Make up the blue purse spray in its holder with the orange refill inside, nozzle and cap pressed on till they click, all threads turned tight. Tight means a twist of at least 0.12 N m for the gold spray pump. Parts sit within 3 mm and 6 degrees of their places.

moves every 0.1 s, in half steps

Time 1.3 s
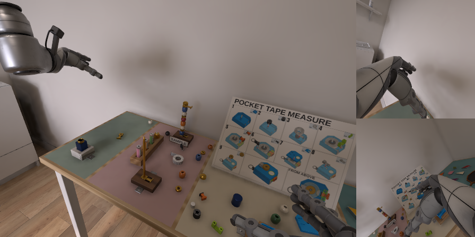C528 R546557289468531590594495535104t509490633i525612635m507613635r489613631e535482180 L429538401559546566568516429104t509510633i525388635m506387635r489387631e334535357

R499498498 L499498498
Li499500500m500502500
Li497500500m499521498r499511501
Li494500500m498547484r499545493
Li493500500m500558458r500563468
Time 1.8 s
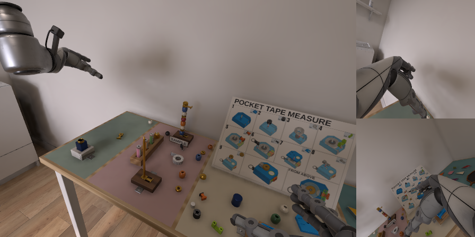C528 R546557289468531589594495535104t509490633i525612635m507613635r489613631e534482180 L429538401559546566568516429088t509510633i520388635m505424626r487418629e334535357

Lm501541454r501553444
Li497500500m502517467r502524450
Lm501504487r501505473
Lm500501493r500500492
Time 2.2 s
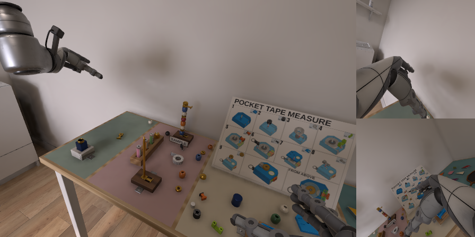C528 R546557289468531589594495535104t509490633i525612635m507613635r489613631e534482180 L429538401559546566568516429074t509510633i516388634m507453585r489457573e334535357

Lt500498501i500503501m500500495r500500497
L501502496500502500500t501494501i500507501
L505506496498504501500t501491501i500510501
L513516496496510501500t502490500i500510500
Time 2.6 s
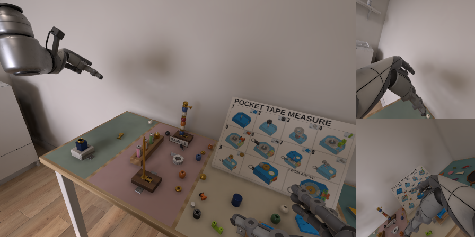C528 R546557289468531589594495535104t509490633i525612635m507613635r489613631e534482180 L430539401560547565566515427063t510504634i516397636m507453580r489456571e333535357

L523526494495518504500t501493500i500510500
L531538493493526504500i500510500
L538550494491530505500t501498499i500511500
L542556493490534507500t501494500i500511500
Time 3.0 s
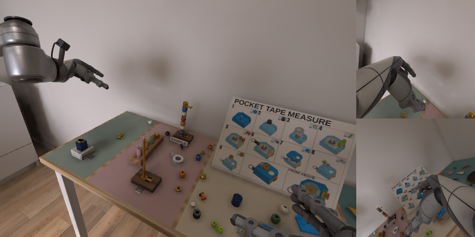C528 R546557289468531589594495535104t509490633i525612635m507613635r489613631e534482180 L438549400569553549551513415049t511497634i516411636m507453580r489456571e332539356

L545560491490536507500t502491500i500511500
L545560491490536507500t502490500i500511500
L543562492492536508500t502490500i500507500
L546564493492536508500t502490500i500505500e504490501
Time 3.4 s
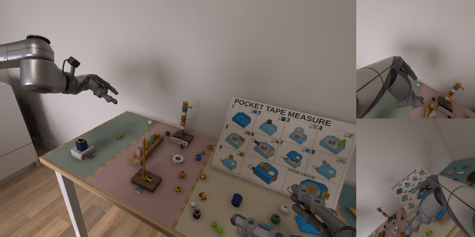C528 R546557289468531589594495535104t509490633i525612635m507613635r489613631e534482180 L448563398576560526526509404031t513485634i517422636m507453580r489456571e331541356

L546566493493536510500t502491500i500504500e511472503
L545566491493536510500t501492500e521468509
L545566491494534510500t500499500
L546568493494534510500t500491498i501513497m500500499r500500499
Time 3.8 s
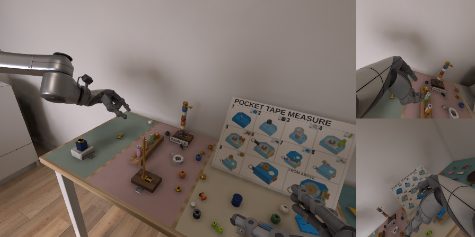C528 R546557289468531590594495535104t509490633i525612635m507613635r489613631e534482180 L459578396574567503500505400022t514478634i517425636m507453580r489456571e336534358

L546568493495536512500t500499500i499501500m500500501r500500501
L542564494497532511500t500497500i499498500r500500501
L538556494498528509500t500493499i500504499m500500499r500500499
L529544494498522507500t500498500i500498500m500500499r501500500
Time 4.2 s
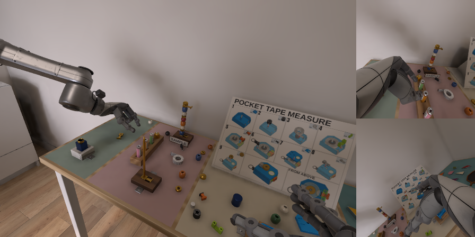C528 R546557289468531590594495535104t509490633i525612635m507613635r489613631e534482180 L468592394567572485477501403013t515471633i517431634m507453580r489456571e349520363

L520532497500516506500
L513520496501510504500m500500501r500500501
L507510496
L501504498500502500500
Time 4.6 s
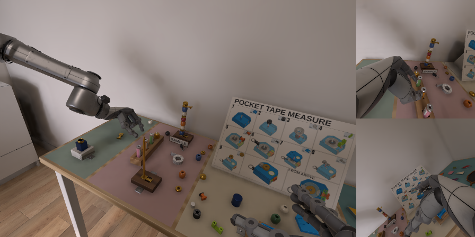C528 R546557289468531590594495535104t509490633i525612635m507613635r489613631e534482180 L470596394565574481471500404017t515472634i517427635m507453580r489457572e357516366

L499500498
hold
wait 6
L499496498
L499496496
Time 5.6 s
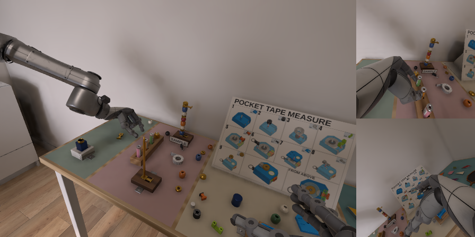C528 R546557289468531590594495535104t509490633i525612635m507613635r489613631e534482180 L470596394565574480470500404017t515472634i517427635m507453580r489457572e358516366

hold
hold
hold
L505504496
L511512495
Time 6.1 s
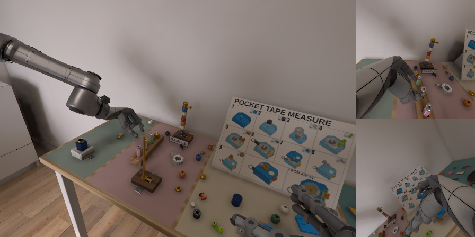C528 R546557289468531590594495535104t509490633i525612635m507613635r489613631e534482180 L471597393565574480470500404017t515472634i517427635m507453580r489457572e358516366

L519522493501500502500
L522524490
L520522490500500500500
L516516491t500499500i500501500e532498512
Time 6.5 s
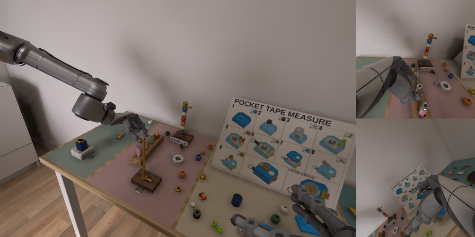C528 R546557289468531589594495535104t509490633i525612635m507613635r489613631e534482180 L475602392564574480470500405017t515472634i517427635m507453580r489457572e365516369

L509510495500500500500t501496500i500504500e522496506
L503502497
Lt501496500i500504500
Lt501497500i500504500
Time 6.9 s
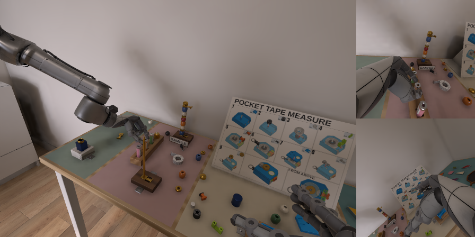C528 R546557289468531589593495535104t509490633i525612635m507613635r489613631e534482180 L477604392564574480470500405011t515469634i517430635m507453580r489457572e368516370

L499498498i500504500
Lt500497500i500504500
Li500504500
Lt500497500i500505500
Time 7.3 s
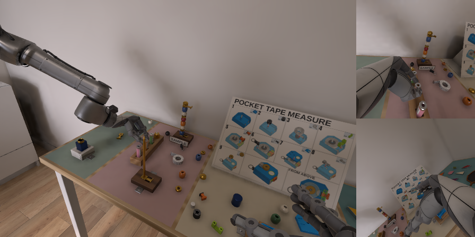C528 R546557289468531590594495535104t509490633i525612635m507613635r489613631e534482180 L477604392564574480470500405006t516466634i517434636m507453580r489457572e368516370

Lt500499500i500502499
Lt500495499i501506498m500500498r500500498
Lt501490497i502509497m500500496r500500497
L499488498t501490497r500500497
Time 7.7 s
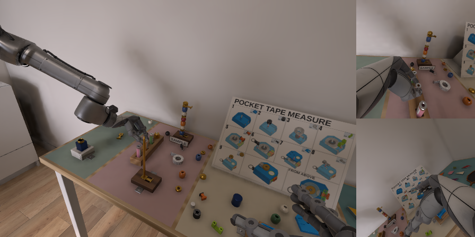C528 R546557289468531590594495535104t509490633i525612635m507613635r489613631e534482180 L477604392564574480470500405005t516466634i517436635m507453578r489456570e368516370

L499476498t501489497i501509497m500500497r500500497
L498460499t501490497i501510497m500500497r500500497
L495448497t501490497m500500497r500500497
L481448497500498500500t501489497m500500497r500500497
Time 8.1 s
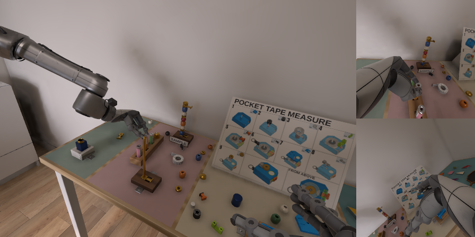C528 R546557289468531590593495535104t509490633i525612635m507613635r489613631e534482180 L476596392564574480470500405004t516465634i517436635m507452574r489456566e365512367

L462454496500494500500t501489497m500500497r500499497
L443466495500490500500t501490497m500500497r500499497
L431476497500488500500t501490497m500500497r500499497
L425484492500488500500t501490497m500500497e369666485
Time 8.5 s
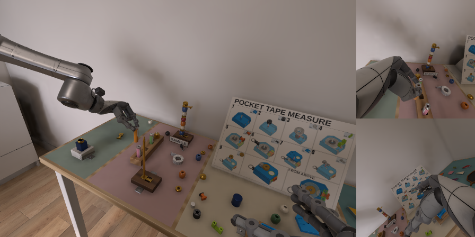C528 R546557289468531590593495535104t509490633i525612635m507613635r489613631e534482180 L465588391565574485477501403004t516464634i517436635m507452571r489455562e346521361

L422490489498490501500t501490497m500500497r500499498e385690474
L412492491498488501500t501490497m500499498e407660451
L404490491500486500500t501490497r500498499
L397488489500482500500t501490497
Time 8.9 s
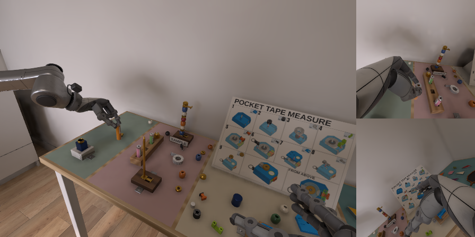C528 R546557289468531589593495535104t509490633i525612635m507613635r489613631e534482180 L447586390567574491486500401004t516464634i517436635m507451568r489454560e325558351

L393486490501482502500t501490497
L396488492501482502500t501490497
L409490492501484502500t501490497
L424490494501488502500t501490497
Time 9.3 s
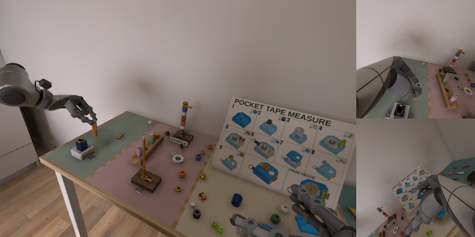C528 R545557289468531589593495535104t509490633i525612635m507613635r489613631e535482180 L425584388568574500499500400004t516464634i517436635m507451568r489453560e314574332

L441492496499490502500t501490497e480514450
L458496497499492502500t501490497e486504464
L474496497t501490497e492502477
L485496498500498500500t501490497e494502485
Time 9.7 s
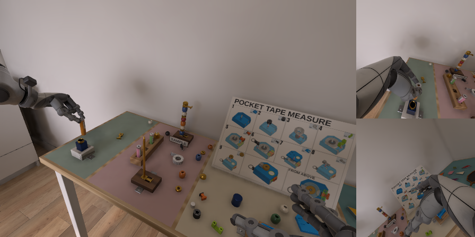C528 R546557289468531589593495535104t509490633i525612635m507613635r489613631e535482180 L416583387567574503504500400004t516464634i517436635m507451568r489453560e310577324

Lt501490497
Lt501490497i502511496
Lt501490497
Lt501490497
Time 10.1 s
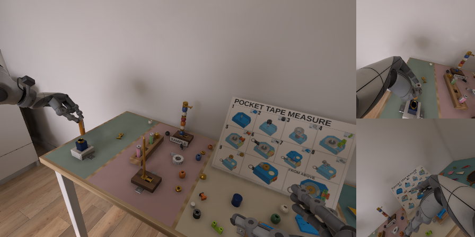C528 R546557289468531589593495535104t509490633i525612635m507613635r489613631e535482180 L415583388567574503505500400005t516465634i517437635m507451568r489453560e310577323

Lt500489497i501510497
Lt500489497
Lt501489497
Lt501490497
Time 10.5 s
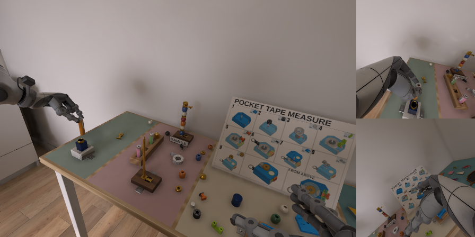C528 R546557289468531589594495535104t509490633i525612635m507613635r489613631e535482180 L415583388567574503505500400004t516464634i517436635m507451568r489453560e310577323

Lt501490497
Lt501490497
L498498494t501490497
L495502489501500498500t501490497
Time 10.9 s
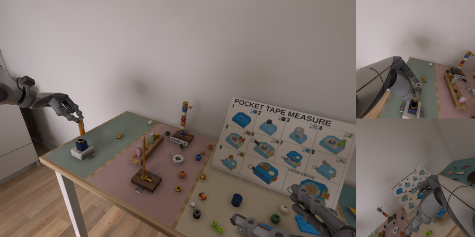C528 R546557289468531589594495535104t509490633i525612635m507613635r489613631e535482180 L415583387567574503505500400004t516464634i517436635m507451568r489453560e310577323

L493506483t501490497
L492512479503500495500t501490497
L493514481t501490497
L495516489t500490497
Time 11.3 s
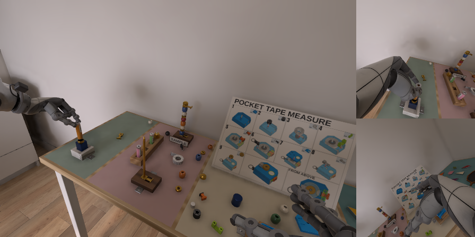C528 R546557289468531589593495535104t509490633i525612635m507613635r489613631e535482180 L414586384569572504505501400004t516464634i517436635m507451568r489453560e309582317

L499516496t500490497
L501516498t500490497
L499516498t500490497
L499520498t500490497
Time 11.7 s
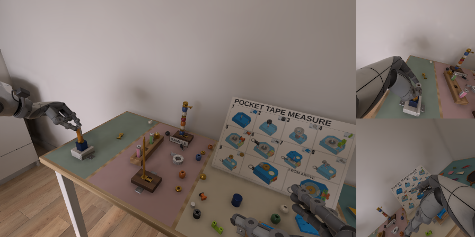C528 R546557289468531589594495535104t509490633i525612635m507613635r489613631e535482180 L414590384569572504505501400004t516464634i517436635m507451568r489453560e309584315

L499528496t500490497
L499536496t500490497
L499542498t500490497
L499534498t500490497
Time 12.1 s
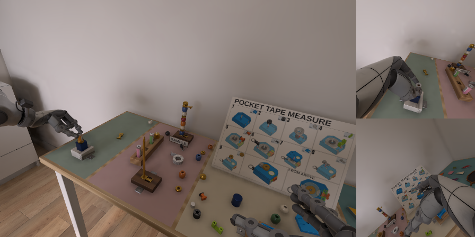C528 R546557289468531589594495535104t509490633i525612635m507613635r489613631e535482180 L414598384569572504505501400004t516464634i517436635m507451568r489453560e310588312

L499524498t500490497
L499518496t500490497
L499514496t500490497
L499508498t500490497
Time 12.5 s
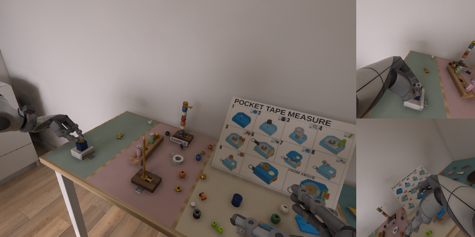C528 R546557289468531589594495535104t509490633i525612635m507613635r489613631e535482180 L414602383569572504505501400004t516464634i517436635m507451568r489453560e310591310

L499504498t500490497
Lt500490497
Lt500490497
Lt500490497
Lt500490497
Lt500493498i501508497
L499500498t500498499i500502499
Lt500501500i500499500
hold
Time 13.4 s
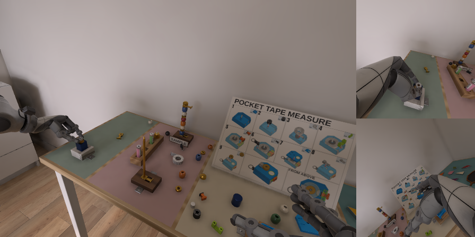C528 R546557289468531590594495535104t509490633i525612635m507613635r489613631e535482180 L414603383569572504505501400006t516466634i517435635m507451568r489453560e310591309

L499500498t500501500i500499500
Lt500501500i500499500
Lt499503500i499497500
Lt499507500i499491500m500500502r500502504
L498496499t499506500m500502507r500501505
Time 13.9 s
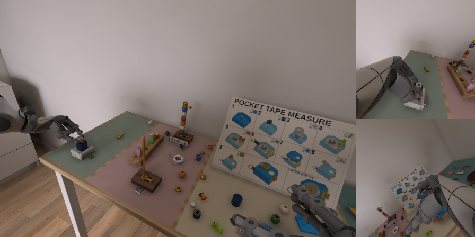C528 R546557289468531589594495535104t509490633i525612635m507613635r489613631e535482180 L414603383569572504505501400014t515471634i516429635m507451569r489454562e310591309

L493490498t500503500i500495500m500501505r500501506
L489480497m500501507r500501506
L481468497m500500506r500501505
L472460497r500502504
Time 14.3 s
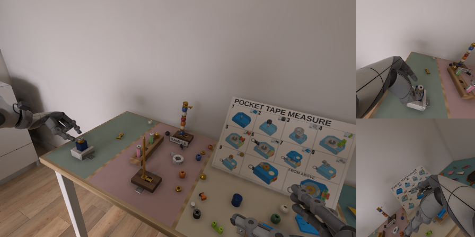C528 R546557289468531589593495535104t509490633i525612635m507613635r489613631e535482180 L410598383569572504505501400017t515472634i516426635m507453578r489456569e309589308

L474460497
L481468497m499500502
L489482499499500498500
L496492499
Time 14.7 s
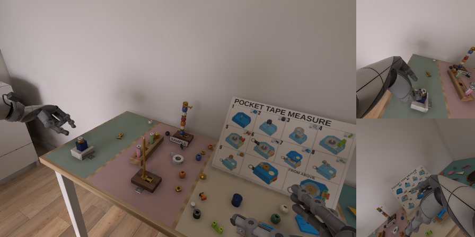C528 R546557289468531590594495535104t509490633i525612635m507613635r489613631e535482180 L407593383570572504505501400017t515472634i516426635m506453580r489457571e308586306

hold
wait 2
Lt499505501i500494501m500500505
Lt497517503i502484503m499493526
Lt495529501i505472501m498468547
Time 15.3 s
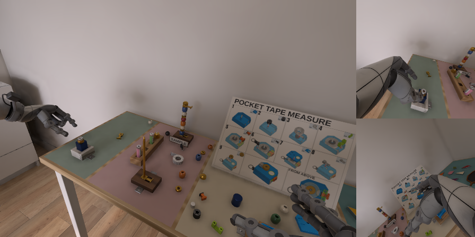C528 R546557289468531589593495535104t509490633i525612635m507613635r489613631e535482180 L407593383570572504505501400035t513483636i518414638m506451598r489457571e308586306

Lt495530498i505471498m499444546
Lt497522497i507479497m501448527
Lm502464507
Lm502484500
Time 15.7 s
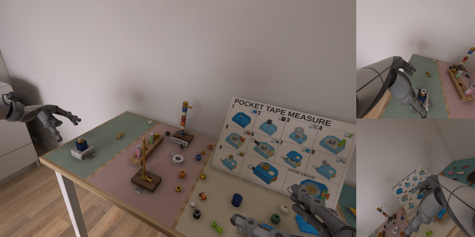C528 R546557289468531589594495535104t509490633i525612635m507613635r489613631e535482180 L407593383570572504505501400103t509510633i525388635m506392635r489457571e308586306

hold
hold
Le512534505
Le528568511
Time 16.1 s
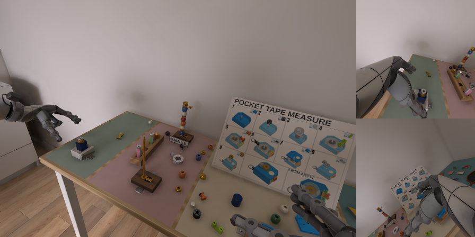C528 R546557289468531589594495535104t509490633i525612635m507613635r489613631e535482180 L407593383570572504505501400104t509510633i525388635m507388635r489457571e309589306

Le537582514
L499498498e543580519
Le546578523
L499498498501500502500t501495501i500502500m500502500e548568524
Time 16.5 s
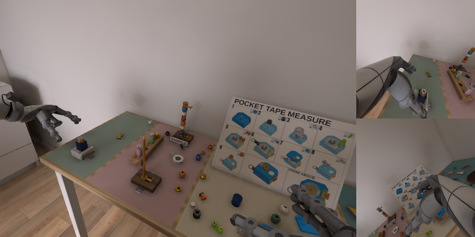C528 R546557289468531589594495535104t509490633i525612635m507613635r489613631e534482180 L407593383570571504505501400104t509510633i525388635m507388635r489457571e318607310

L507496502501498504500t501492501i500505500m500506500e531534531
L519492507500496506500t502489501i500508500m500509500e509496541
L536486517499490511500t502489500i500509500m500511500e502462572
L552482529498486515500t502490500i500510500m500511500e507434608
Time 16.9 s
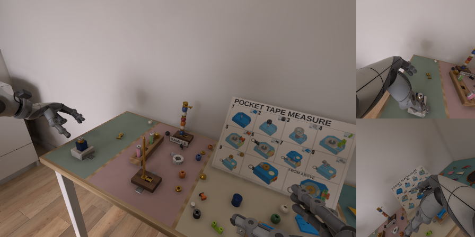C528 R546557289468531590594495535104t509490633i525612635m507613635r489613631e535482180 L412591387565575507510500401082t511497634i525398635m507399635r489457571e322608320

L571478540497482519500t502490500i500510500m500511500e521406644
L587476544496476524500t502490500i500511500m500511500e541372669
L592476545495476526500t502489500i500511500m500511500e563348667
L589478542495476526500t502489500i500511500m500511500e580332646
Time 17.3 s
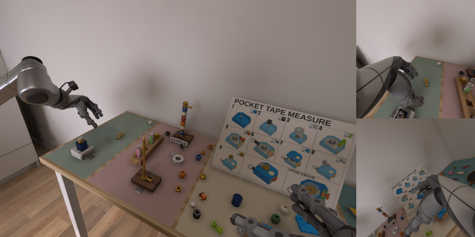C528 R546557290468531590594495535104t509490633i525612635m507613635r489613631e534482180 L430588397549586513526499404055t513484634i525412635m507413635r489457571e330583354

L574480533496480522500t500501500i500502500m500502500e577336605
L555486526496484516500t500497500i500502500m500502500e568358566
L544492523497486511500t500501500i500502500m500501500e568420551
L543492521497486511500t501496500i500505500m500504500e582488556
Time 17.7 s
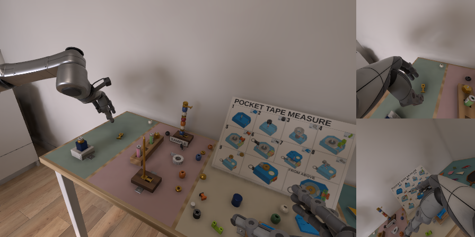C528 R546557289468531590594495535104t509490633i525612635m507613635r489613631e534482180 L442586404536592516539501408049t513482634i525417635m507417635r489457571e346555371

L559496527494484514500t500501500i500501500m500501500e613536570
L579502530490482517500t500495500i500501500m500501500e638536571
Re502502501 L591508529489480520500t500498500i500502500m500502500e645492559
L594512524489480520500i500501500m500501500e637446543
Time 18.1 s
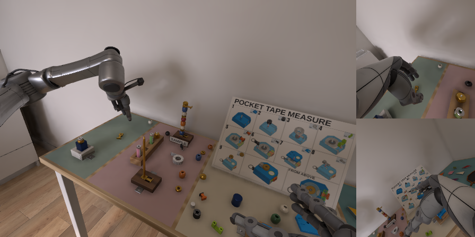C528 R546558290468531589594495535104t509490633i525612635m507613635r489613631e535481181 L458588411521597513552500415043t514479634i525419635m507419635r489457571e373558386

L591514520489478520500t500495500i500504500m500503500r500500499e631434530
L592524518486478518500t500499500i500501500m500500501r500500501e634442519
L593536513486480518500t500495500i500503500m500502500r500500499e640462509
L583542506490482515500t500502500i500499500m500500501r500500501e620476500
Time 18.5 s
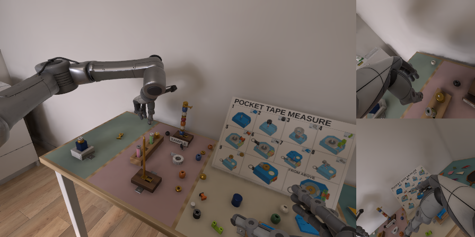C528 R546557289468531590594495535104t509490633i525612635m507613635r489613631e534482180 L477594415505600505565501424038t514475634i525422635m507420635r489457571e402546391

L566542498493486510500m499500500e596486494
L546536495493490506500m500499500e573492492
L529526494495494504500e548494493
L517516495e528492494
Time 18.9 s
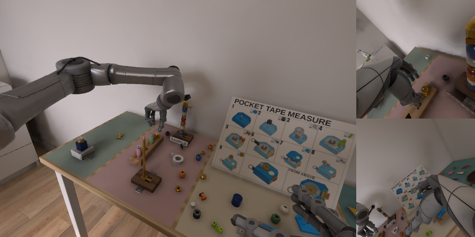C528 R546557289468531590594495535104t509490633i525612635m507613635r489613631e534482180 L486601414499600501571501429042t514478634i525420635m507420635r489457571e419543390

L509508495e518496497
L503502497499500498500e508494498
Le506492498
hold
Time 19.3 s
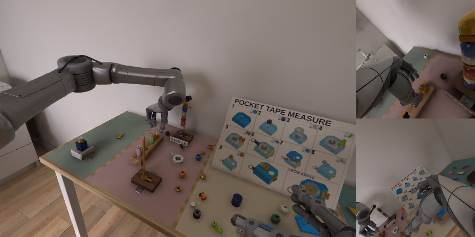C528 R546557289468531590594495535104t509490633i525612635m507613635r489613631e534482180 L487602414500600500571500429042t514478634i525420635m507420635r489457571e421541389

hold
hold
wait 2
L498508499500498500500
L498520501e508498498
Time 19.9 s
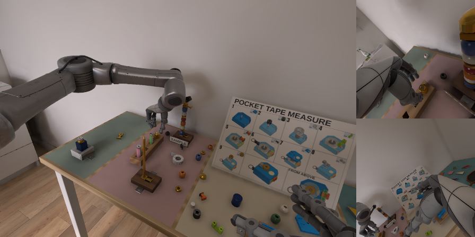C528 R546557289468531590594495535104t509490633i525612635m507613635r489613631e534482180 L487603414500600500571500430042t514478634i525420635m507420635r489457571e421541389

L500530500e512494497
L500534500e510498497
L498532499e512504499
L498524499t500498500i500502500m500502500e512502499
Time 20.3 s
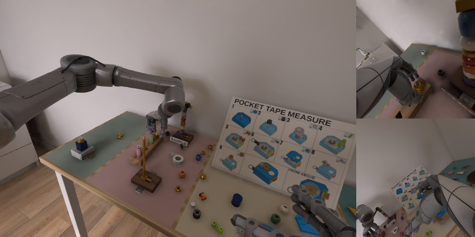C528 R546557289468531590594495535104t509490633i525612635m507613635r489613631e534482180 L487611414499600500571501430042t514478634i525420635m507420635r489457571e422540389

L498514499t501495500i500505500m500505500
Lm500505500
L498500501t501496500i500505500m500505500
Lt501497500i500505500m500505500
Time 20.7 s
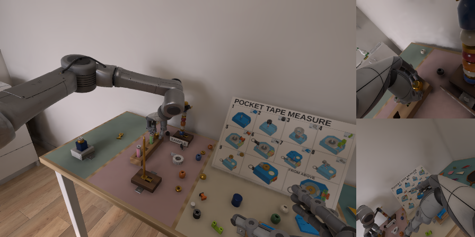C528 R546557289468531590594495535104t509490633i525612635m507613635r489613631e534482180 L487612415500600500571500430031t515473634i525426635m507426635r489457571e423540389

Lt500497500i500505500m500505500
Lt501497500i500505500m500505500
Lt501496500i500505500m500505500
Lt500501500i500505500m500501500
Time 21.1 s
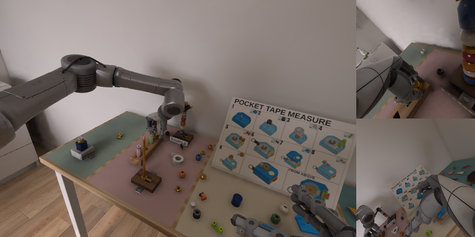C528 R546557289468531590594495535104t509490633i525612635m507613635r489613631e534482180 L487612415500600500571500430024t515471634i526431636m507430636r489457571e423541389

Lt500495499i500502499m500502499r500500499
Lt501489497i499503498m500504497r500500497
L499496498t501488497m500504498
L499488498t501490498r500500497
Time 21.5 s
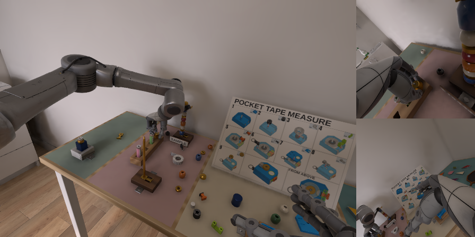C528 R546557289468531590594495535104t509490633i525612635m507613635r489613631e534482180 L487612414500600500571500430023t515470634i525431635m507430635r489457569e423540389

L498476499t501490498i500505499m500505499r500500497
L495458497t501490498r500500497e500466494
L490446494498498501500t501490498m499506498r500500497e497450490
L476446488498492501500t501489498i499506499r500499497e489448491
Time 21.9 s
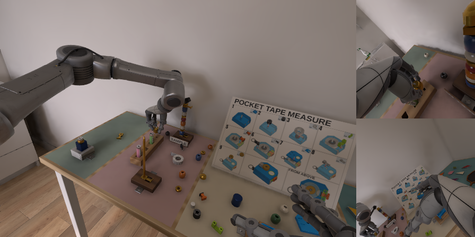C528 R546557289468531590594495535104t509490633i525612635m507613635r489613631e534482180 L486603414500600500572500431022t515470634i526431635m507431635r489457565e422534387

L457454481500486500500t501488497m500507497r500499497e479450491
L434460473500478500500t501487496i498506498r500499497e463440487
L416466467500472500500t501487496i498507498e451442487
L406470462498470501500t501487497r500499498e442450487
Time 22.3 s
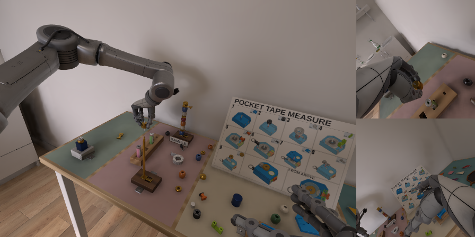C528 R546557289468531590593495535104t509490633i525612635m507613635r489613631e534482180 L471595408501600501583500444022t515469634i525432635m507431635r489455562e413521385

L401476459499468502500t501487497e438456486
L399480458499466502500t501487497r500498499e432464486
L397484458498466501500t501486496e426482489
L396488456496466501500t501486496e421496491
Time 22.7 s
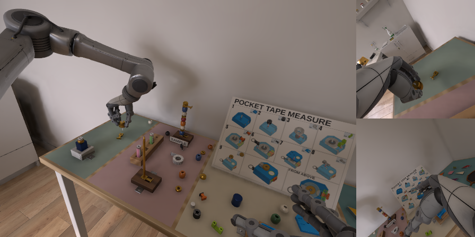C528 R546557289468531590593495535104t509490633i525612635m507613635r489613631e534482180 L450591398501600501594499466022t515470634i525432635m507431635r489453560e396513382

L396490456497466503500t501486496
L397492458499466502500t501487496
L399494458499466502500t501487496
L408496461499468502500t501487497
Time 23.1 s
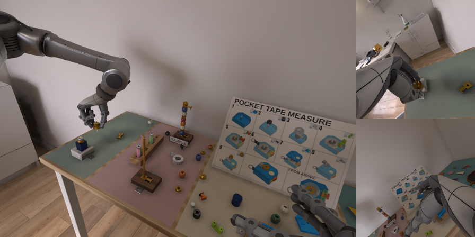C528 R546557289468531589593495535104t509490633i525612635m507613635r489613631e535482180 L428590389501600501600499491022t515470634i525432635m507431635r489453560e376515378

L422498468499474502500t501487497m499506498
L441498475499480502500t501487497
L457498481499484502500t501486496
L473500487t501487496
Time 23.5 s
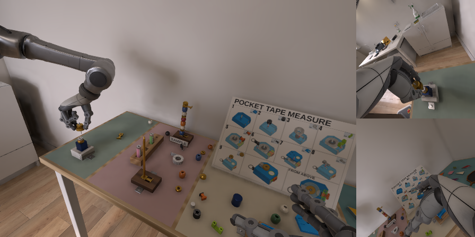C528 R546557289468531589593495535104t509490633i525612635m507613635r489613631e535482180 L416589384500600500600500505022t515469634i525432635m506431635r489453560e364518374

L485500492498496501500t500487497
L493498496t500487497
Lt500487497
Lt500487496
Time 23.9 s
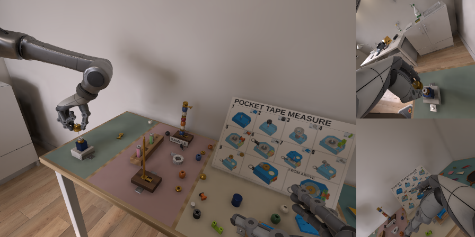C528 R546557289468531589593495535104t509490633i525612635m507613635r489613631e535482180 L415590384500600500600500505022t515469634i525432635m506431635r489453560e362519373

Lt500487496
Lt500487496
Lt500487497
Lt500487497
Lt500487497
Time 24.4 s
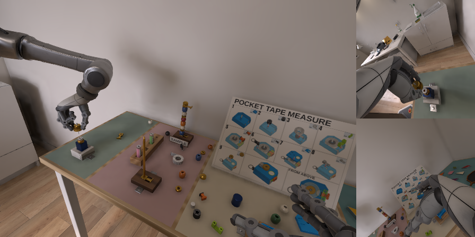C528 R546557289468531589593495535104t509490633i525612635m507613635r489613631e535482180 L415590384500600499600500505022t515469634i525432635m506431635r489453560e362519373

Lt500487496
Lt500487496
Lt500487496
L501504496502498501500t499487497
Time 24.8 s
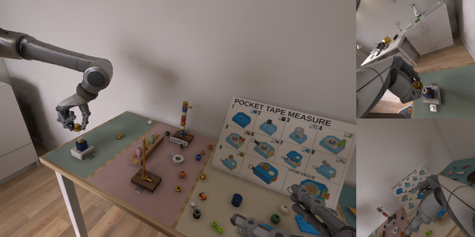C528 R546557289468531589594495535104t509490633i525612635m507613635r489613631e535482180 L415590384500600500600500506022t515469634i525432635m506431635r489453560e362519373

L503510495505498503500t499487497
L503516495505500503500t499487497
L501520498t499487496
L499520498t499487496
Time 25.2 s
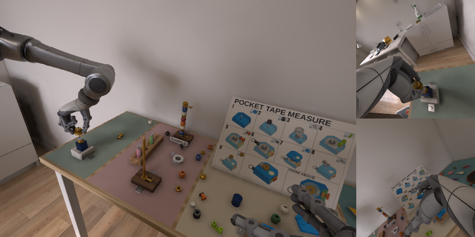C528 R546557289468531589594495535104t509490633i525612635m507613635r489613631e535482180 L416594383498600502600502506022t515469634i525432635m506431635r489453560e364519374

L499518498502500499500t499487496e507496502
L499522498t499487497
L499526498t499487497
L499524498t499487497
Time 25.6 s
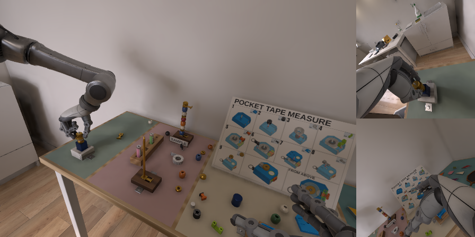C528 R546557289468531590594495535104t509490633i525612635m507613635r489613631e534482180 L416600383498600503600502506022t515469634i525432635m506431635r489453560e366519375

L499518498t499487496
L498510499t499487496
L498506499t499487496
Lt499487497
Lt498487497
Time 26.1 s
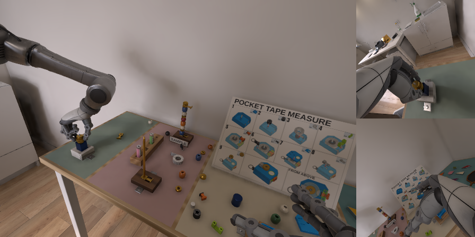C528 R546557289468531590594495535104t509490633i525612635m507613635r489613631e534482180 L416602383498600503600501506022t515469634i525432635m506431635r489453560e366520376

L499500498t498487497
Lt498487497
L499500498500502500500t498487497
L499500498498510499500t498487497
L499498498495520497500t498487496
L499498498495536497500t498487496
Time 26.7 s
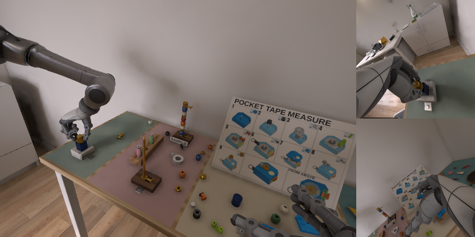C528 R546557289468531589593495535104t509490633i525612635m507613635r489613631e534482180 L416602383500600501600501498022t515469634i525431635m506431635r489453560e365520375

L499500498498552499500t498487496
L499500498500572500500t498487497m501505499
L499500496500590500500t498487497
L499500496502598499500t498487497
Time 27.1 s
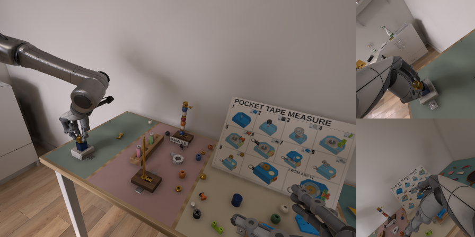C528 R546557289468531589593495535104t509490633i525612635m507613635r489613631e534482180 L416602383500600499586500449022t515469634i525431635m507431636r489453560e359521372

L499500498502600499500t498487496
L499500498500600500500t498487497
L499500496500600500500t498487497
L497500497501600498500t498487497e383560402
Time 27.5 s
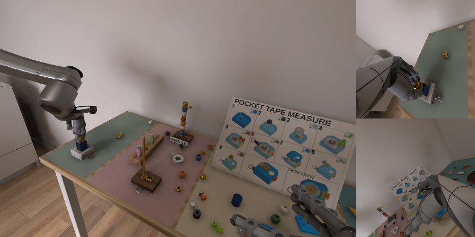C528 R546557289468531589593495535104t509490633i525612635m507613635r489613631e534482180 L416602383499600499528499404022t515469634i525431635m507431636r489453560e340527360

L497500497501600498500t498487496e386576391
L499500496499600498500t498487496
L499500496499596496500t498487496
L498500499501572496500t497488496i499508497m500507497e458530433
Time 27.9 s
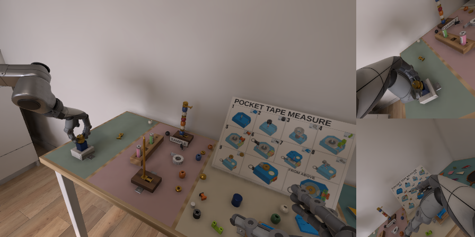C528 R546557289468531589593495535104t509490633i525612635m507613635r489613631e535482180 L416602383499600499456499410022t515469634i525431636m507430636r489453560e322539339

L498498501503542495500t498491498i499506498m500505498
L499498498501522496500t499497499i500502499m500502499
L499500498499512498500t500499500i500499500m500499500
Lt500499500i500498501
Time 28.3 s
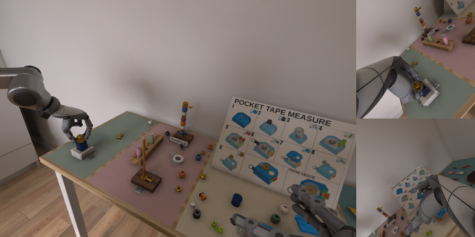C528 R546557289468531589593495535104t509490633i525612635m507613635r489613631e534482180 L416602383500600500437500422024t515470634i526431635m507430636r489453560e319541334

Lt500501500m500499500
Li500499500m500499500
Lt500503500i500497500m500497500
Lt499505500i500494500m500493500r500501503
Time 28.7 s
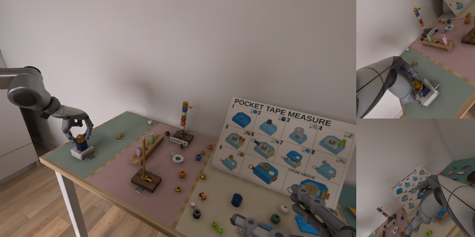C528 R546557289468531589593495535104t509490633i525612635m507613635r489613631e534482180 L416602383500600500437500422029t515473634i526428636m507427636r489453560e319541334

Li500495500m500495500r500501506
Lt500502500r500501506
L499498498500496500500t500499500m499501499r500501506
L499498498500476500500t500499500r500502505
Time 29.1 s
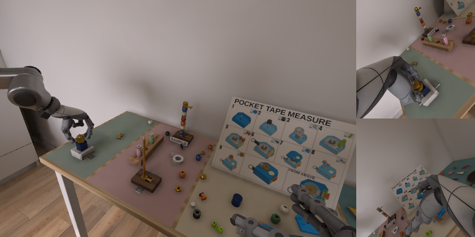C528 R546557289468531589594495535104t509490633i525612635m507613635r489613631e534482180 L416602383500600500440500420035t514475634i526424636m507424635r489455568e319541334

L499498496500452500500e519488530
L499498496501426502500r500501502
L501496498501406502500e561458593
L502496499501398502500r500500501
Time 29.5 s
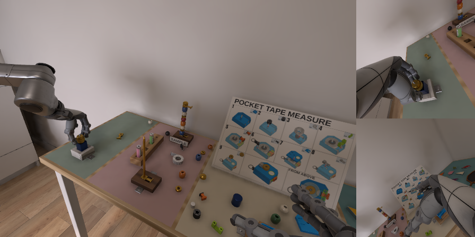C528 R546557289468531590594495535104t509490633i525612635m507613635r489613631e535482180 L416602383501600499494499400035t514475634i526424636m506424635r489457571e326536345

L501496502501398502500
L502498499501398504500
L499496498501396504500
L499496498501396504500
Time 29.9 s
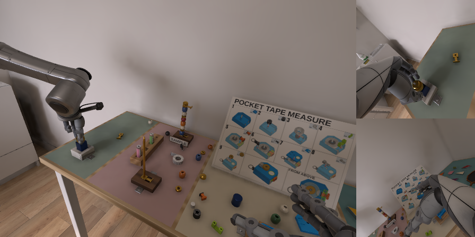C528 R546557289468531590594495535104t509490633i525612635m507613635r489613631e535482180 L416602383502600500565499424035t514475634i526424636m506424635r489457571e349523366

L499498498499396504500e596472552
L499500498499396502500
L499498498499398502500
L499498498499398502500
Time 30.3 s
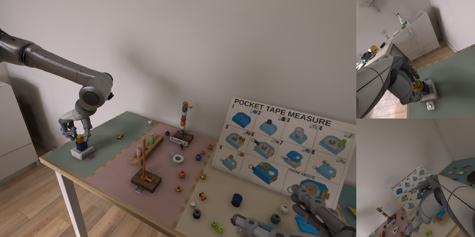C528 R546557289468531590594495535104t509490633i525612635m507613635r489613631e534482180 L416602383500600500600500492035t514475634i526424636m506424635r489457571e363520375

L500498500499396502500e522504512
L500498500500396500500
L499498498500398500500
L498498499499398498500
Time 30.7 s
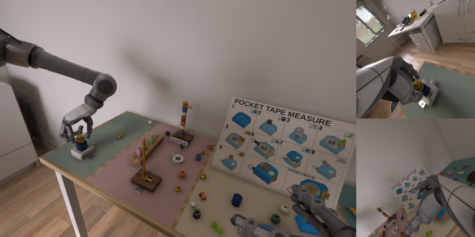C528 R546557289468531590594495535104t509490633i525612635m507613635r489613631e534482180 L416602383499600501577500564035t514475634i526424636m506424635r489457571e364522376

L498500501499396498500
L498500499499396498500e457508479
L498498499499396498500
L499496498499398498500
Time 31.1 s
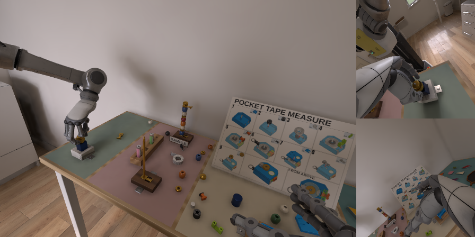C528 R546557289468531589593495535104t509490633i525612635m507613635r489613631e534482180 L416602383499600500510500599035t514475634i526424636m506424635r489457571e355525371

L498498499499396498500
L498498499499396498500
L498498499499396498500
L499496496501398498500
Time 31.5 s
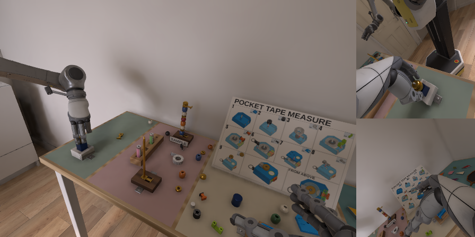C528 R546557289468531589593495535104t509490633i525612635m507613635r489613631e534482180 L415602384498600499438499578035t514475634i526424636m506424635r489457571e340529360

L499496496501398498500e425524423
L499496496501396498500
L499498496501396498500
L499498496501396498500e449508423
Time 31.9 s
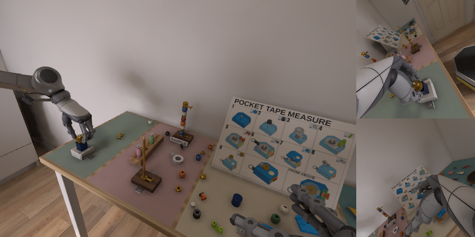C528 R545557289468531589593495535104t509490633i525612635m507613635r489613631e534482180 L415602383498600499401498512035t514475634i526424636m506424635r489457571e326533344

L501496498501402498500t500499500i500503499m500501500
L501494498503428495500t501496500i500506499m500504500
L501496498503456497500i500505500
L499498498501480498500t501496500i500504500m500504500
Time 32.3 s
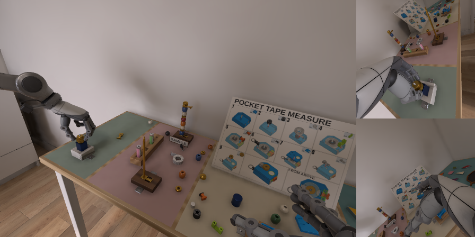C528 R546557289468531590594495535104t509490633i525612635m507613635r489613631e535482180 L416602383500600500406500466027t515471634i526429635m506428635r489457571e321530334

Lt501497500i500504500m500504500
L499498498500500500500t501497500i500505500m500504500
Lt500498500i500501500m500501500
Lt501491498i499503499m500503499r500500498
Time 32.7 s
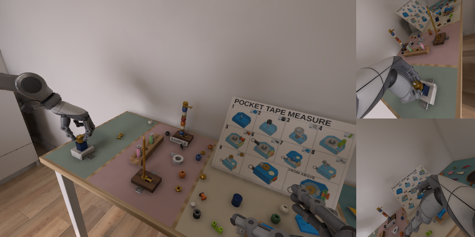C528 R546557289468531589594495535104t509490633i525612635m507613635r489613631e535482180 L416602383500600500406500465025t515471634i526430636m506429635r489457571e321530334

Lt501485496i499506498m500505498r500500497
L499498498500504500500t501484495i499507498m500507497r500500497
L499498498500524500500t501484496i499509498m500509497r500500497e501518512
L499498498500552500500t501484496r500500497
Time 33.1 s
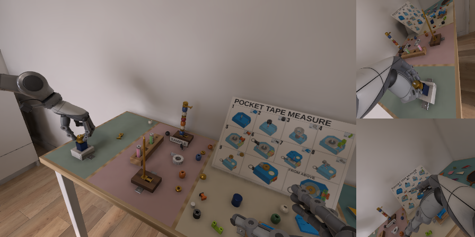C528 R546557289468531589593495535104t509490633i525612635m507613635r489613631e535482180 L415602383500600500403500478022t516468634i526431635m506430635r489456567e321531334

L499498498500580500500t501485496i498509497r500500497
L499500498500598500500t501484495r500500497
L500500500500608500500t501484495r500499497e552498581
L500498500500610500500t501484495i499508498r500499497
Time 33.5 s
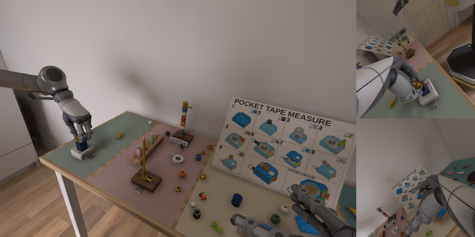C528 R546557289468531589594495535104t509490633i525612635m507613635r489613631e535482180 L415602383501600500413501550022t515468634i526431635m506430635r489456564e328533347

L500498500501610502500t501484495r500499497
L501500498501608502500t501484496r500499498
L501500498501608502500t501484496
L501498498501610504500t501484496r500498499
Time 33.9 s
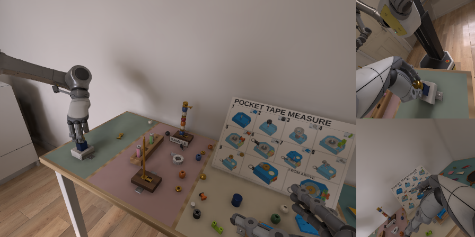C528 R546557289468531590594495535104t509490633i525612635m507613635r489613631e535482180 L416602384502600500477500597022t515468634i526431635m507430635r489455561e344528364

L501498498501610504500t501484495
L501500498501610504500t501484495
L501500498501610504500t501484495
L501498496501610504500t501484495
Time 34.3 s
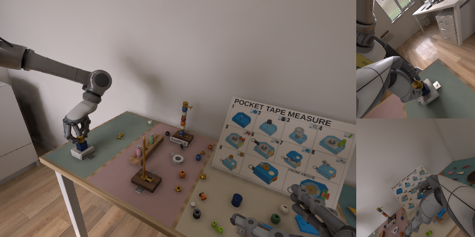C528 R546557289468531589594495535104t509490633i525612635m507613635r489613631e534482180 L416602384501600499557500582021t515468634i526431635m507430635r489453560e358525374

L499500496502610501500t501484495e549480518
L499500498502610501500t501484495
L499498498502608501500t501484495
L501500498502608501500t501484495
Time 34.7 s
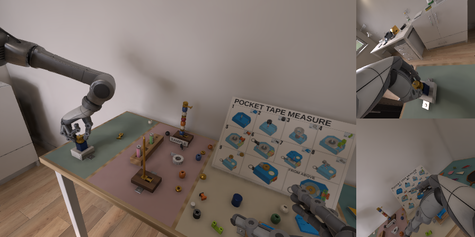C528 R546557289468531590594495535104t509490633i525612635m507613635r489613631e534482180 L416602383501600499599499515021t515468634i526431635m507431635r489453560e365522376

L501500498502610501500t501484495e494488493
L499498498502610501500t501484496
L499498498502610499500t501484496
L499500496502610499500t501484496
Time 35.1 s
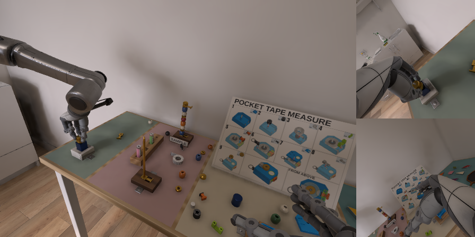C528 R546557289468531589593495535104t509490633i525612635m507613635r489613631e534482180 L416602383500600499578500437021t515468634i526431635m507430635r489453560e359521372

L499500496503610497500t501484495
L499498498501610498500t501484495
L499500496501610498500t501484495
L497500497501610498500t501484495e376564385
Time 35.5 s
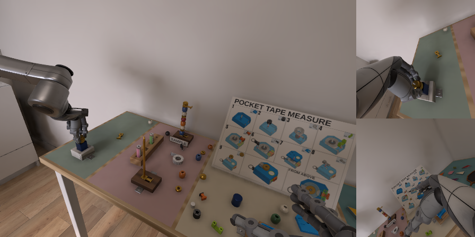C528 R546557289468531589593495535104t509490633i525612635m507613635r489613631e535482180 L416602383499600499507499400021t516468634i526431635m507430635r489453560e337528357

L497498497501608496500t501485496
L499500496501604496500t501485496
L498498499503578495500t501485496e456508425
R501500498 L498498501503548495500t500488497i498507498m500507498
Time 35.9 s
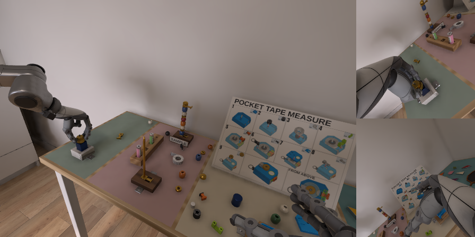C528 R546557289468531589594495535104t509490633i525612635m507613635r489613631e535482180 L416602383499600500444499417022t515468634i526431635m506430635r489453560e321536337

L500498500501524496500t500495499i499503499m500503499
L499498498499512496500t500500499i500499500m500499500
Lt500500499
Li500499500m500499500
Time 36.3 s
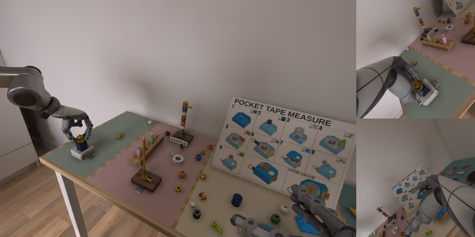C528 R546557289468531589593495535104t509490633i525612635m507613635r489613631e535482180 L416602383500600500437500422025t515470634i526429636m506429635r489453560e320536334

Lt500501500i500499500m500499500
L499498498t500502501i500497500m500497500
Lt499505501i500494500m500495500r500501503
Li500496500r500502506
Lm500498500r500503507
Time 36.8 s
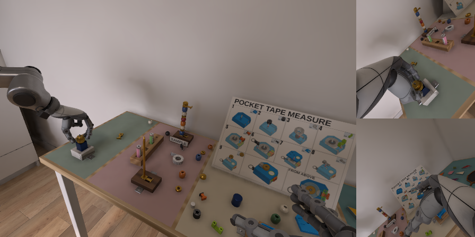C528 R546557289468531589593495535104t509490633i525612635m507613635r489613631e535482180 L416602383501600500437500422034t515474634i526424636m506424636r489454563e319536334

L499498498500498500500t500501500r500502507
L499498498500480500500
L501498496501454502500r500500503
L501500496501428502500e533486557
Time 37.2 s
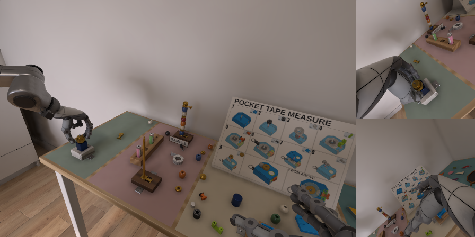C528 R546557289468531590594495535104t509490633i525612635m507613635r489613631e535482180 L415602383500600499451499413035t514475634i526424636m506423636r489456570e321534336

L502498499501408502500r500500501
L502496501502398501500
L502496499502398501500
L501498498501398502500
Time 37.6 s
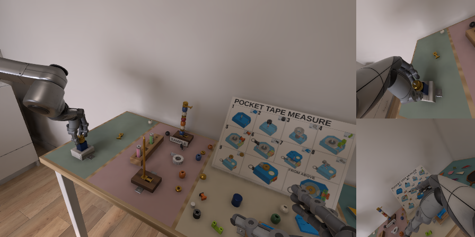C528 R546557289468531590594495535104t509490633i525612635m507613635r489613631e535482180 L416602383502600500521499402035t514475634i526424636m506423636r489456571e336528356

L501498498499396504500
L502498499499396504500e613474576
L502498499499398504500
L499496498499398504500
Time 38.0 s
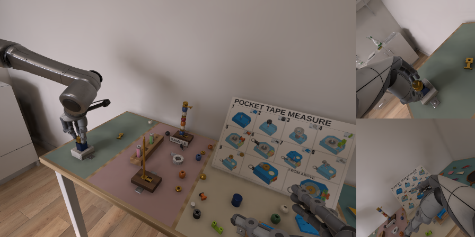C528 R546557289468531590594495535104t509490633i525612635m507613635r489613631e534482180 L416602383501600500583499445035t514475634i526424636m506423636r489456571e357523372

L498498499499398502500
L498500499501396502500e535504519
L499500498501396502500
L500498500498398501500
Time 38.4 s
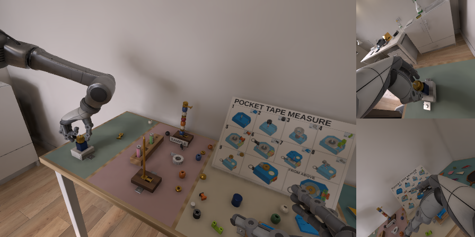C528 R546557289468531590594495535104t509490633i525612635m507613635r489613631e534482180 L416602383500600501598500519035t514475634i526424636m506423636r489456571e365524377

L500498500498398499500
L498500499499398498500
L498500499500396500500e469506486
L498498499499396498500
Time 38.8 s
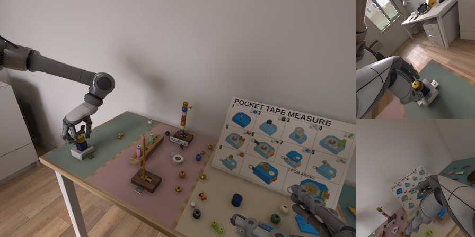C528 R546557289468531589594495535104t509490633i525612635m507613635r489613631e534482180 L416602383499600500557500582035t514475634i526424636m506423636r489456571e360526375

L499498498499398498500
L497498497499398498500
L498498499499396498500
L498498499501396498500
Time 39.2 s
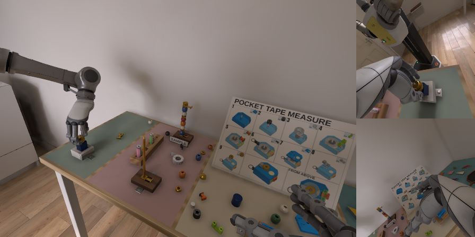C528 R546557289468531589593495535104t509490633i525612635m507613635r489613631e534482180 L416602383498600500483500599035t514475634i526424636m506423636r489456571e348528367

L499498498501398498500
L499496498501396496500
L499496496501396496500e429510424
L499498496501396498500
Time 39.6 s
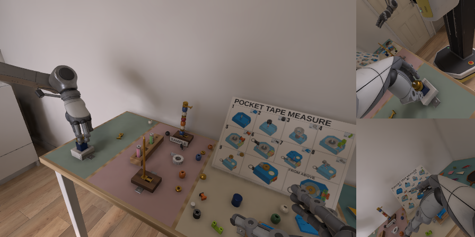C528 R546557289468531589593495535104t509490633i525612635m507613635r489613631e535482180 L415602383499600500419499559035t514475634i526424636m506423636r489456571e333529353

L499498498501398498500
L499498496501396498500
L499496496501400498500t500498500i499502500m500502500e464486431
L501494498503424497500t501494500i499506500m500505500
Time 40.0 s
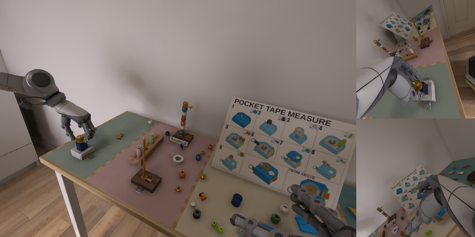C528 R546557289468531589593495535104t509490633i525612635m507613635r489613631e535482180 L415603383499600499401499486034t514475634i526424636m506424636r489456571e323528337

L501494498503454497500i500506500m500505500
L501496498501478498500t501495500i500506500m500506500
Lt500498500i500501500m500506500
Lt500497499i500502499m500501499
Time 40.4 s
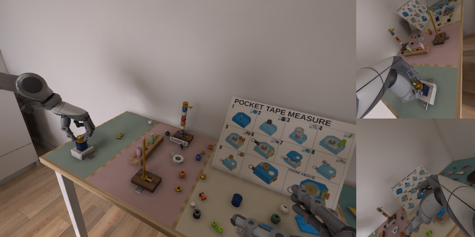C528 R546557289468531589594495535104t509490633i525612635m507613635r489613631e535482180 L416602383500600500406500465025t515470635i526430636m506429636r489456571e322525334

Lt501490497i499505498m500503498r500500498
Lt501486496i499507498m500505497r500500497
Lt501489497i499505499m500505498r500500497
L499498498500504500500t501489497i499506499m500506498r500500497
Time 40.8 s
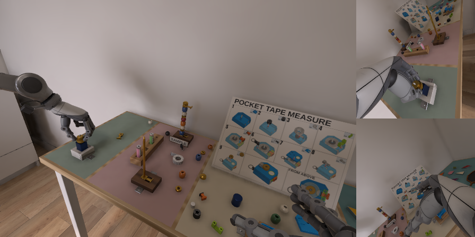C528 R546557289468531589593495535104t509490633i525612635m507613635r489613631e535482180 L416602383500600500406500465023t515468634i526430635m506429635r489456568e322525334

L499498498500522500500t501489497i499507498r500500497
L499498498500548500500t501488497r500500497
L499500498500576500500t501487497m500507498r500500497
L499500498500598500500t501485496i499508498m500507497r500499497e531524566
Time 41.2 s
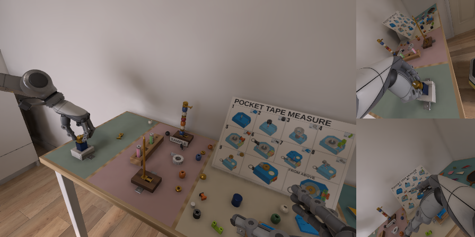C528 R546557289468531589594495535104t509490633i525612635m507613635r489613631e535482180 L415602383500600500400500499022t515468634i526431635m507429635r489456565e324529339

L500500500500608500500t501484495m500508497r500499497
L500498500500610500500t501484495i499508498
L501498498501608502500t501484495r500499498
L501500498501608502500t501485495
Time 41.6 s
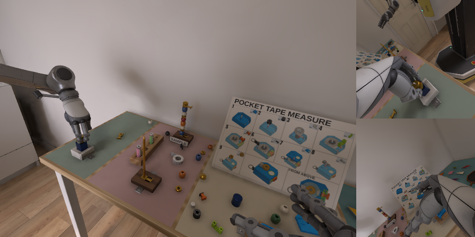C528 R546557289468531589594495535104t509490633i525612635m507613635r489613631e535482180 L415602383501600500431501572022t516468634i526431635m507430635r489455562e335529356

L501500498501610502500t501484495r500499499
L501498498501610504500t501484496r500499499
L501498498501610504500t501484496
L501500498501610504500t501484496e578486549
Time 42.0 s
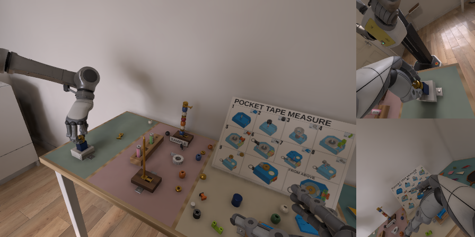C528 R546557289468531589594495535104t509490633i525612635m507613635r489613631e535482180 L416602384502600500506500600022t515468634i526431635m507430635r489454560e351528370

L501500498501610504500t501484495
L501498498501610504500t501484495
L501500498501610504500t501484495
L499500498503608503500t501484495
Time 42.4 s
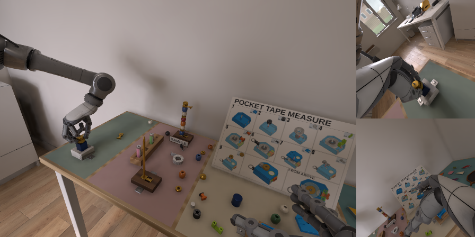C528 R546557289468531589594495535104t509490633i525612635m507613635r489613631e534482180 L416602384501600499578500563022t515468634i526431635m507430635r489454560e362525376

L499498496502610501500t501484495
L501498496502610501500t501484495e513486501
L499500498502610501500t501484495
L499500498502610499500t501484495
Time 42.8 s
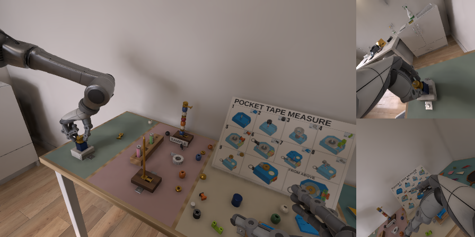C528 R546557289468531589593495535104t509490633i525612635m507613635r489613631e534482180 L416602383500600499599500486022t516468634i526431635m507430635r489454560e364523376

L499498498502610499500t501484495
L499498496502610499500t501484495
L499498496502610499500t501484495
L499498498501610498500t501485495
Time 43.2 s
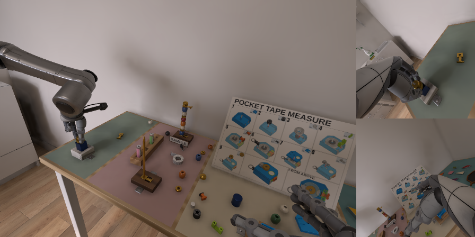C528 R546557289468531589593495535104t509490633i525612635m507613635r489613631e535482180 L416603383499600499556500417022t516468634i526431635m507430635r489454560e350524367

L499500498501610498500t501485495
L497498497501610498500t501485496e381548386
L497498497501608496500t501485496
L499500496500604494500t501485496i498509497
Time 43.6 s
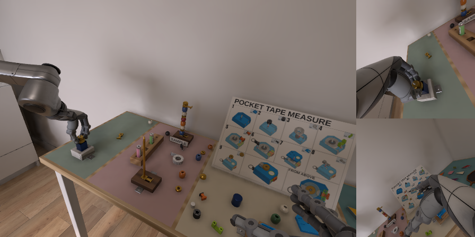C528 R546557289468531589593495535104t509490633i525612635m507613635r489613631e534482180 L416603383498600499478498402022t516468634i526431635m507430635r489454560e327532345

L498498499503580495500t501485496
L498498501503550495500t500487497i498507498m500507498
L498498501501528496500t500494499i500503500m500503499
L498498499501514496500t500499500i500499500m500499500
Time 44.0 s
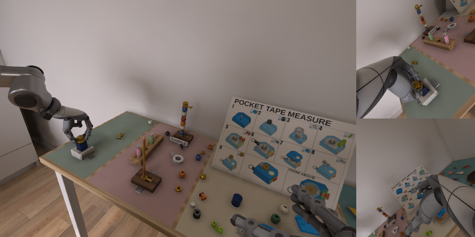C528 R546557289468531589594495535104t509490633i525612635m507613635r489613631e534482180 L416603383499600500439500421022t515469634i526431635m507430635r489454560e320534335

Lt500500499
L499498498i500499500m500499500
L499498498500500500500t500501500i500499500m500499500
Lt500502500i500498500m500498500
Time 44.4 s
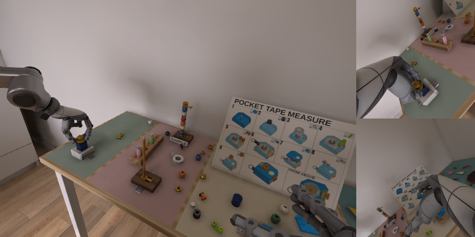C528 R546557289468531589593495535104t509490633i525612635m507613635r489613631e534482180 L416603383500600500437500422026t515470634i526428636m507427635r489454560e320534334

Lt499504500i500495500m500495500
Li500496500m500497500
L499498498500498500500i500497500r500501504
L501498498500482500500r500501506
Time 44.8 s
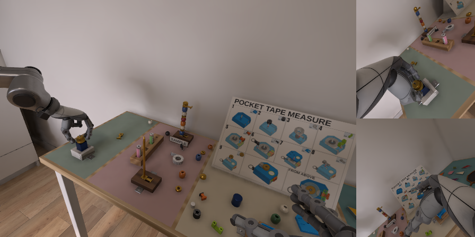C528 R546557289468531589593495535104t509490633i525612635m507613635r489613631e534482180 L415603383500600500439500421034t515474634i526424636m507424635r489454562e320534334

L501498498500458500500r500501507
L501498498498430501500r500501506
L501498498501410502500t500501501r500502505
L502498499502400501500
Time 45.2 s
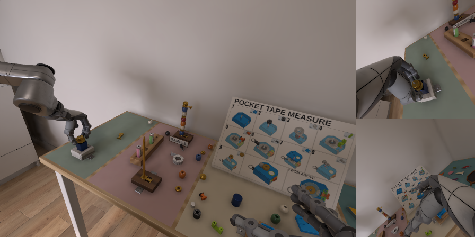C528 R546557289468531590594495535104t509490633i525612635m507613635r489613631e534482180 L416603383501600499489499401035t514475634i526424636m507424635r489456570e326531344

L502496499502396501500
L502498499501396504500r500500501
L502498499499396504500
L499498498499396504500e605480577
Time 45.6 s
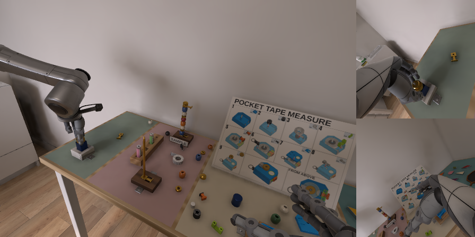C528 R546557289468531590594495535104t509490633i525612635m507613635r489613631e534482180 L416603383502600500563499422035t514475634i526424636m507424635r489457571e348525366

L499498498499398504500
L499496498501398504500
L499500498499396502500
L500500500499396502500
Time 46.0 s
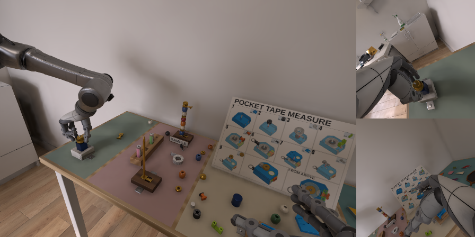C528 R546557289468531590594495535104t509490633i525612635m507613635r489613631e534482180 L416603383501600501599500489035t514475634i526424636m507424635r489457571e362525375

L500498500498398501500e520506513
L498498499498398501500
L498498499498398501500
L498500499500398500500
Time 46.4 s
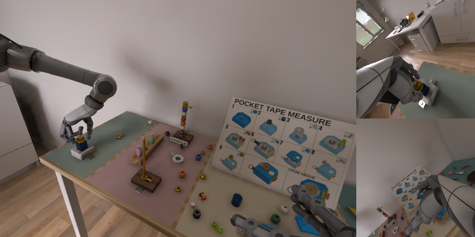C528 R546557289468531590594495535104t509490633i525612635m507613635r489613631e535482180 L416603383499600500580500561035t514475634i526424636m507424635r489457571e363527377

L498498499499398498500
L499498498499396498500
L498498499499396498500
L498498499499396498500
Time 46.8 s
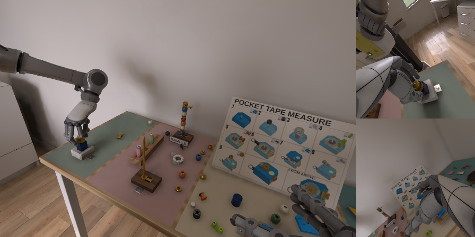C528 R546557289468531589593495535104t509490633i525612635m507613635r489613631e535482180 L416603384499600500514500599035t514475634i526424636m507424635r489457571e354529372

L498498499499396498500
L499498498501396498500
L499498498501398498500
L499496496501398496500e429502431
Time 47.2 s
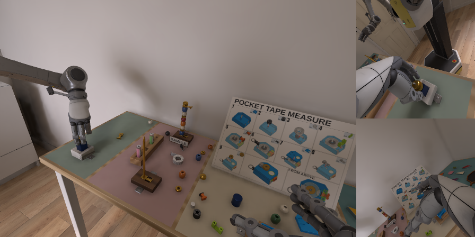C528 R546557289468531589593495535104t509490633i525612635m507613635r489613631e535482180 L415603384498600500441499581035t514475634i526424636m507424635r489457571e341528361

L499496496501396496500
L499498496501396496500
L497498497501396498500
L499496496501398498500
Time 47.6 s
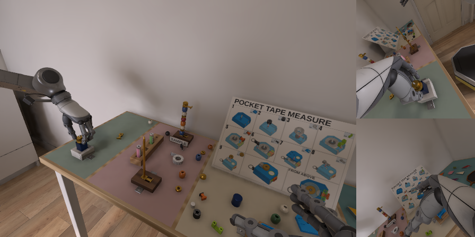C528 R546557289468531589593495535104t509490633i525612635m507613635r489613631e535482180 L415603383499600499401499516035t514475634i526424636m507424635r489457571e327528345

L501496498501400498500t500498500i499502500m500501500e467480433
L501496498501420498500t501494500i499505500m500505500
L501494498503450497500i500506500m500505500
L499496498501476498500t501494500i500506500m500505500
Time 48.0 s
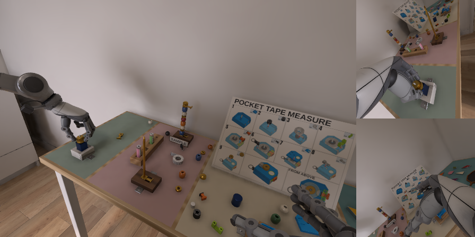C528 R546557289468531590594495535104t509490633i525612635m507613635r489613631e535482180 L416603383500600500406500466026t515470635i526429636m507428636r489457571e323523335

Lt500498500i500506500m500505500
L499498498t500497499i500502499m500502499
Lt501486496i499506498m500506497r500500498
Lt503475491i498510496m500510495r500500497
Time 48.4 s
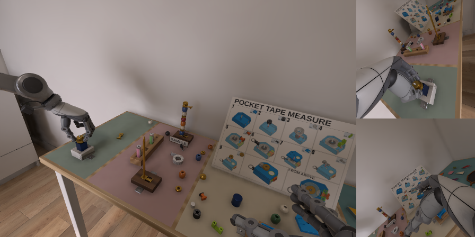C528 R546557289468531589593495535104t509490633i525612635m507613635r489613631e535482180 L416603383500600499406500465023t515469634i526431635m507430635r489457570e323523334

Lt503471489i498514495m499513494r500500497
Lt503473490m499513495r500500497
L499498498502502499500t502473491r500500497
L499498498500520500500t502474490m500513495r500500497
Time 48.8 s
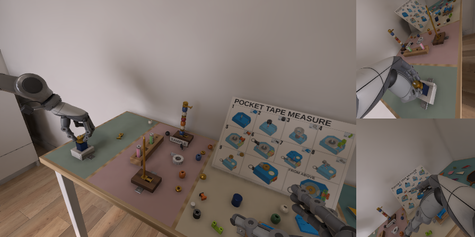C528 R546557289468531589593495535104t509490633i525612635m507613635r489613631e535482180 L415603383500600500405500467020t516467634i526431635m506431635r489457566e323523334

L499498498500546500500t502473490r500500497
L499500498500574500500t502473490r500499497
L499500498500596500500t502473490r500499497e526528563
L502498499500606500500t502473490r500499497
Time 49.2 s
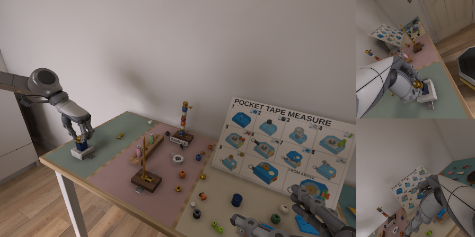C528 R546557289468531590594495535104t509490633i525612635m507613635r489613631e535482180 L415603383501600500404501526020t516467634i526431635m506431635r489456562e326528342

L502498499500610500500t502473490r500499498
L501500498501610502500t502473490i497514495
L501500498501610502500t502473490m500512495r500498499
L501498498499610502500t502473490
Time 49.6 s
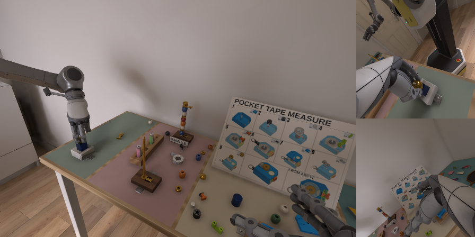C528 R546557289468531589594495535104t509490633i525612635m507613635r489613631e535482180 L415603384501600500454501589020t516467634i526431635m506431635r489454561e339528359

L501498498499610504500t502473490
L501500498501610504500t502473490
L501500498501610502500t502473490e574494550
L501498496501610502500t502473490
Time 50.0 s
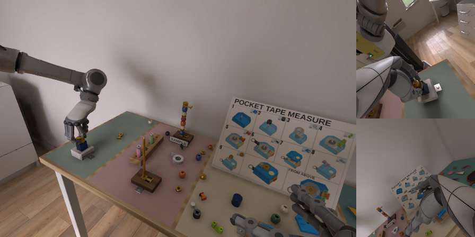C528 R546557289468531589594495535104t509490633i525612635m507613635r489613631e535482180 L416603384502600499534500594020t516467634i526431635m506431635r489453560e354528372

L501498496503610503500t502473490
L501500498503610503500t501473490
L501500498501610504500t501473490e540488518
L499500496503610503500t501473490
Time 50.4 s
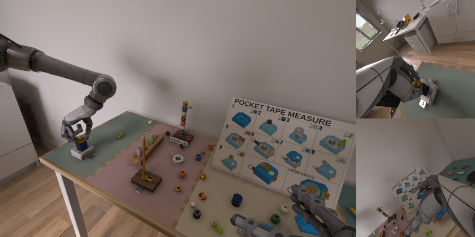C528 R546557289468531590594495535104t509490633i525612635m507613635r489613631e534482180 L416603384501600499592500538020t516467634i526431635m506431635r489453560e363526377

L499498496502610501500t501473490
L499500496502608501500t501473490
L499500498502610501500t501473490
L499498498502610499500t501473490e461490473
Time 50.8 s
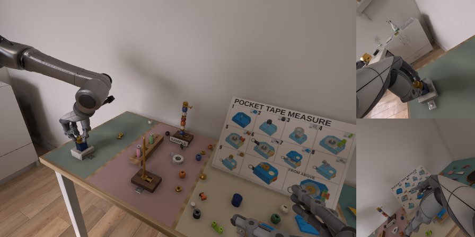C528 R546557289468531589593495535104t509490633i525612635m507613635r489613631e535482180 L416603383500600499591500458020t516467634i526431635m506431635r489453560e361525375

L499500498502610499500t501473490
L499500496502610499500t501473490
L497498497502610499500t501473490
L498498499501610498500t501473490
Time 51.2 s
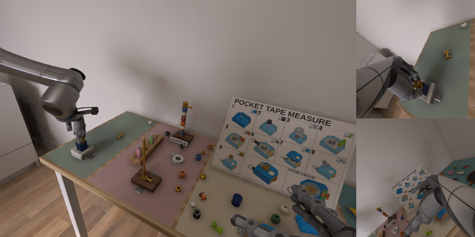C528 R546557289468531589593495535104t509490633i525612635m507613635r489613631e534482180 L416603383499600499531499405021t516467634i526431635m506431635r489453560e345525364

L498500499501610498500t501473490e383534387
L497500497501608496500t500473490
L499498496501606496500t500474490i498516495
L499498498501584496500t500475490
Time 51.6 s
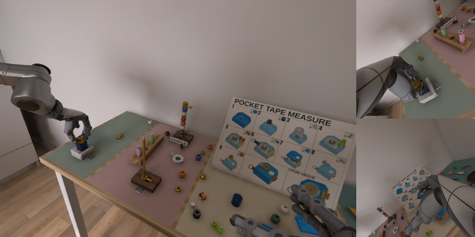C528 R545557289468531589593495535104t509490633i525612635m507613635r489613631e535482180 L415603383498600499455499411020t516466634i526430635m505431634r489453560e324531341

L499498498501554496500t500475491
L501498498501528496500t500475491m501511496
L501498498501512496500t500475491m501508497
Lt500474490i497518494
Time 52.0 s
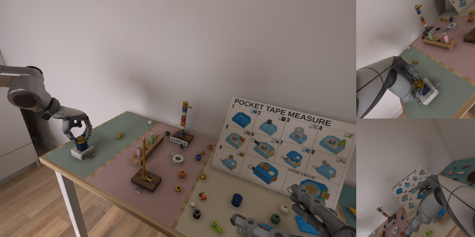C528 R546557289468531589593495535104t509490633i525612635m507613635r489613631e535482180 L415603383500600500439500421019t516467634i527429635m506434634r489453560e321531334

Lt500474490
L499498498500500500500t500475490
Lt499475490i496518494
Lt499475491m500507497
Lt499475491
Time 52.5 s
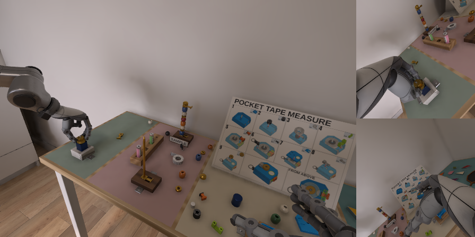C528 R546557289468531589594495535104t509490633i525612635m507613635r489613631e535482180 L415603384500600500439500421019t516466633i526429635m506434634r489453560e321531334

Lt499475491
L499498498t499475491
Lt499475491
Lt499475491m500506497
Lt499475491
Lt499484496i498511497m500504499
Lt500497500i500502500m500501500
Lt500501500i500499500m500499500
hold
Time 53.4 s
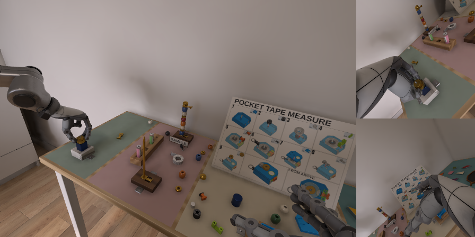C528 R546557289468531589594495535104t509490633i525612635m507613635r489613631e535482180 L415603384500600500439500421022t515468634i526427636m506433634r489453560e321531334

Lt500500499i500499499m500499499
Lt500500499i500499500m500498500
Lt500503499i500496500m500495500
Lt499506500i499495500m500491501r500502504
Li499497500m500493501r500503507
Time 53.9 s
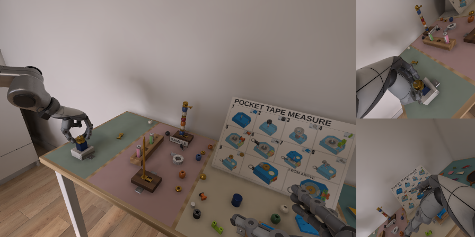C528 R546557289468531589594495535104t509490633i525612635m507613635r489613631e535482180 L415603384500600500439500421032t515473633i526423635m506426635r489455562e321531334

Lt499503501i499500500r500503507
Li500501500r500501506
Lr500500504
Lr500500503
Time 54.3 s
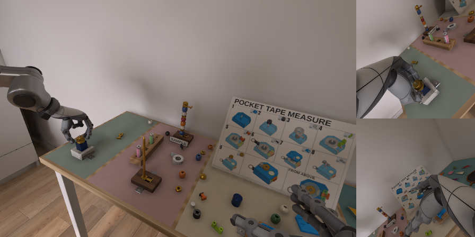C528 R546557289468531589594495535104t509490633i525612635m507613635r489613631e535482180 L415603384500600500439500421035t514475634i525423635m506424635r489457570e321531334

hold
hold
L503492495t500502500i500498500m501498500
L505482495
L503470495
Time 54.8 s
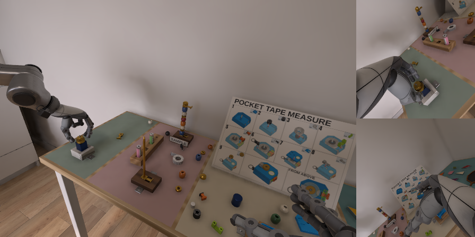C528 R546557289468531589594495535104t509490633i525612635m507613635r489613631e535482180 L416601383500600500439500421038t514476634i526422636m507422635r489457571e321531334

L499460498t500501500m500499500
L499462498
L499470498
L499482498
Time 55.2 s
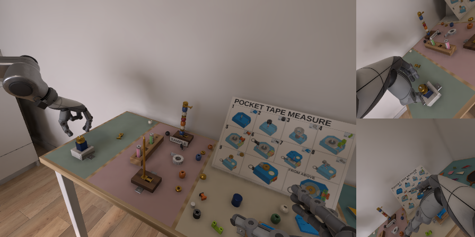C528 R546557289468531590594495535104t509490633i525612635m507613635r489613631e535482180 L416594383500600500439500421039t514477634i526421636m507421635r489457571e320531332

L499490498
hold
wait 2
Lt500501500i500498500m500501500
Lt498508502i498490502m499509496
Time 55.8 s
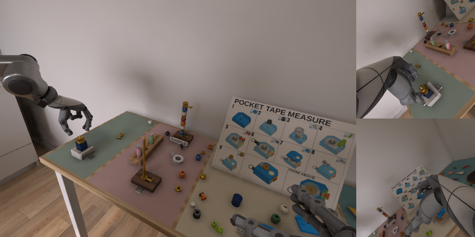C528 R546557289468531589594495535104t509490633i525612635m507613635r489613631e535482180 L416593383500600500439500421040t514477634i525420636m507422635r489457571e320531332

Lt497520502i496478502m498523478
Lt496527499i495472499m499529457
Lt496524497i494478497m501520453
Lt498515497i495488497
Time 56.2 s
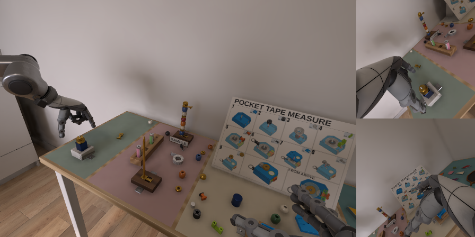C528 R546557289468531589594495535104t509490633i525612635m507613635r489613631e535482180 L416593383500600500439500421069t509506634i519390635m506453587r489457571e320531332

Lm501501489
Lm500500497
Li499500500
L501494496t501494501i499503501
L501484489t501490501i499507501
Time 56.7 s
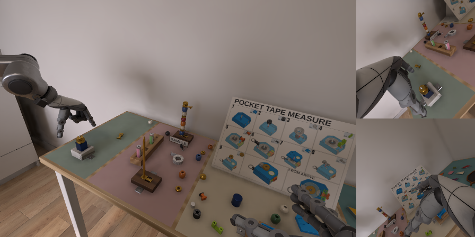C528 R546557289468531589594495535104t509490633i525612635m507613635r489613631e535482180 L416592383500600500439500421069t509506634i516389635m506453581r489457571e320531332

L503468481499500498500t502488501i500510501e493508491
L506450469t502489500i500510500e493512491
L511432457498500499500t502490500i500509500e495506495
L517418450497500497500t502490500i500510500e501502502
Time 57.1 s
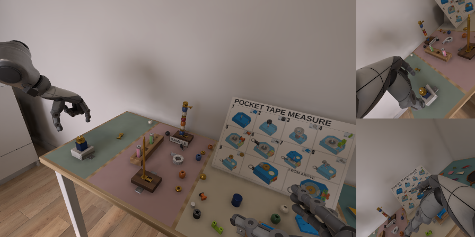C528 R546557289468531590593495535104t509490633i525612635m507613635r489613631e535482180 L418580376502600499439500421048t512492634i516403636m506453581r489457571e319533330

L523412442497498497500t502490500i500510500e507500517
L526412439497498497500t502490500i500511500
L534416436495500495500t502490500i500511500
L542420434495500495500t501492500i500511500
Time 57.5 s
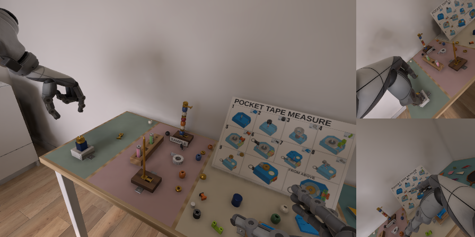C528 R546557289468531590594495535104t509490633i525612635m507613635r489613631e535482180 L424562363505600497440501420029t514480634i516417636m506453581r489457571e321532335

L550426434494498493500t501493500i500511500
L558434432492498494500t501493500i500506500
L569444433492500494500t501497500i500506500
L577456435492500492500t501498500
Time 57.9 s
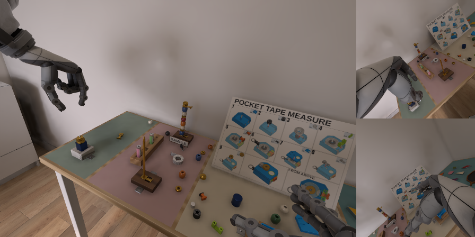C528 R546557289468531590594495535104t509490633i525612635m507613635r489613631e535482180 L438549349510599493441501419018t515473634i517425636m506453580r489457571e334523352

L586470436491498490500t500499499i500504499
L591486439493498490500t501489498i501512497m500500498r500500498e627446577
L595500446493498491500t500498500i499501500m500500499r500500501e629446561
L596510450493498491500t500495499i500505499r500500499
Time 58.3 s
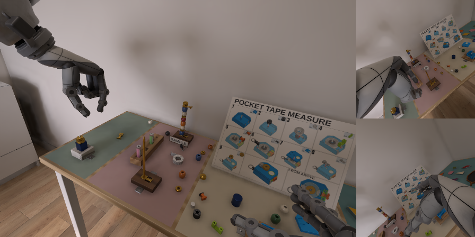C528 R546557289468531590594495535104t509490633i525612635m507613635r489613631e534482180 L459547337517598488443500418009t516468633i517432635m507453579r489457571e361512369

L596520457493498490500t499504501i499494501m500500501r500500501
L594532463493498490500
L591544470493498490500
L589554477495498489500e612498521
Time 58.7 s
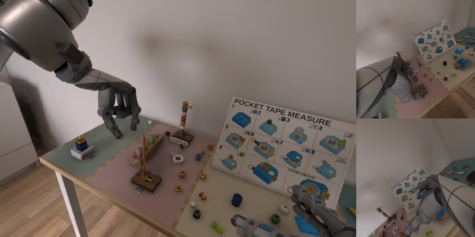C528 R546557289468531590594495535104t509490633i525612635m507613635r489613631e534482180 L480555329523596484444499417014t515471634i516428635m507453580r489457571e389506377

L585562485495498489500e602508515
L578570491495498491500
L574576498496498493500
L569580503496500493500
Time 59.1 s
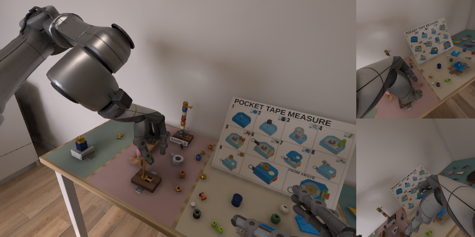C528 R546557289468531590594495535104t509490633i525612635m507613635r489613631e534482180 L498570328528594481445499416014t515471634i516428635m507453580r489457571e412510380

L565586509498498492500
L560590512498498492500
L556590515498498492500e555562512
L552592521498498494500e546564510
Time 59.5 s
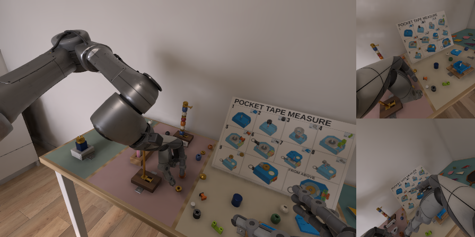C528 R546557289468531590594495535104t509490633i525612635m507613635r489613631e534482180 L512590330531593479446499416014t515471634i516428635m507453580r489457571e426522383

L546588523498498494500e536566511
L539580520
L528564519
L521548515499500496500
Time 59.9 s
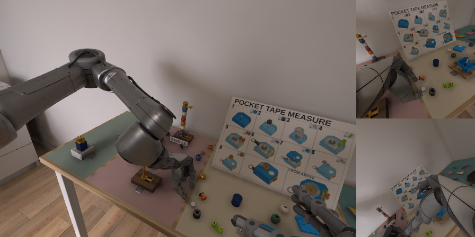C528 R546557289468531590594495535104t509490633i525612635m507613635r489613631e534482180 L520606334533592478446499416014t515471634i516428635m507453580r489457571e434534385

L511532511
L504518507
L501508504
hold
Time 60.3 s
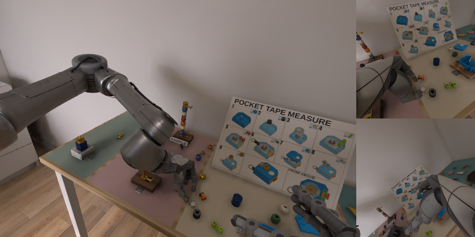C528 R546557289468531590594495535104t509490633i525612635m507613635r489613631e534482180 L522610335534591478446500416014t515471634i516428635m507453580r489457571e434538385

hold
hold
L498500501
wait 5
L496498501
hold
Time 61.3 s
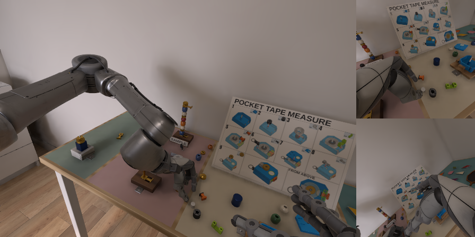C528 R546557289468531590594495535104t509490633i525612635m507613635r489613631e534482180 L522610336534591478446500416014t515471634i516428635m507453580r489457571e434539386

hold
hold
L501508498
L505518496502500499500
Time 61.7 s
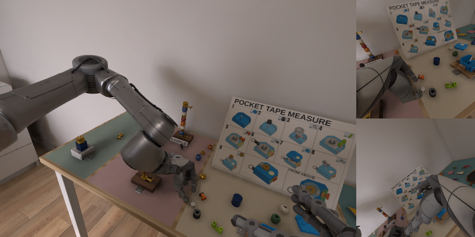C528 R546557289468531590594495535104t509490633i525612635m507613635r489613631e534482180 L522611335534591478446500416014t515471634i516428635m507453580r489457571e434539385

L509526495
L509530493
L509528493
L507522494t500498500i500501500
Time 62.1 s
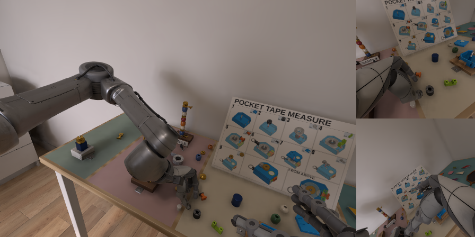C528 R546557289468531590594495535104t509490633i525612635m507613635r489613631e534482180 L524618334534591478446500416014t515471634i516428635m507453580r489457571e438544385

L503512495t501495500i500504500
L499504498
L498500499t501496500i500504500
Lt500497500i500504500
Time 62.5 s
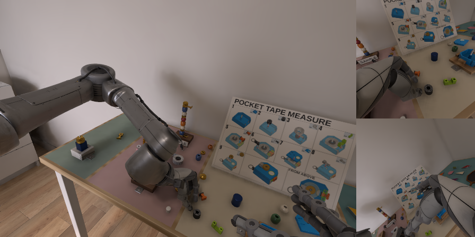C528 R546557289468531590594495535104t509490633i525612635m507613635r489613631e534482180 L525619334534591478446500416007t516466634i517432635m507453580r489457571e439546385

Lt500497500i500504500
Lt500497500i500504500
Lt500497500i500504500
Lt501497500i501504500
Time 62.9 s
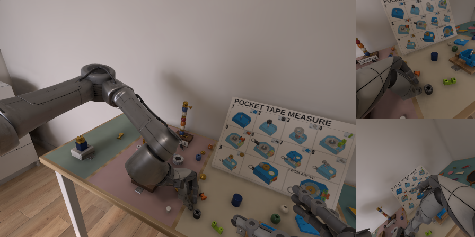C528 R546557289468531590594495535104t509490633i525612635m507613635r489613631e534482180 L525619334534591478446500416001t516462634i517437635m507453580r489457571e439546384

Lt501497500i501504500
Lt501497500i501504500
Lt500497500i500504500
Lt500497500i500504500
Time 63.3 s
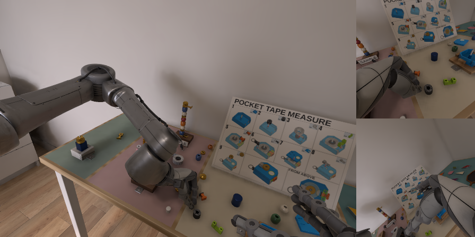C528 R546557289468531590594495535104t509490633i525612635m507613635r489613631e534482180 L525619334534591478446500416000t517459634i518441636m507453580r489457571e439546384

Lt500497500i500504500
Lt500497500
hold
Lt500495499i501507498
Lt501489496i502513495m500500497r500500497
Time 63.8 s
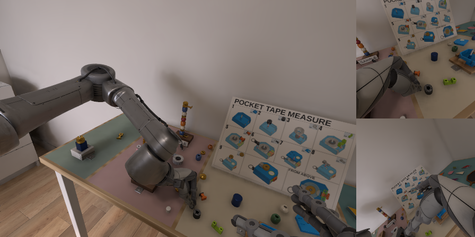C528 R546557289468531590594495535104t509490633i525612635m507613635r489613631e534482180 L525619334534591478446500416000t517457635i518444636m507453580r489457571e439546384

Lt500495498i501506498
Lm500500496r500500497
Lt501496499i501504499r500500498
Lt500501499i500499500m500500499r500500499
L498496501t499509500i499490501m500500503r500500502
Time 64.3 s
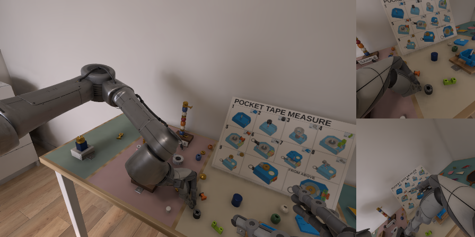C528 R546557289468531590594495535104t509490633i525612635m507613635r489613631e534482180 L525619334534591478446500416000t517458634i518445636m507453576r489457567e439546384

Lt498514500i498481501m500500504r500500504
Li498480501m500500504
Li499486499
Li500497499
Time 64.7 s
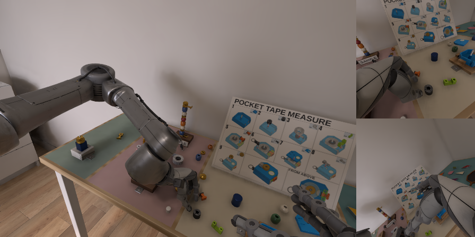C528 R546557289468531590594495535104t509490633i525612635m507613635r489613631e534482180 L525619334534591478446500416015t515471634i516426637m507453580r489457571e439545385

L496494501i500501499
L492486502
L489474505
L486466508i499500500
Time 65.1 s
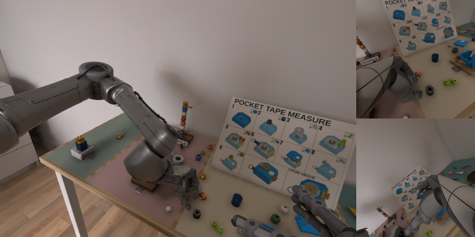C528 R546557289468531590594495535104t509490633i525612635m507613635r489613631e534482180 L524616335535591478446500416015t515472634i517428636m507453580r489457571e438543385

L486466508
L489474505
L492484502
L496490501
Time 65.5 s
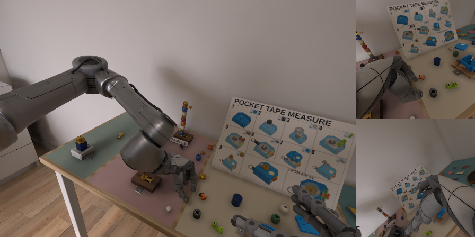C528 R546557289468531590594495535104t509490633i525612635m507613635r489613631e535482180 L522610336535591479446500416015t515472634i516427636m507453580r489457571e434539386

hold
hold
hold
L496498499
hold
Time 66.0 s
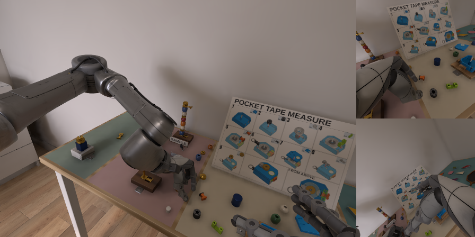C528 R546557289468531590594495535104t509490633i525612635m507613635r489613631e534482180 L521610336534591478446500416015t515472634i516427636m507453580r489457571e434539386

L498498501
hold
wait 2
L491498496500498500500
L484498494500494500500
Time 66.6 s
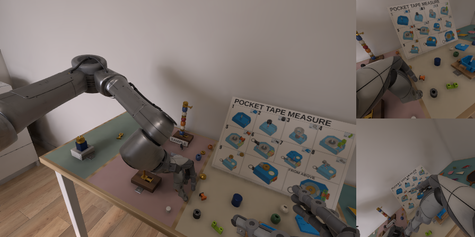C528 R546557289468531590594495535104t509490633i525612635m507613635r489613631e534482180 L521610336534591479447500415015t515472634i516427636m507453580r489457571e434539386

L475498491500486500500e511494495
L463500486500480500500
L449500481500476500500
L442498479500472500500
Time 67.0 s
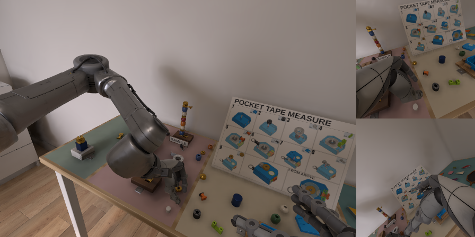C528 R546557289468531590594495535104t509490633i525612635m507613635r489613631e534482180 L514610333537591483459500409015t515472634i516427636m507453580r489457571e436539385

L447498480501474502500
L455500481501478502500
L465500487501482502500
L475500491501486502500
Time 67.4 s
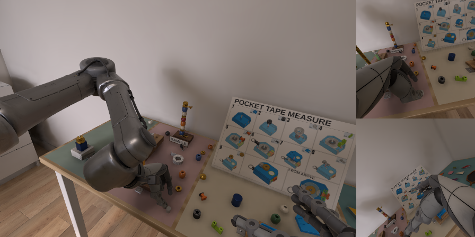C528 R546557289468531590594495535104t509490633i525612635m507613635r489613631e534482180 L504610330540591489475500403015t515472634i516427636m507453580r489457571e442540383

L484500494
L491500496500496500500
hold
L496498499
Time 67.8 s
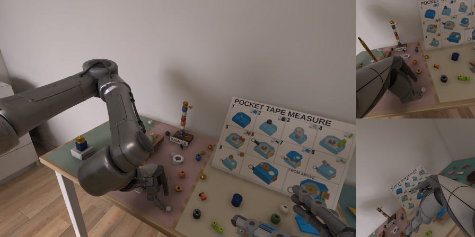C528 R546557289468531590594495535104t509490633i525612635m507613635r489613631e534482180 L502610329540591491479500402015t515472634i516427636m507453580r489457571e444541382

hold
hold
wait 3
L502508499
L508518498
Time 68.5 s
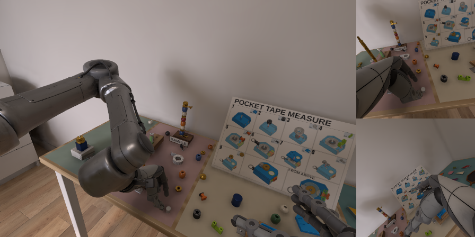C528 R546557289468531590594495535104t509490633i525612635m507613635r489613631e534482180 L503611329540591491479500402015t515472634i516427636m507453580r489457571e444541382

L512526497
L511530495
L509528495
L508522498t500498500i500502500
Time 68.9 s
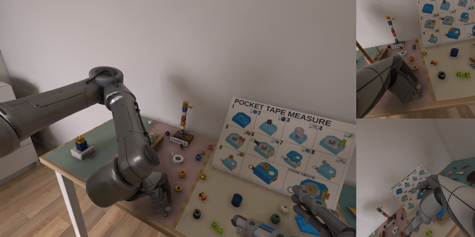C528 R546557289468531590594495535104t509490633i525612635m507613635r489613631e534482180 L505617328540591491479500402015t515472634i516427636m507453580r489457571e447546381

L504514499t501495500i500506500
Lt501495500
L500500500t501495500i501506500
Lt501496500i501506500
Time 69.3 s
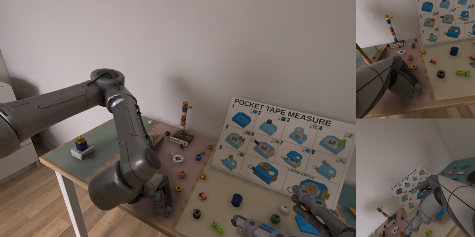C528 R546557289468531590594495535104t509490633i525612635m507613635r489613631e534482180 L506619328540591491479500402006t516466634i517434636m507453580r489457571e448548381

Lt501496500i501506500
Lt500496500i500506500
Lt500498499i500504498
Lt500492497i501509496m500500498r500500498
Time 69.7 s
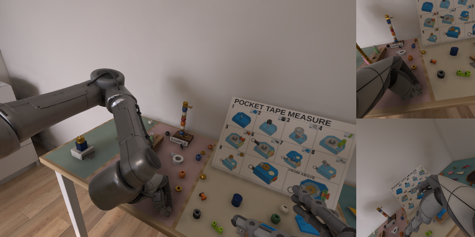C528 R546557289468531590594495535104t509490633i525612635m507613635r489613631e534482180 L506619328540591491479500402003t516465634i517438636m507453580r489457571e448548381

Lt501487495i502514494m500500496r500500497
Lt501484495i502514495r500500497
L498496499t501484495i502514495m500500497r500500497
L498488499t501485495m500500497r500500497
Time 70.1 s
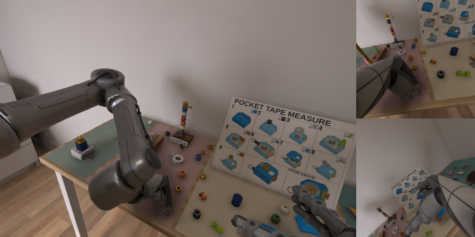C528 R546557289468531590594495535104t509490633i525612635m507613635r489613631e534482180 L506618328540591491479500402001t516463634i517439635m507453576r489457567e448548381

L496476499t501485495i503515494m500500497r500500497
L494460502500498500500t501484495i503516494m500500497r500500497
L492446502500496500500t501484495m500500497r500499497
L489432505500494500500t501484495m500500497r500499497
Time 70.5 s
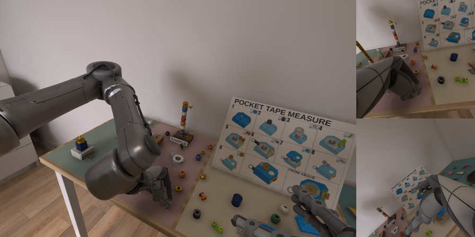C528 R546557289468531590593495535104t509490633i525612635m507613635r489613631e534482180 L505609328540591492481500402001t516463634i518439635m507453572r489456563e447542381

L483422507500492500500t501484495m500500497e479436498
L478410510500490500500t501484495m500500497r500499498e469404492
L474400511500488500500t501484495m500499497e459400489
L468396513501484502500t501484495r500499499e451402487
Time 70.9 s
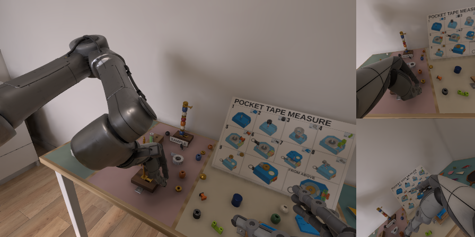C528 R546557289468531590593495535104t509490633i525612635m507613635r489613631e534482180 L501589331541591496489500401001t516463634i518439635m507452569r489455561e440524379

L464398518501482502500t501484495r499498499e441404481
L458400522500478500500t501484495e433416483
L451404524500476500500t501484495e426420479
L445410528501472502500t501484495e417418471
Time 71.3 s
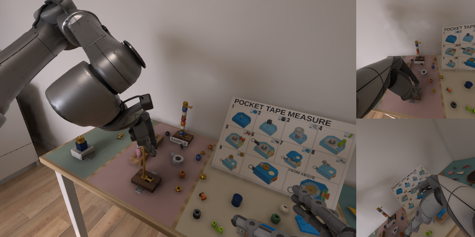C528 R546557289468531590593495535104t509490633i525612635m507613635r489613631e535482180 L491568336541591503506500400002t516463634i518439635m507451568r488453560e426504375

L438416532501466502500t501484495e415430472
L433426535500464500500t501484494e415444472
L432436538500462500500t501484494e414446466
L430448538501462502500t501484494e418454465
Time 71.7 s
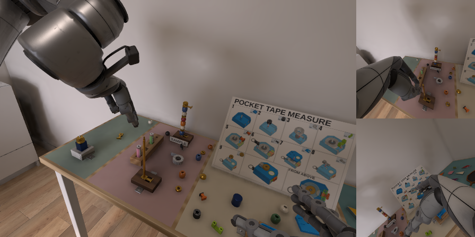C528 R546557289468531590593495535104t509490633i525612635m507613635r489613631e535482180 L477553344539591513532500405001t516463634i518439635m507451568r488453560e407490368

L427458537501462502500t501484495e424464467
L427466537501460502500t501484495e431472467
L430474538501460502500t501484495e436478470
L430482538501460502500t502484495e442490479
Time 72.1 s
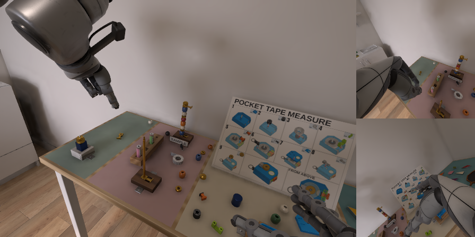C528 R546557289468531590593495535104t509490633i525612635m507613635r489613631e534482180 L461546352533591523558500418001t516463634i518439635m507451568r488453560e390484361

L430490538500460500500t502484495e450504493
L430500538501460502500t502484495e456512500
L430510538501462502500t502484495e460510497
L430520538501462502500t502484495e461518503
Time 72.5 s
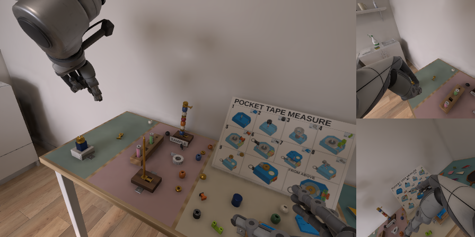C528 R546557289468531589593495535104t509490633i525612635m507613635r489613631e535482180 L446547361526591531578499438001t516463634i518439635m507451568r488453560e379486360

L430532538501460502500t502484495e466528512
L430550538501460502500t502484494e472538518
L432564538502462501500t502484494e473542524
L437576536502464501500e480542524
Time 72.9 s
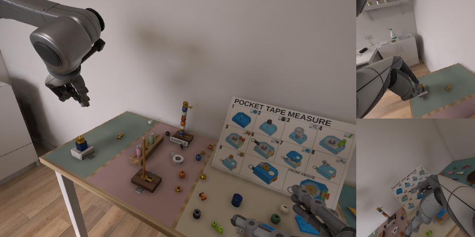C528 R546557289468531589593495535104t509490633i525612635m507613635r489613631e534482180 L431559369516591538593499462001t516462634i518439635m507451568r488453560e371494363

L442586531501468502500e486542525
L449590525501472502500e492540523
L458590520500476500500e499540525
L467584515500482500500
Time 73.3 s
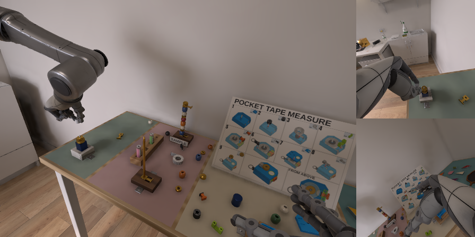C528 R546557289468531590594495535104t509490633i525612635m507613635r489613631e534482180 L421579375508591540598500481001t516462634i518439635m507451568r488453560e368504368

L472574512500486500500
L481556507498490501500
L487538504498494501500
L492522502500496500500
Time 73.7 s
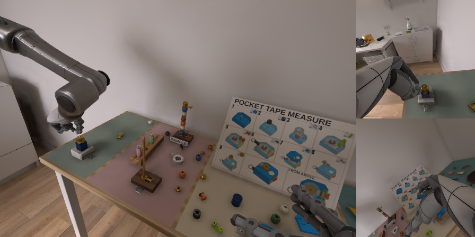C528 R546557289468531589594495535104t509490633i525612635m507613635r489613631e535482180 L417590377505592540599500488001t516462634i518439635m507451568r488453560e369508372

L496510501
L499504498
hold
hold
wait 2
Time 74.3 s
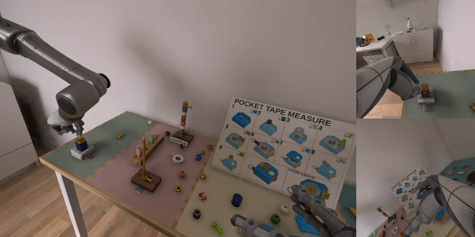C528 R546557289468531590594495535104t509490633i525612635m507613635r489613631e535482180 L417591377505591540599500488001t516462634i518439635m507451568r488453560e370509372

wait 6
L497500505
L496504514
L493506521
L494508522
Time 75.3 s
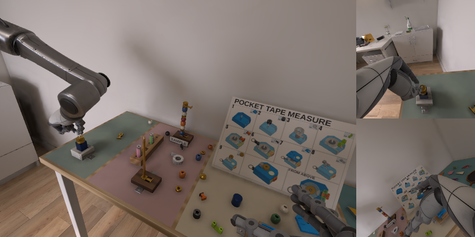C528 R546557289468531590594495535104t509490633i525612635m507613635r489613631e535482180 L416592380505592540599500488001t516462634i518439635m507451568r488453560e368510372

L495510518
L497512511
L497512505
L498510501
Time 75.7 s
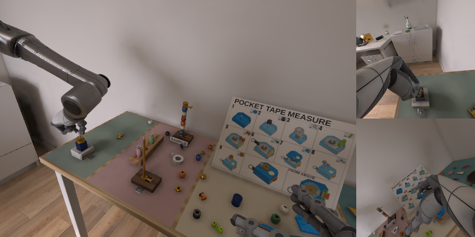C528 R546557289468531590594495535104t509490633i525612635m507613635r489613631e535482180 L415595383505592540599500488001t516462634i518439635m507451568r488453560e368512373

L499508498
L499510496
L499512496
L499512498
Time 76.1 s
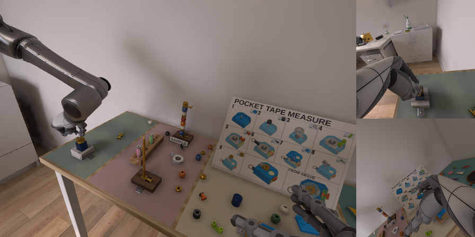C528 R546557289468531590594495535104t509490633i525612635m507613635r489613631e535482180 L415597383505591540599500488001t517462633i518439635m507451568r488453560e369512373

L500512500
L498510501
hold
L499504498
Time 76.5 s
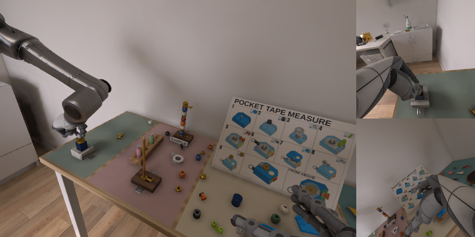C528 R546557289468531590594495535104t509490633i525612635m507613635r489613631e535482180 L415598383505591540599500488001t517462633i518438635m507451568r488453560e369512374

hold
hold
Lt502489497i501512496
L498502499t500496499i500504499
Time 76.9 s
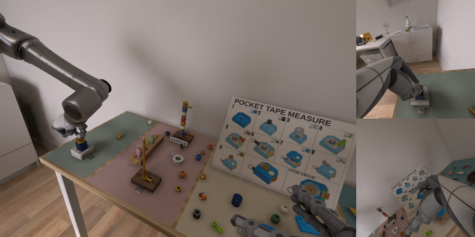C528 R546557289468531590594495535104t509490633i525612635m507613635r489613631e535482180 L416598383505591540599500488001t517462633i518438636m507451568r488453560e369512374

Lt500501500i500499500
hold
Lt500501500
Li500499500
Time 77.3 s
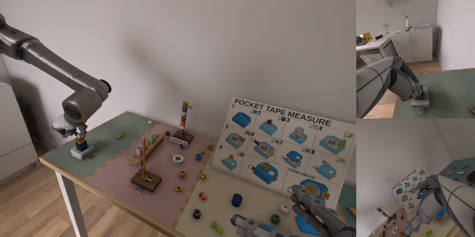C528 R546557289468531590594495535104t509490633i525612635m507613635r489613631e535482180 L415599383505591540599500488004t516464634i518436636m507451568r488453560e369512374

L499498498t500503500i500497500
L499496498t499507500i499491499m500501503r500502503
L498488494t499508500m500502505r500501505
L499476490t499504501i498495500m500501508r500501506e496490493
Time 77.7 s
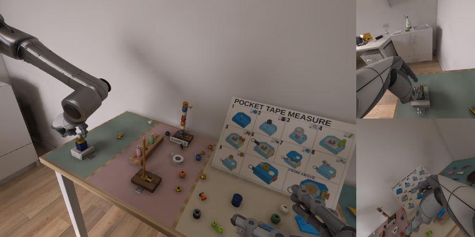C528 R546557289468531589594495535104t509490633i525612635m507613635r489613631e535482180 L415597382505592540599500488014t515471634i517428635m507453572r488454564e369512374

L503456487500502500500m500500505r501501506e488484487
L510444485500506500500t500502500i500497500m500500503r501501505e488484487
L531442493502518499500t499506500i500494500m500500502r501502504e504478491
L556448507504530499500t499507500i500493500m500500502r500501503e526470495
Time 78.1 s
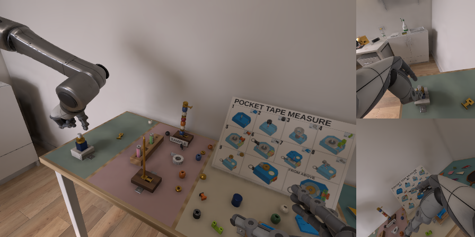C528 R546557289468531590593495535104t509490633i525612635m507613635r489613631e535482180 L420586381509591540598500478020t514475634i516423635m507453577r490456570e367508371

L582454519506540498500m500500502e541464499
L600460524508550498500m500500502e548466499
L608462524507556496500m500500503e543470496
L610464521507558494500e534476497
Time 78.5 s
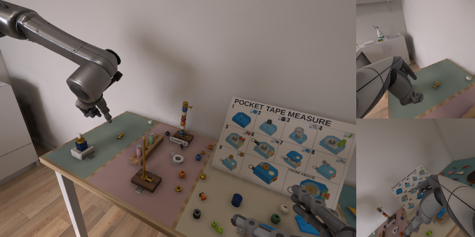C528 R546557289468531590594495535104t509490633i525612635m507613635r489613631e535482180 L443577387525589537583500444026t514478634i516420635m507453580r489456571e376501370

L611470517506560492500e527484499
L612476514506560492500e523490500
L611480511506560492500e519496503
L609484505506560490500e516502506
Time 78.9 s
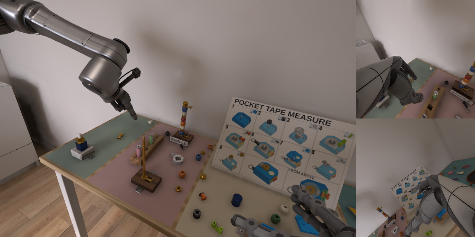C528 R546557289468531590594495535104t509490633i525612635m507613635r489613631e534482180 L468573389542587526551500414026t514479634i516420635m507453580r489456571e382498370

L608492499503562489500e515506508
L608500493503562489500
L606506487503562489500
L605514481501560489500
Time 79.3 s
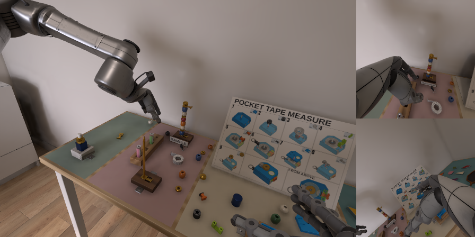C528 R546557289468531590594495535104t509490633i525612635m507613635r489613631e535482180 L493573387554584505508500400026t514479634i516420635m507453580r489456571e388499373

L603522473499560490500e538520518
L602528465499562488500e547522518
L600536457497562488500e556528522
L597542452495560489500e569532522
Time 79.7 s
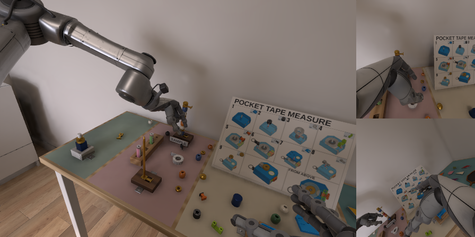C528 R546557289468531590594495535104t509490633i525612635m507613635r489613631e534482180 L516580378555581478464499407026t514479634i516420635m507453580r489456571e399504377

L596548450495558489500e580532519
L591550447495556491500
L575546450494548493500
L563538457496538493500e556564522
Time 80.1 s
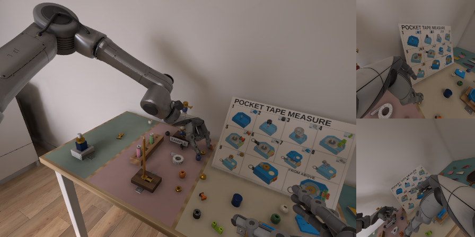C528 R546557289468531590594495535104t509490633i525612635m507613635r489613631e534482180 L534591366545578456431499428026t514479634i516420635m507453580r489456571e418508379

L557532465496532493500e524622547
L560542462494536493500e521672554
L570552451493542491500e540696539
L570554447492542492500
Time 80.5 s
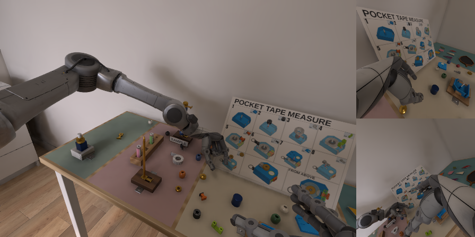C528 R546557289468531589594495535104t509490633i525612635m507613635r489613631e534482180 L549600356532575442413499451026t514479634i516420635m507453580r489456571e426539388

L565550449492538494500
L550540455495532495500
L536530465495522495500e544596477
L523520477495514497500
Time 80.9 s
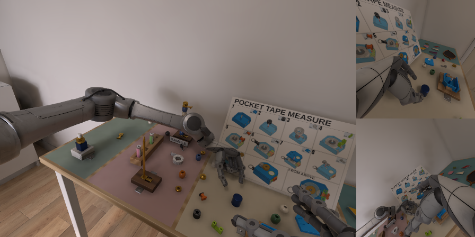C528 R546557289468531590594495535104t509490633i525612635m507613635r489613631e534482180 L559608348520572434404499471026t514479634i516420635m507453580r489456571e438565385

L511512489498508499500
L505504495
Le503520495
hold
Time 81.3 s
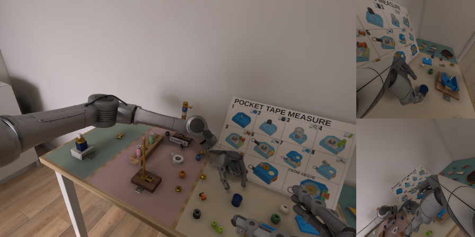C528 R546557289468531590594495535104t509490633i525612635m507613635r489613631e534482180 L560609346518572433404500473026t514479634i516420635m507453580r489456571e440571383

hold
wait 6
L496498501
hold
hold
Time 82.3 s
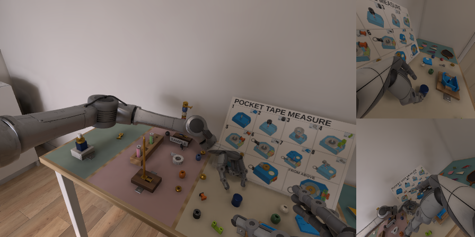C528 R546557289468531590594495535104t509490633i525612635m507613635r489613631e534482180 L560609347519572433404500473026t514479634i516420635m507453580r489456571e440571383

L499498498
L500504492
L500512485
L502520479501502498500
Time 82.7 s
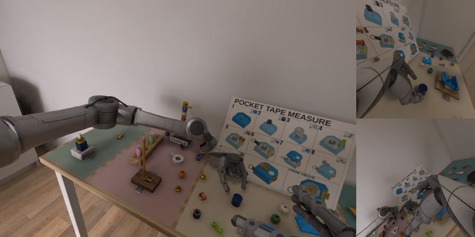C528 R546557289468531590594495535104t509490633i525612635m507613635r489613631e534482180 L560611345519572433404500473026t514479634i516420635m507453580r489456571e441572383

L503524474
L504522476
L501516483t500497500i500502500
L499510490t501494500i500505500
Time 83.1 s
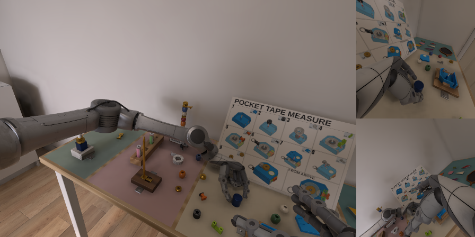C528 R546557289468531590594495535104t509490633i525612635m507613635r489613631e534482180 L562616341519572433404501474024t514477634i516421635m507453580r489456571e442575382

L498504494t501494500i500505500
Lt501495500i500505500
Lt501496500i500505500
Lt501496500i500505500
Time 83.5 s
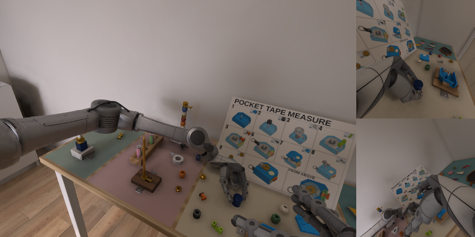C528 R546557289468531590594495535104t509490633i525612635m507613635r489613631e534482180 L562617340519572433404501474015t515471634i516427636m507453580r489456571e442575381

Lt501495500i500505500
Lt500497499i500504499
Lt501489497i502512497m500500497r500500498
Lt502482494i503519494r500500497
Lt502479493i503521493m500500496r500500497
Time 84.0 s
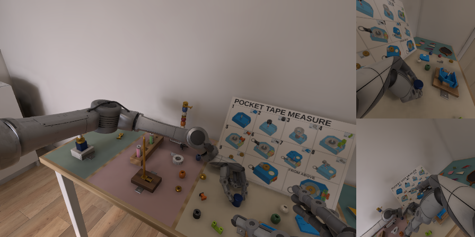C528 R546557289468531590594495535104t509490633i525612635m507613635r489613631e534482180 L562616340519572433404501474012t515469634i517429635m507453578r489456569e442575381

L498496499t502478493i503521493m500500497r500500497
L498488499t502479494m500500497r500500497
L494476502500498500500t502479494m500500497r500500497
L484464511500496500500t502479494m500500497r500500497
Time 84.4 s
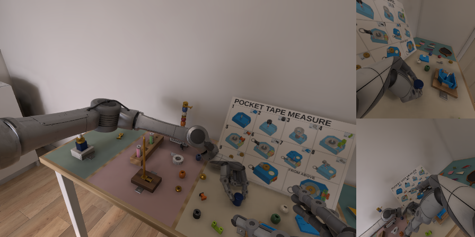C528 R546557289468531590594495535104t509490633i525612635m507613635r489613631e534482180 L561614340519572433404500473011t515468634i517429635m507453574r489456566e442573382

L470456521500492500500t502479494m500500497r500499497
L451458534500486500500t502479493m500500497r500499497e449452527
L434464547500482500500t502479493m500500497r500499497e430446530
L422468557500478500500t502479493m500500497r500499498
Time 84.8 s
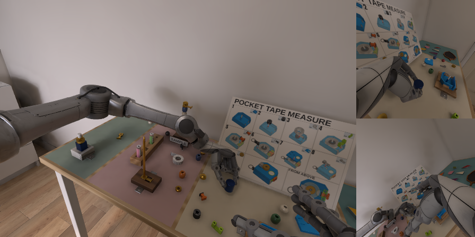C528 R546557289468531590593495535104t509490633i525612635m507613635r489613631e534482180 L552606347526572436407501464011t515468634i517429635m507453570r489455562e431563388

L413472562498476501500t502480494m500499498
L409474561498476501500t502480494m500499498r500498499
L408476559501476502500t502480493m500499499
L407476555501476502500t502479493e409438501
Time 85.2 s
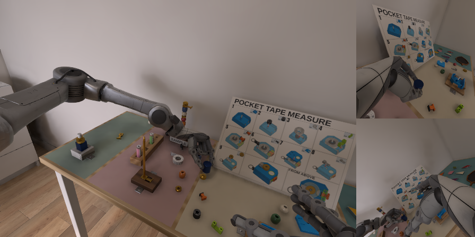C528 R546557289468531590593495535104t509490633i525612635m507613635r489613631e534482180 L534600361538572442416501446012t515468634i517429635m507452568r489453560e409550391

L404478552500474500500t502479493
L404478550500474500500t502480494
L403480546501474502500t502480494
L400480545501474502500t502480494
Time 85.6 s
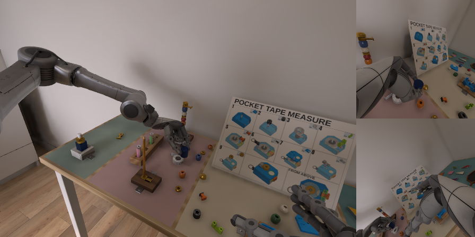C528 R546557289468531589593495535104t509490633i525612635m507613635r489613631e535482180 L513596372549571450428501430012t515468634i517429635m507452568r489453560e387536388

L399482541499474502500t502479494
L398484537499474502500t502479493
L397484533501474502500t502479493
L396486529501474502500t502479493
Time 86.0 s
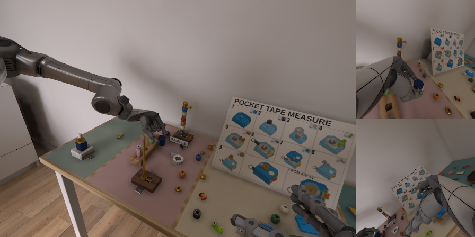C528 R546557289468531589593495535104t509490633i525612635m507613635r489613631e535482180 L491592381559571461444501417012t515468634i517429635m507452568r489453560e365531379

L395488527501472504500t502480494
L394488523501472502500t502480494
L393490519501474502500t502480494
L392490516501474502500t502479493
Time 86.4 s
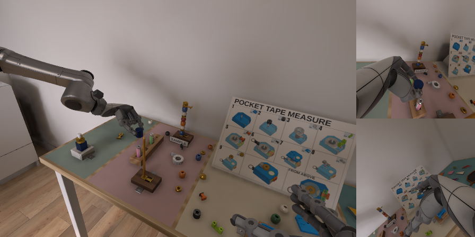C528 R546557289468531589593495535104t509490633i525612635m507613635r489613631e535482180 L468590387565571474462501407012t515468634i517429635m507452568r489453560e345527365

L392492514501474502500t502479493e421496416
L393492511499474502500t502479493
L393494509499474502500t502480494
L391496510501474502500t502480494
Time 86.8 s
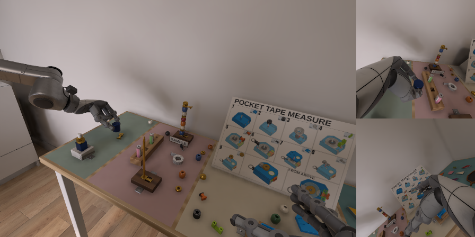C528 R546557289468531589593495535104t509490633i525612635m507613635r489613631e535482180 L445588390569571487482500402012t515468634i517429635m507452568r489453560e328526344

L394494507501474502500t502480494
L404494504501476502500t502479493
L418496502500480500500t502479493
L438498501500486500500t502479493e481496439
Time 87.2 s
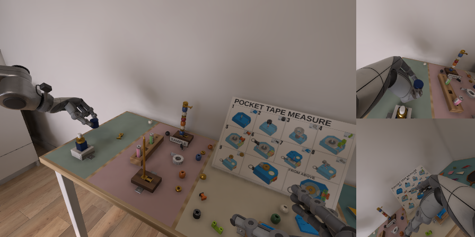C528 R546557289468531589593495535104t509490633i525612635m507613635r489613631e535482180 L424587392570571500499501400012t515468634i517429635m507452568r489453560e319524324

L454498500499490502500t502480494
L471498500501494502500t502480494
L485498500500496500500t502479494
L495498497t502479493
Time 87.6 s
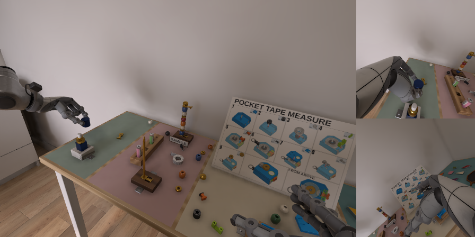C528 R546557289468531589594495535104t509490633i525612635m507613635r489613631e535482180 L417587392570572504505501400012t515468634i517429635m507452568r489453560e317523317

Lt502479493
L498498499t502479493
Lt502480493
L499498498t503480494
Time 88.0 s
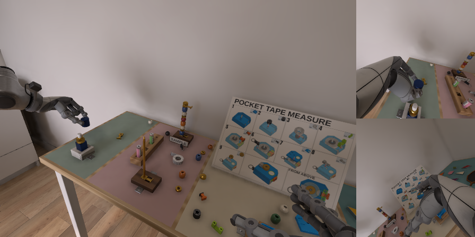C528 R546557289468531589593495535104t509490633i525612635m507613635r489613631e535482180 L417587392570572504505500400012t515468634i517429635m507452568r489453560e317523317

Lt503480494
Lt503479494
Lt503479494
Lt503479493
Lt503479493
Lt503479493
Lt503480493
L501498496
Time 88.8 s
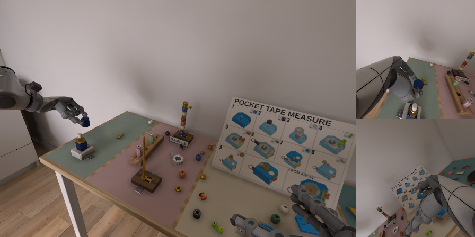C528 R546557289468531589594495535104t509490633i525612635m507613635r489613631e534482180 L417587392570572504505500400012t515468634i517429635m507452568r489453560e317523317

hold
hold
hold
L497500488
L494502477
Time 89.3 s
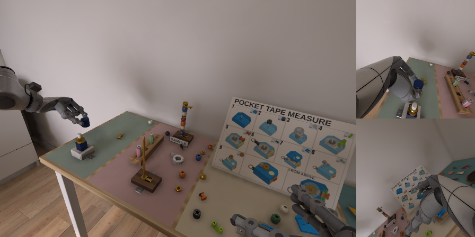C528 R546557289468531589594495535104t509490633i525612635m507613635r489613631e535482180 L417588391569572504505500400012t515468634i517429635m507452568r489453560e317523316

L488504466502500499500
L487506460
L489508468
L494514477499500498500
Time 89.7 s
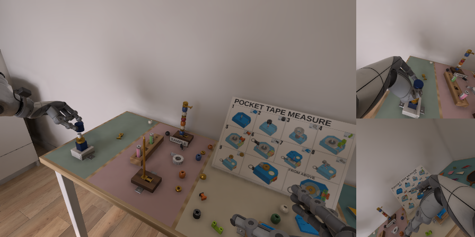C528 R546557289468531590593495535104t509490633i525612635m507613635r489613631e535482180 L414589384570572505505501400012t515468634i517429635m507452568r489453560e316523309

L499520488499500498500
L499524496
L499522498
L499518498
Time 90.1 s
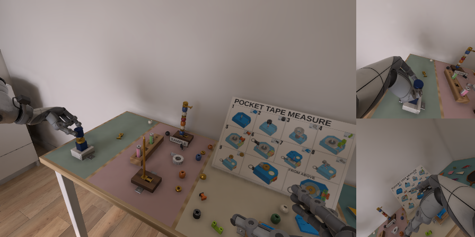C528 R546557289468531589593495535104t509490633i525612635m507613635r489613631e535482180 L414594383571571505505501400012t515468634i517429635m507452568r489453560e314527309

L499516496
L499514498
L499514498
L499512498
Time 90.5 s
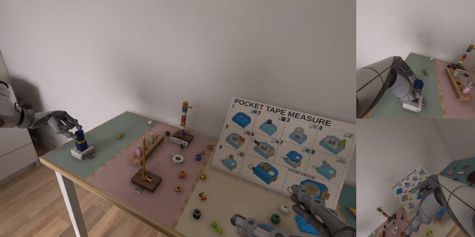C528 R546557289468531589593495535104t509490633i525612635m507613635r489613631e535482180 L414598383570571505505501400011t516468634i517429635m507452568r489453560e314530311

L497508497501500502500
L499508498
L499508498
hold
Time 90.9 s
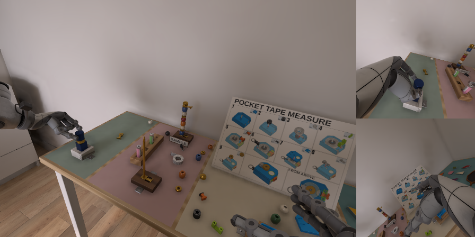C528 R546557289468531590593495535104t509490633i525612635m507613635r489613631e535482180 L414598383570571505505502400011t516467634i518429635m507452568r489453560e314531311

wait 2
L501502498t502490498i501511497
Lt500501500i500501500
Li500499500
L499502498
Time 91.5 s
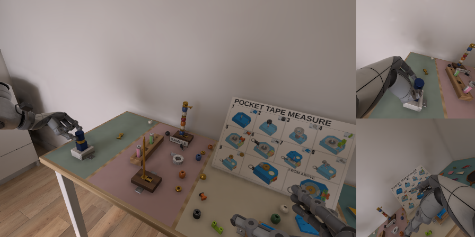C528 R546557289468531589594495535104t509490633i525612635m507613635r489613631e535482180 L414599383570571505505501400014t515469634i517427636m507452568r489453560e314531311

Lt500501500i500499500
hold
Lt499505500i500495500m500500501r500500501
L499496498t500503500i500498500m500501504r500502503
L498490499t499505500i500496500m500501505r500502504
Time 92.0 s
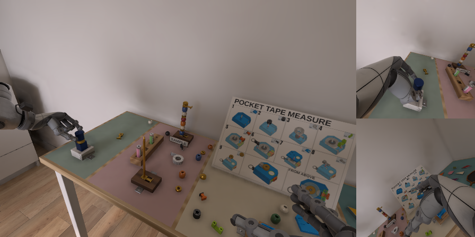C528 R546557289468531589594495535104t509490633i525612635m507613635r489613631e535482180 L414599383570571505505501400019t515473634i517423636m507452569r489453561e314531311

L496480499t499507500i499495500m500500506r500502506
L490464503m500500506r500501506
L487450506m500500506r500501505
L488444518r500501504e531416491
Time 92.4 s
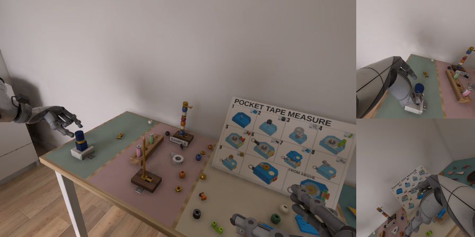C528 R546557289468531590594495535104t509490633i525612635m507613635r489613631e535482180 L412592384570572505505501400027t514479634i516419636m507453577r489456568e316521308

L491442536m499500503e520452498
L489442557e495512504
L488442570m500500501r500500501e482546516
L491450563
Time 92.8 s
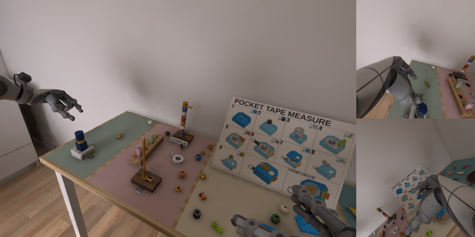C528 R546557289468531590594495535104t509490633i525612635m507613635r489613631e535482180 L410580395569572504505501400028t514480634i516418636m506453580r489457571e317520310

L492458552
L496468538
L499476525
L497484513
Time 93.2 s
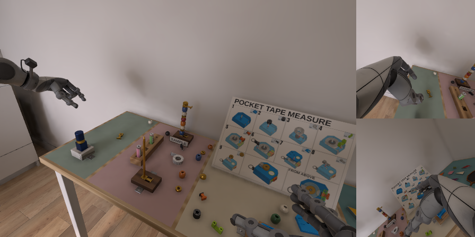C528 R546557289468531589594495535104t509490633i525612635m507613635r489613631e535482180 L409573405570572504505501400028t514480634i516418636m507453580r489457571e316524315

L498490507
hold
hold
L499498498
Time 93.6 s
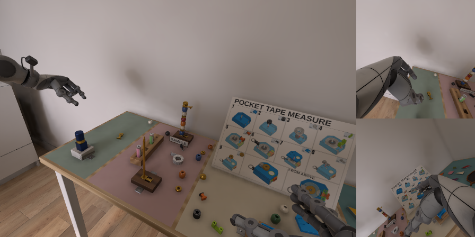C528 R546557289468531589594495535104t509490633i525612635m507613635r489613631e535482180 L409572406570571504505501400028t514480634i516418636m507453580r489457571e316524315

hold
hold
hold
hold
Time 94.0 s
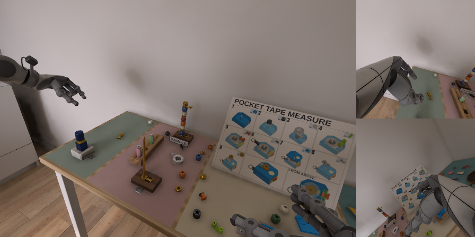C528 R546557289468531589594495535104t509490633i525612635m507613635r489613631e535482180 L409572406570571505505501400028t514480634i516418636m507453580r489457571e316524315

hold
hold
hold
hold
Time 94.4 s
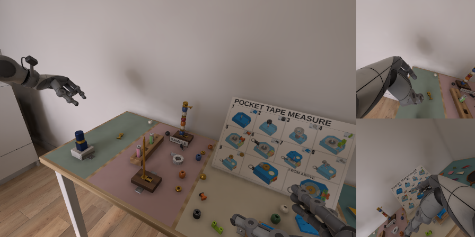C528 R546557289468531589594495535104t509490633i525612635m507613635r489613631e535482180 L409572406570571505505501400028t514480634i516418636m507453580r489457571e316524315

done
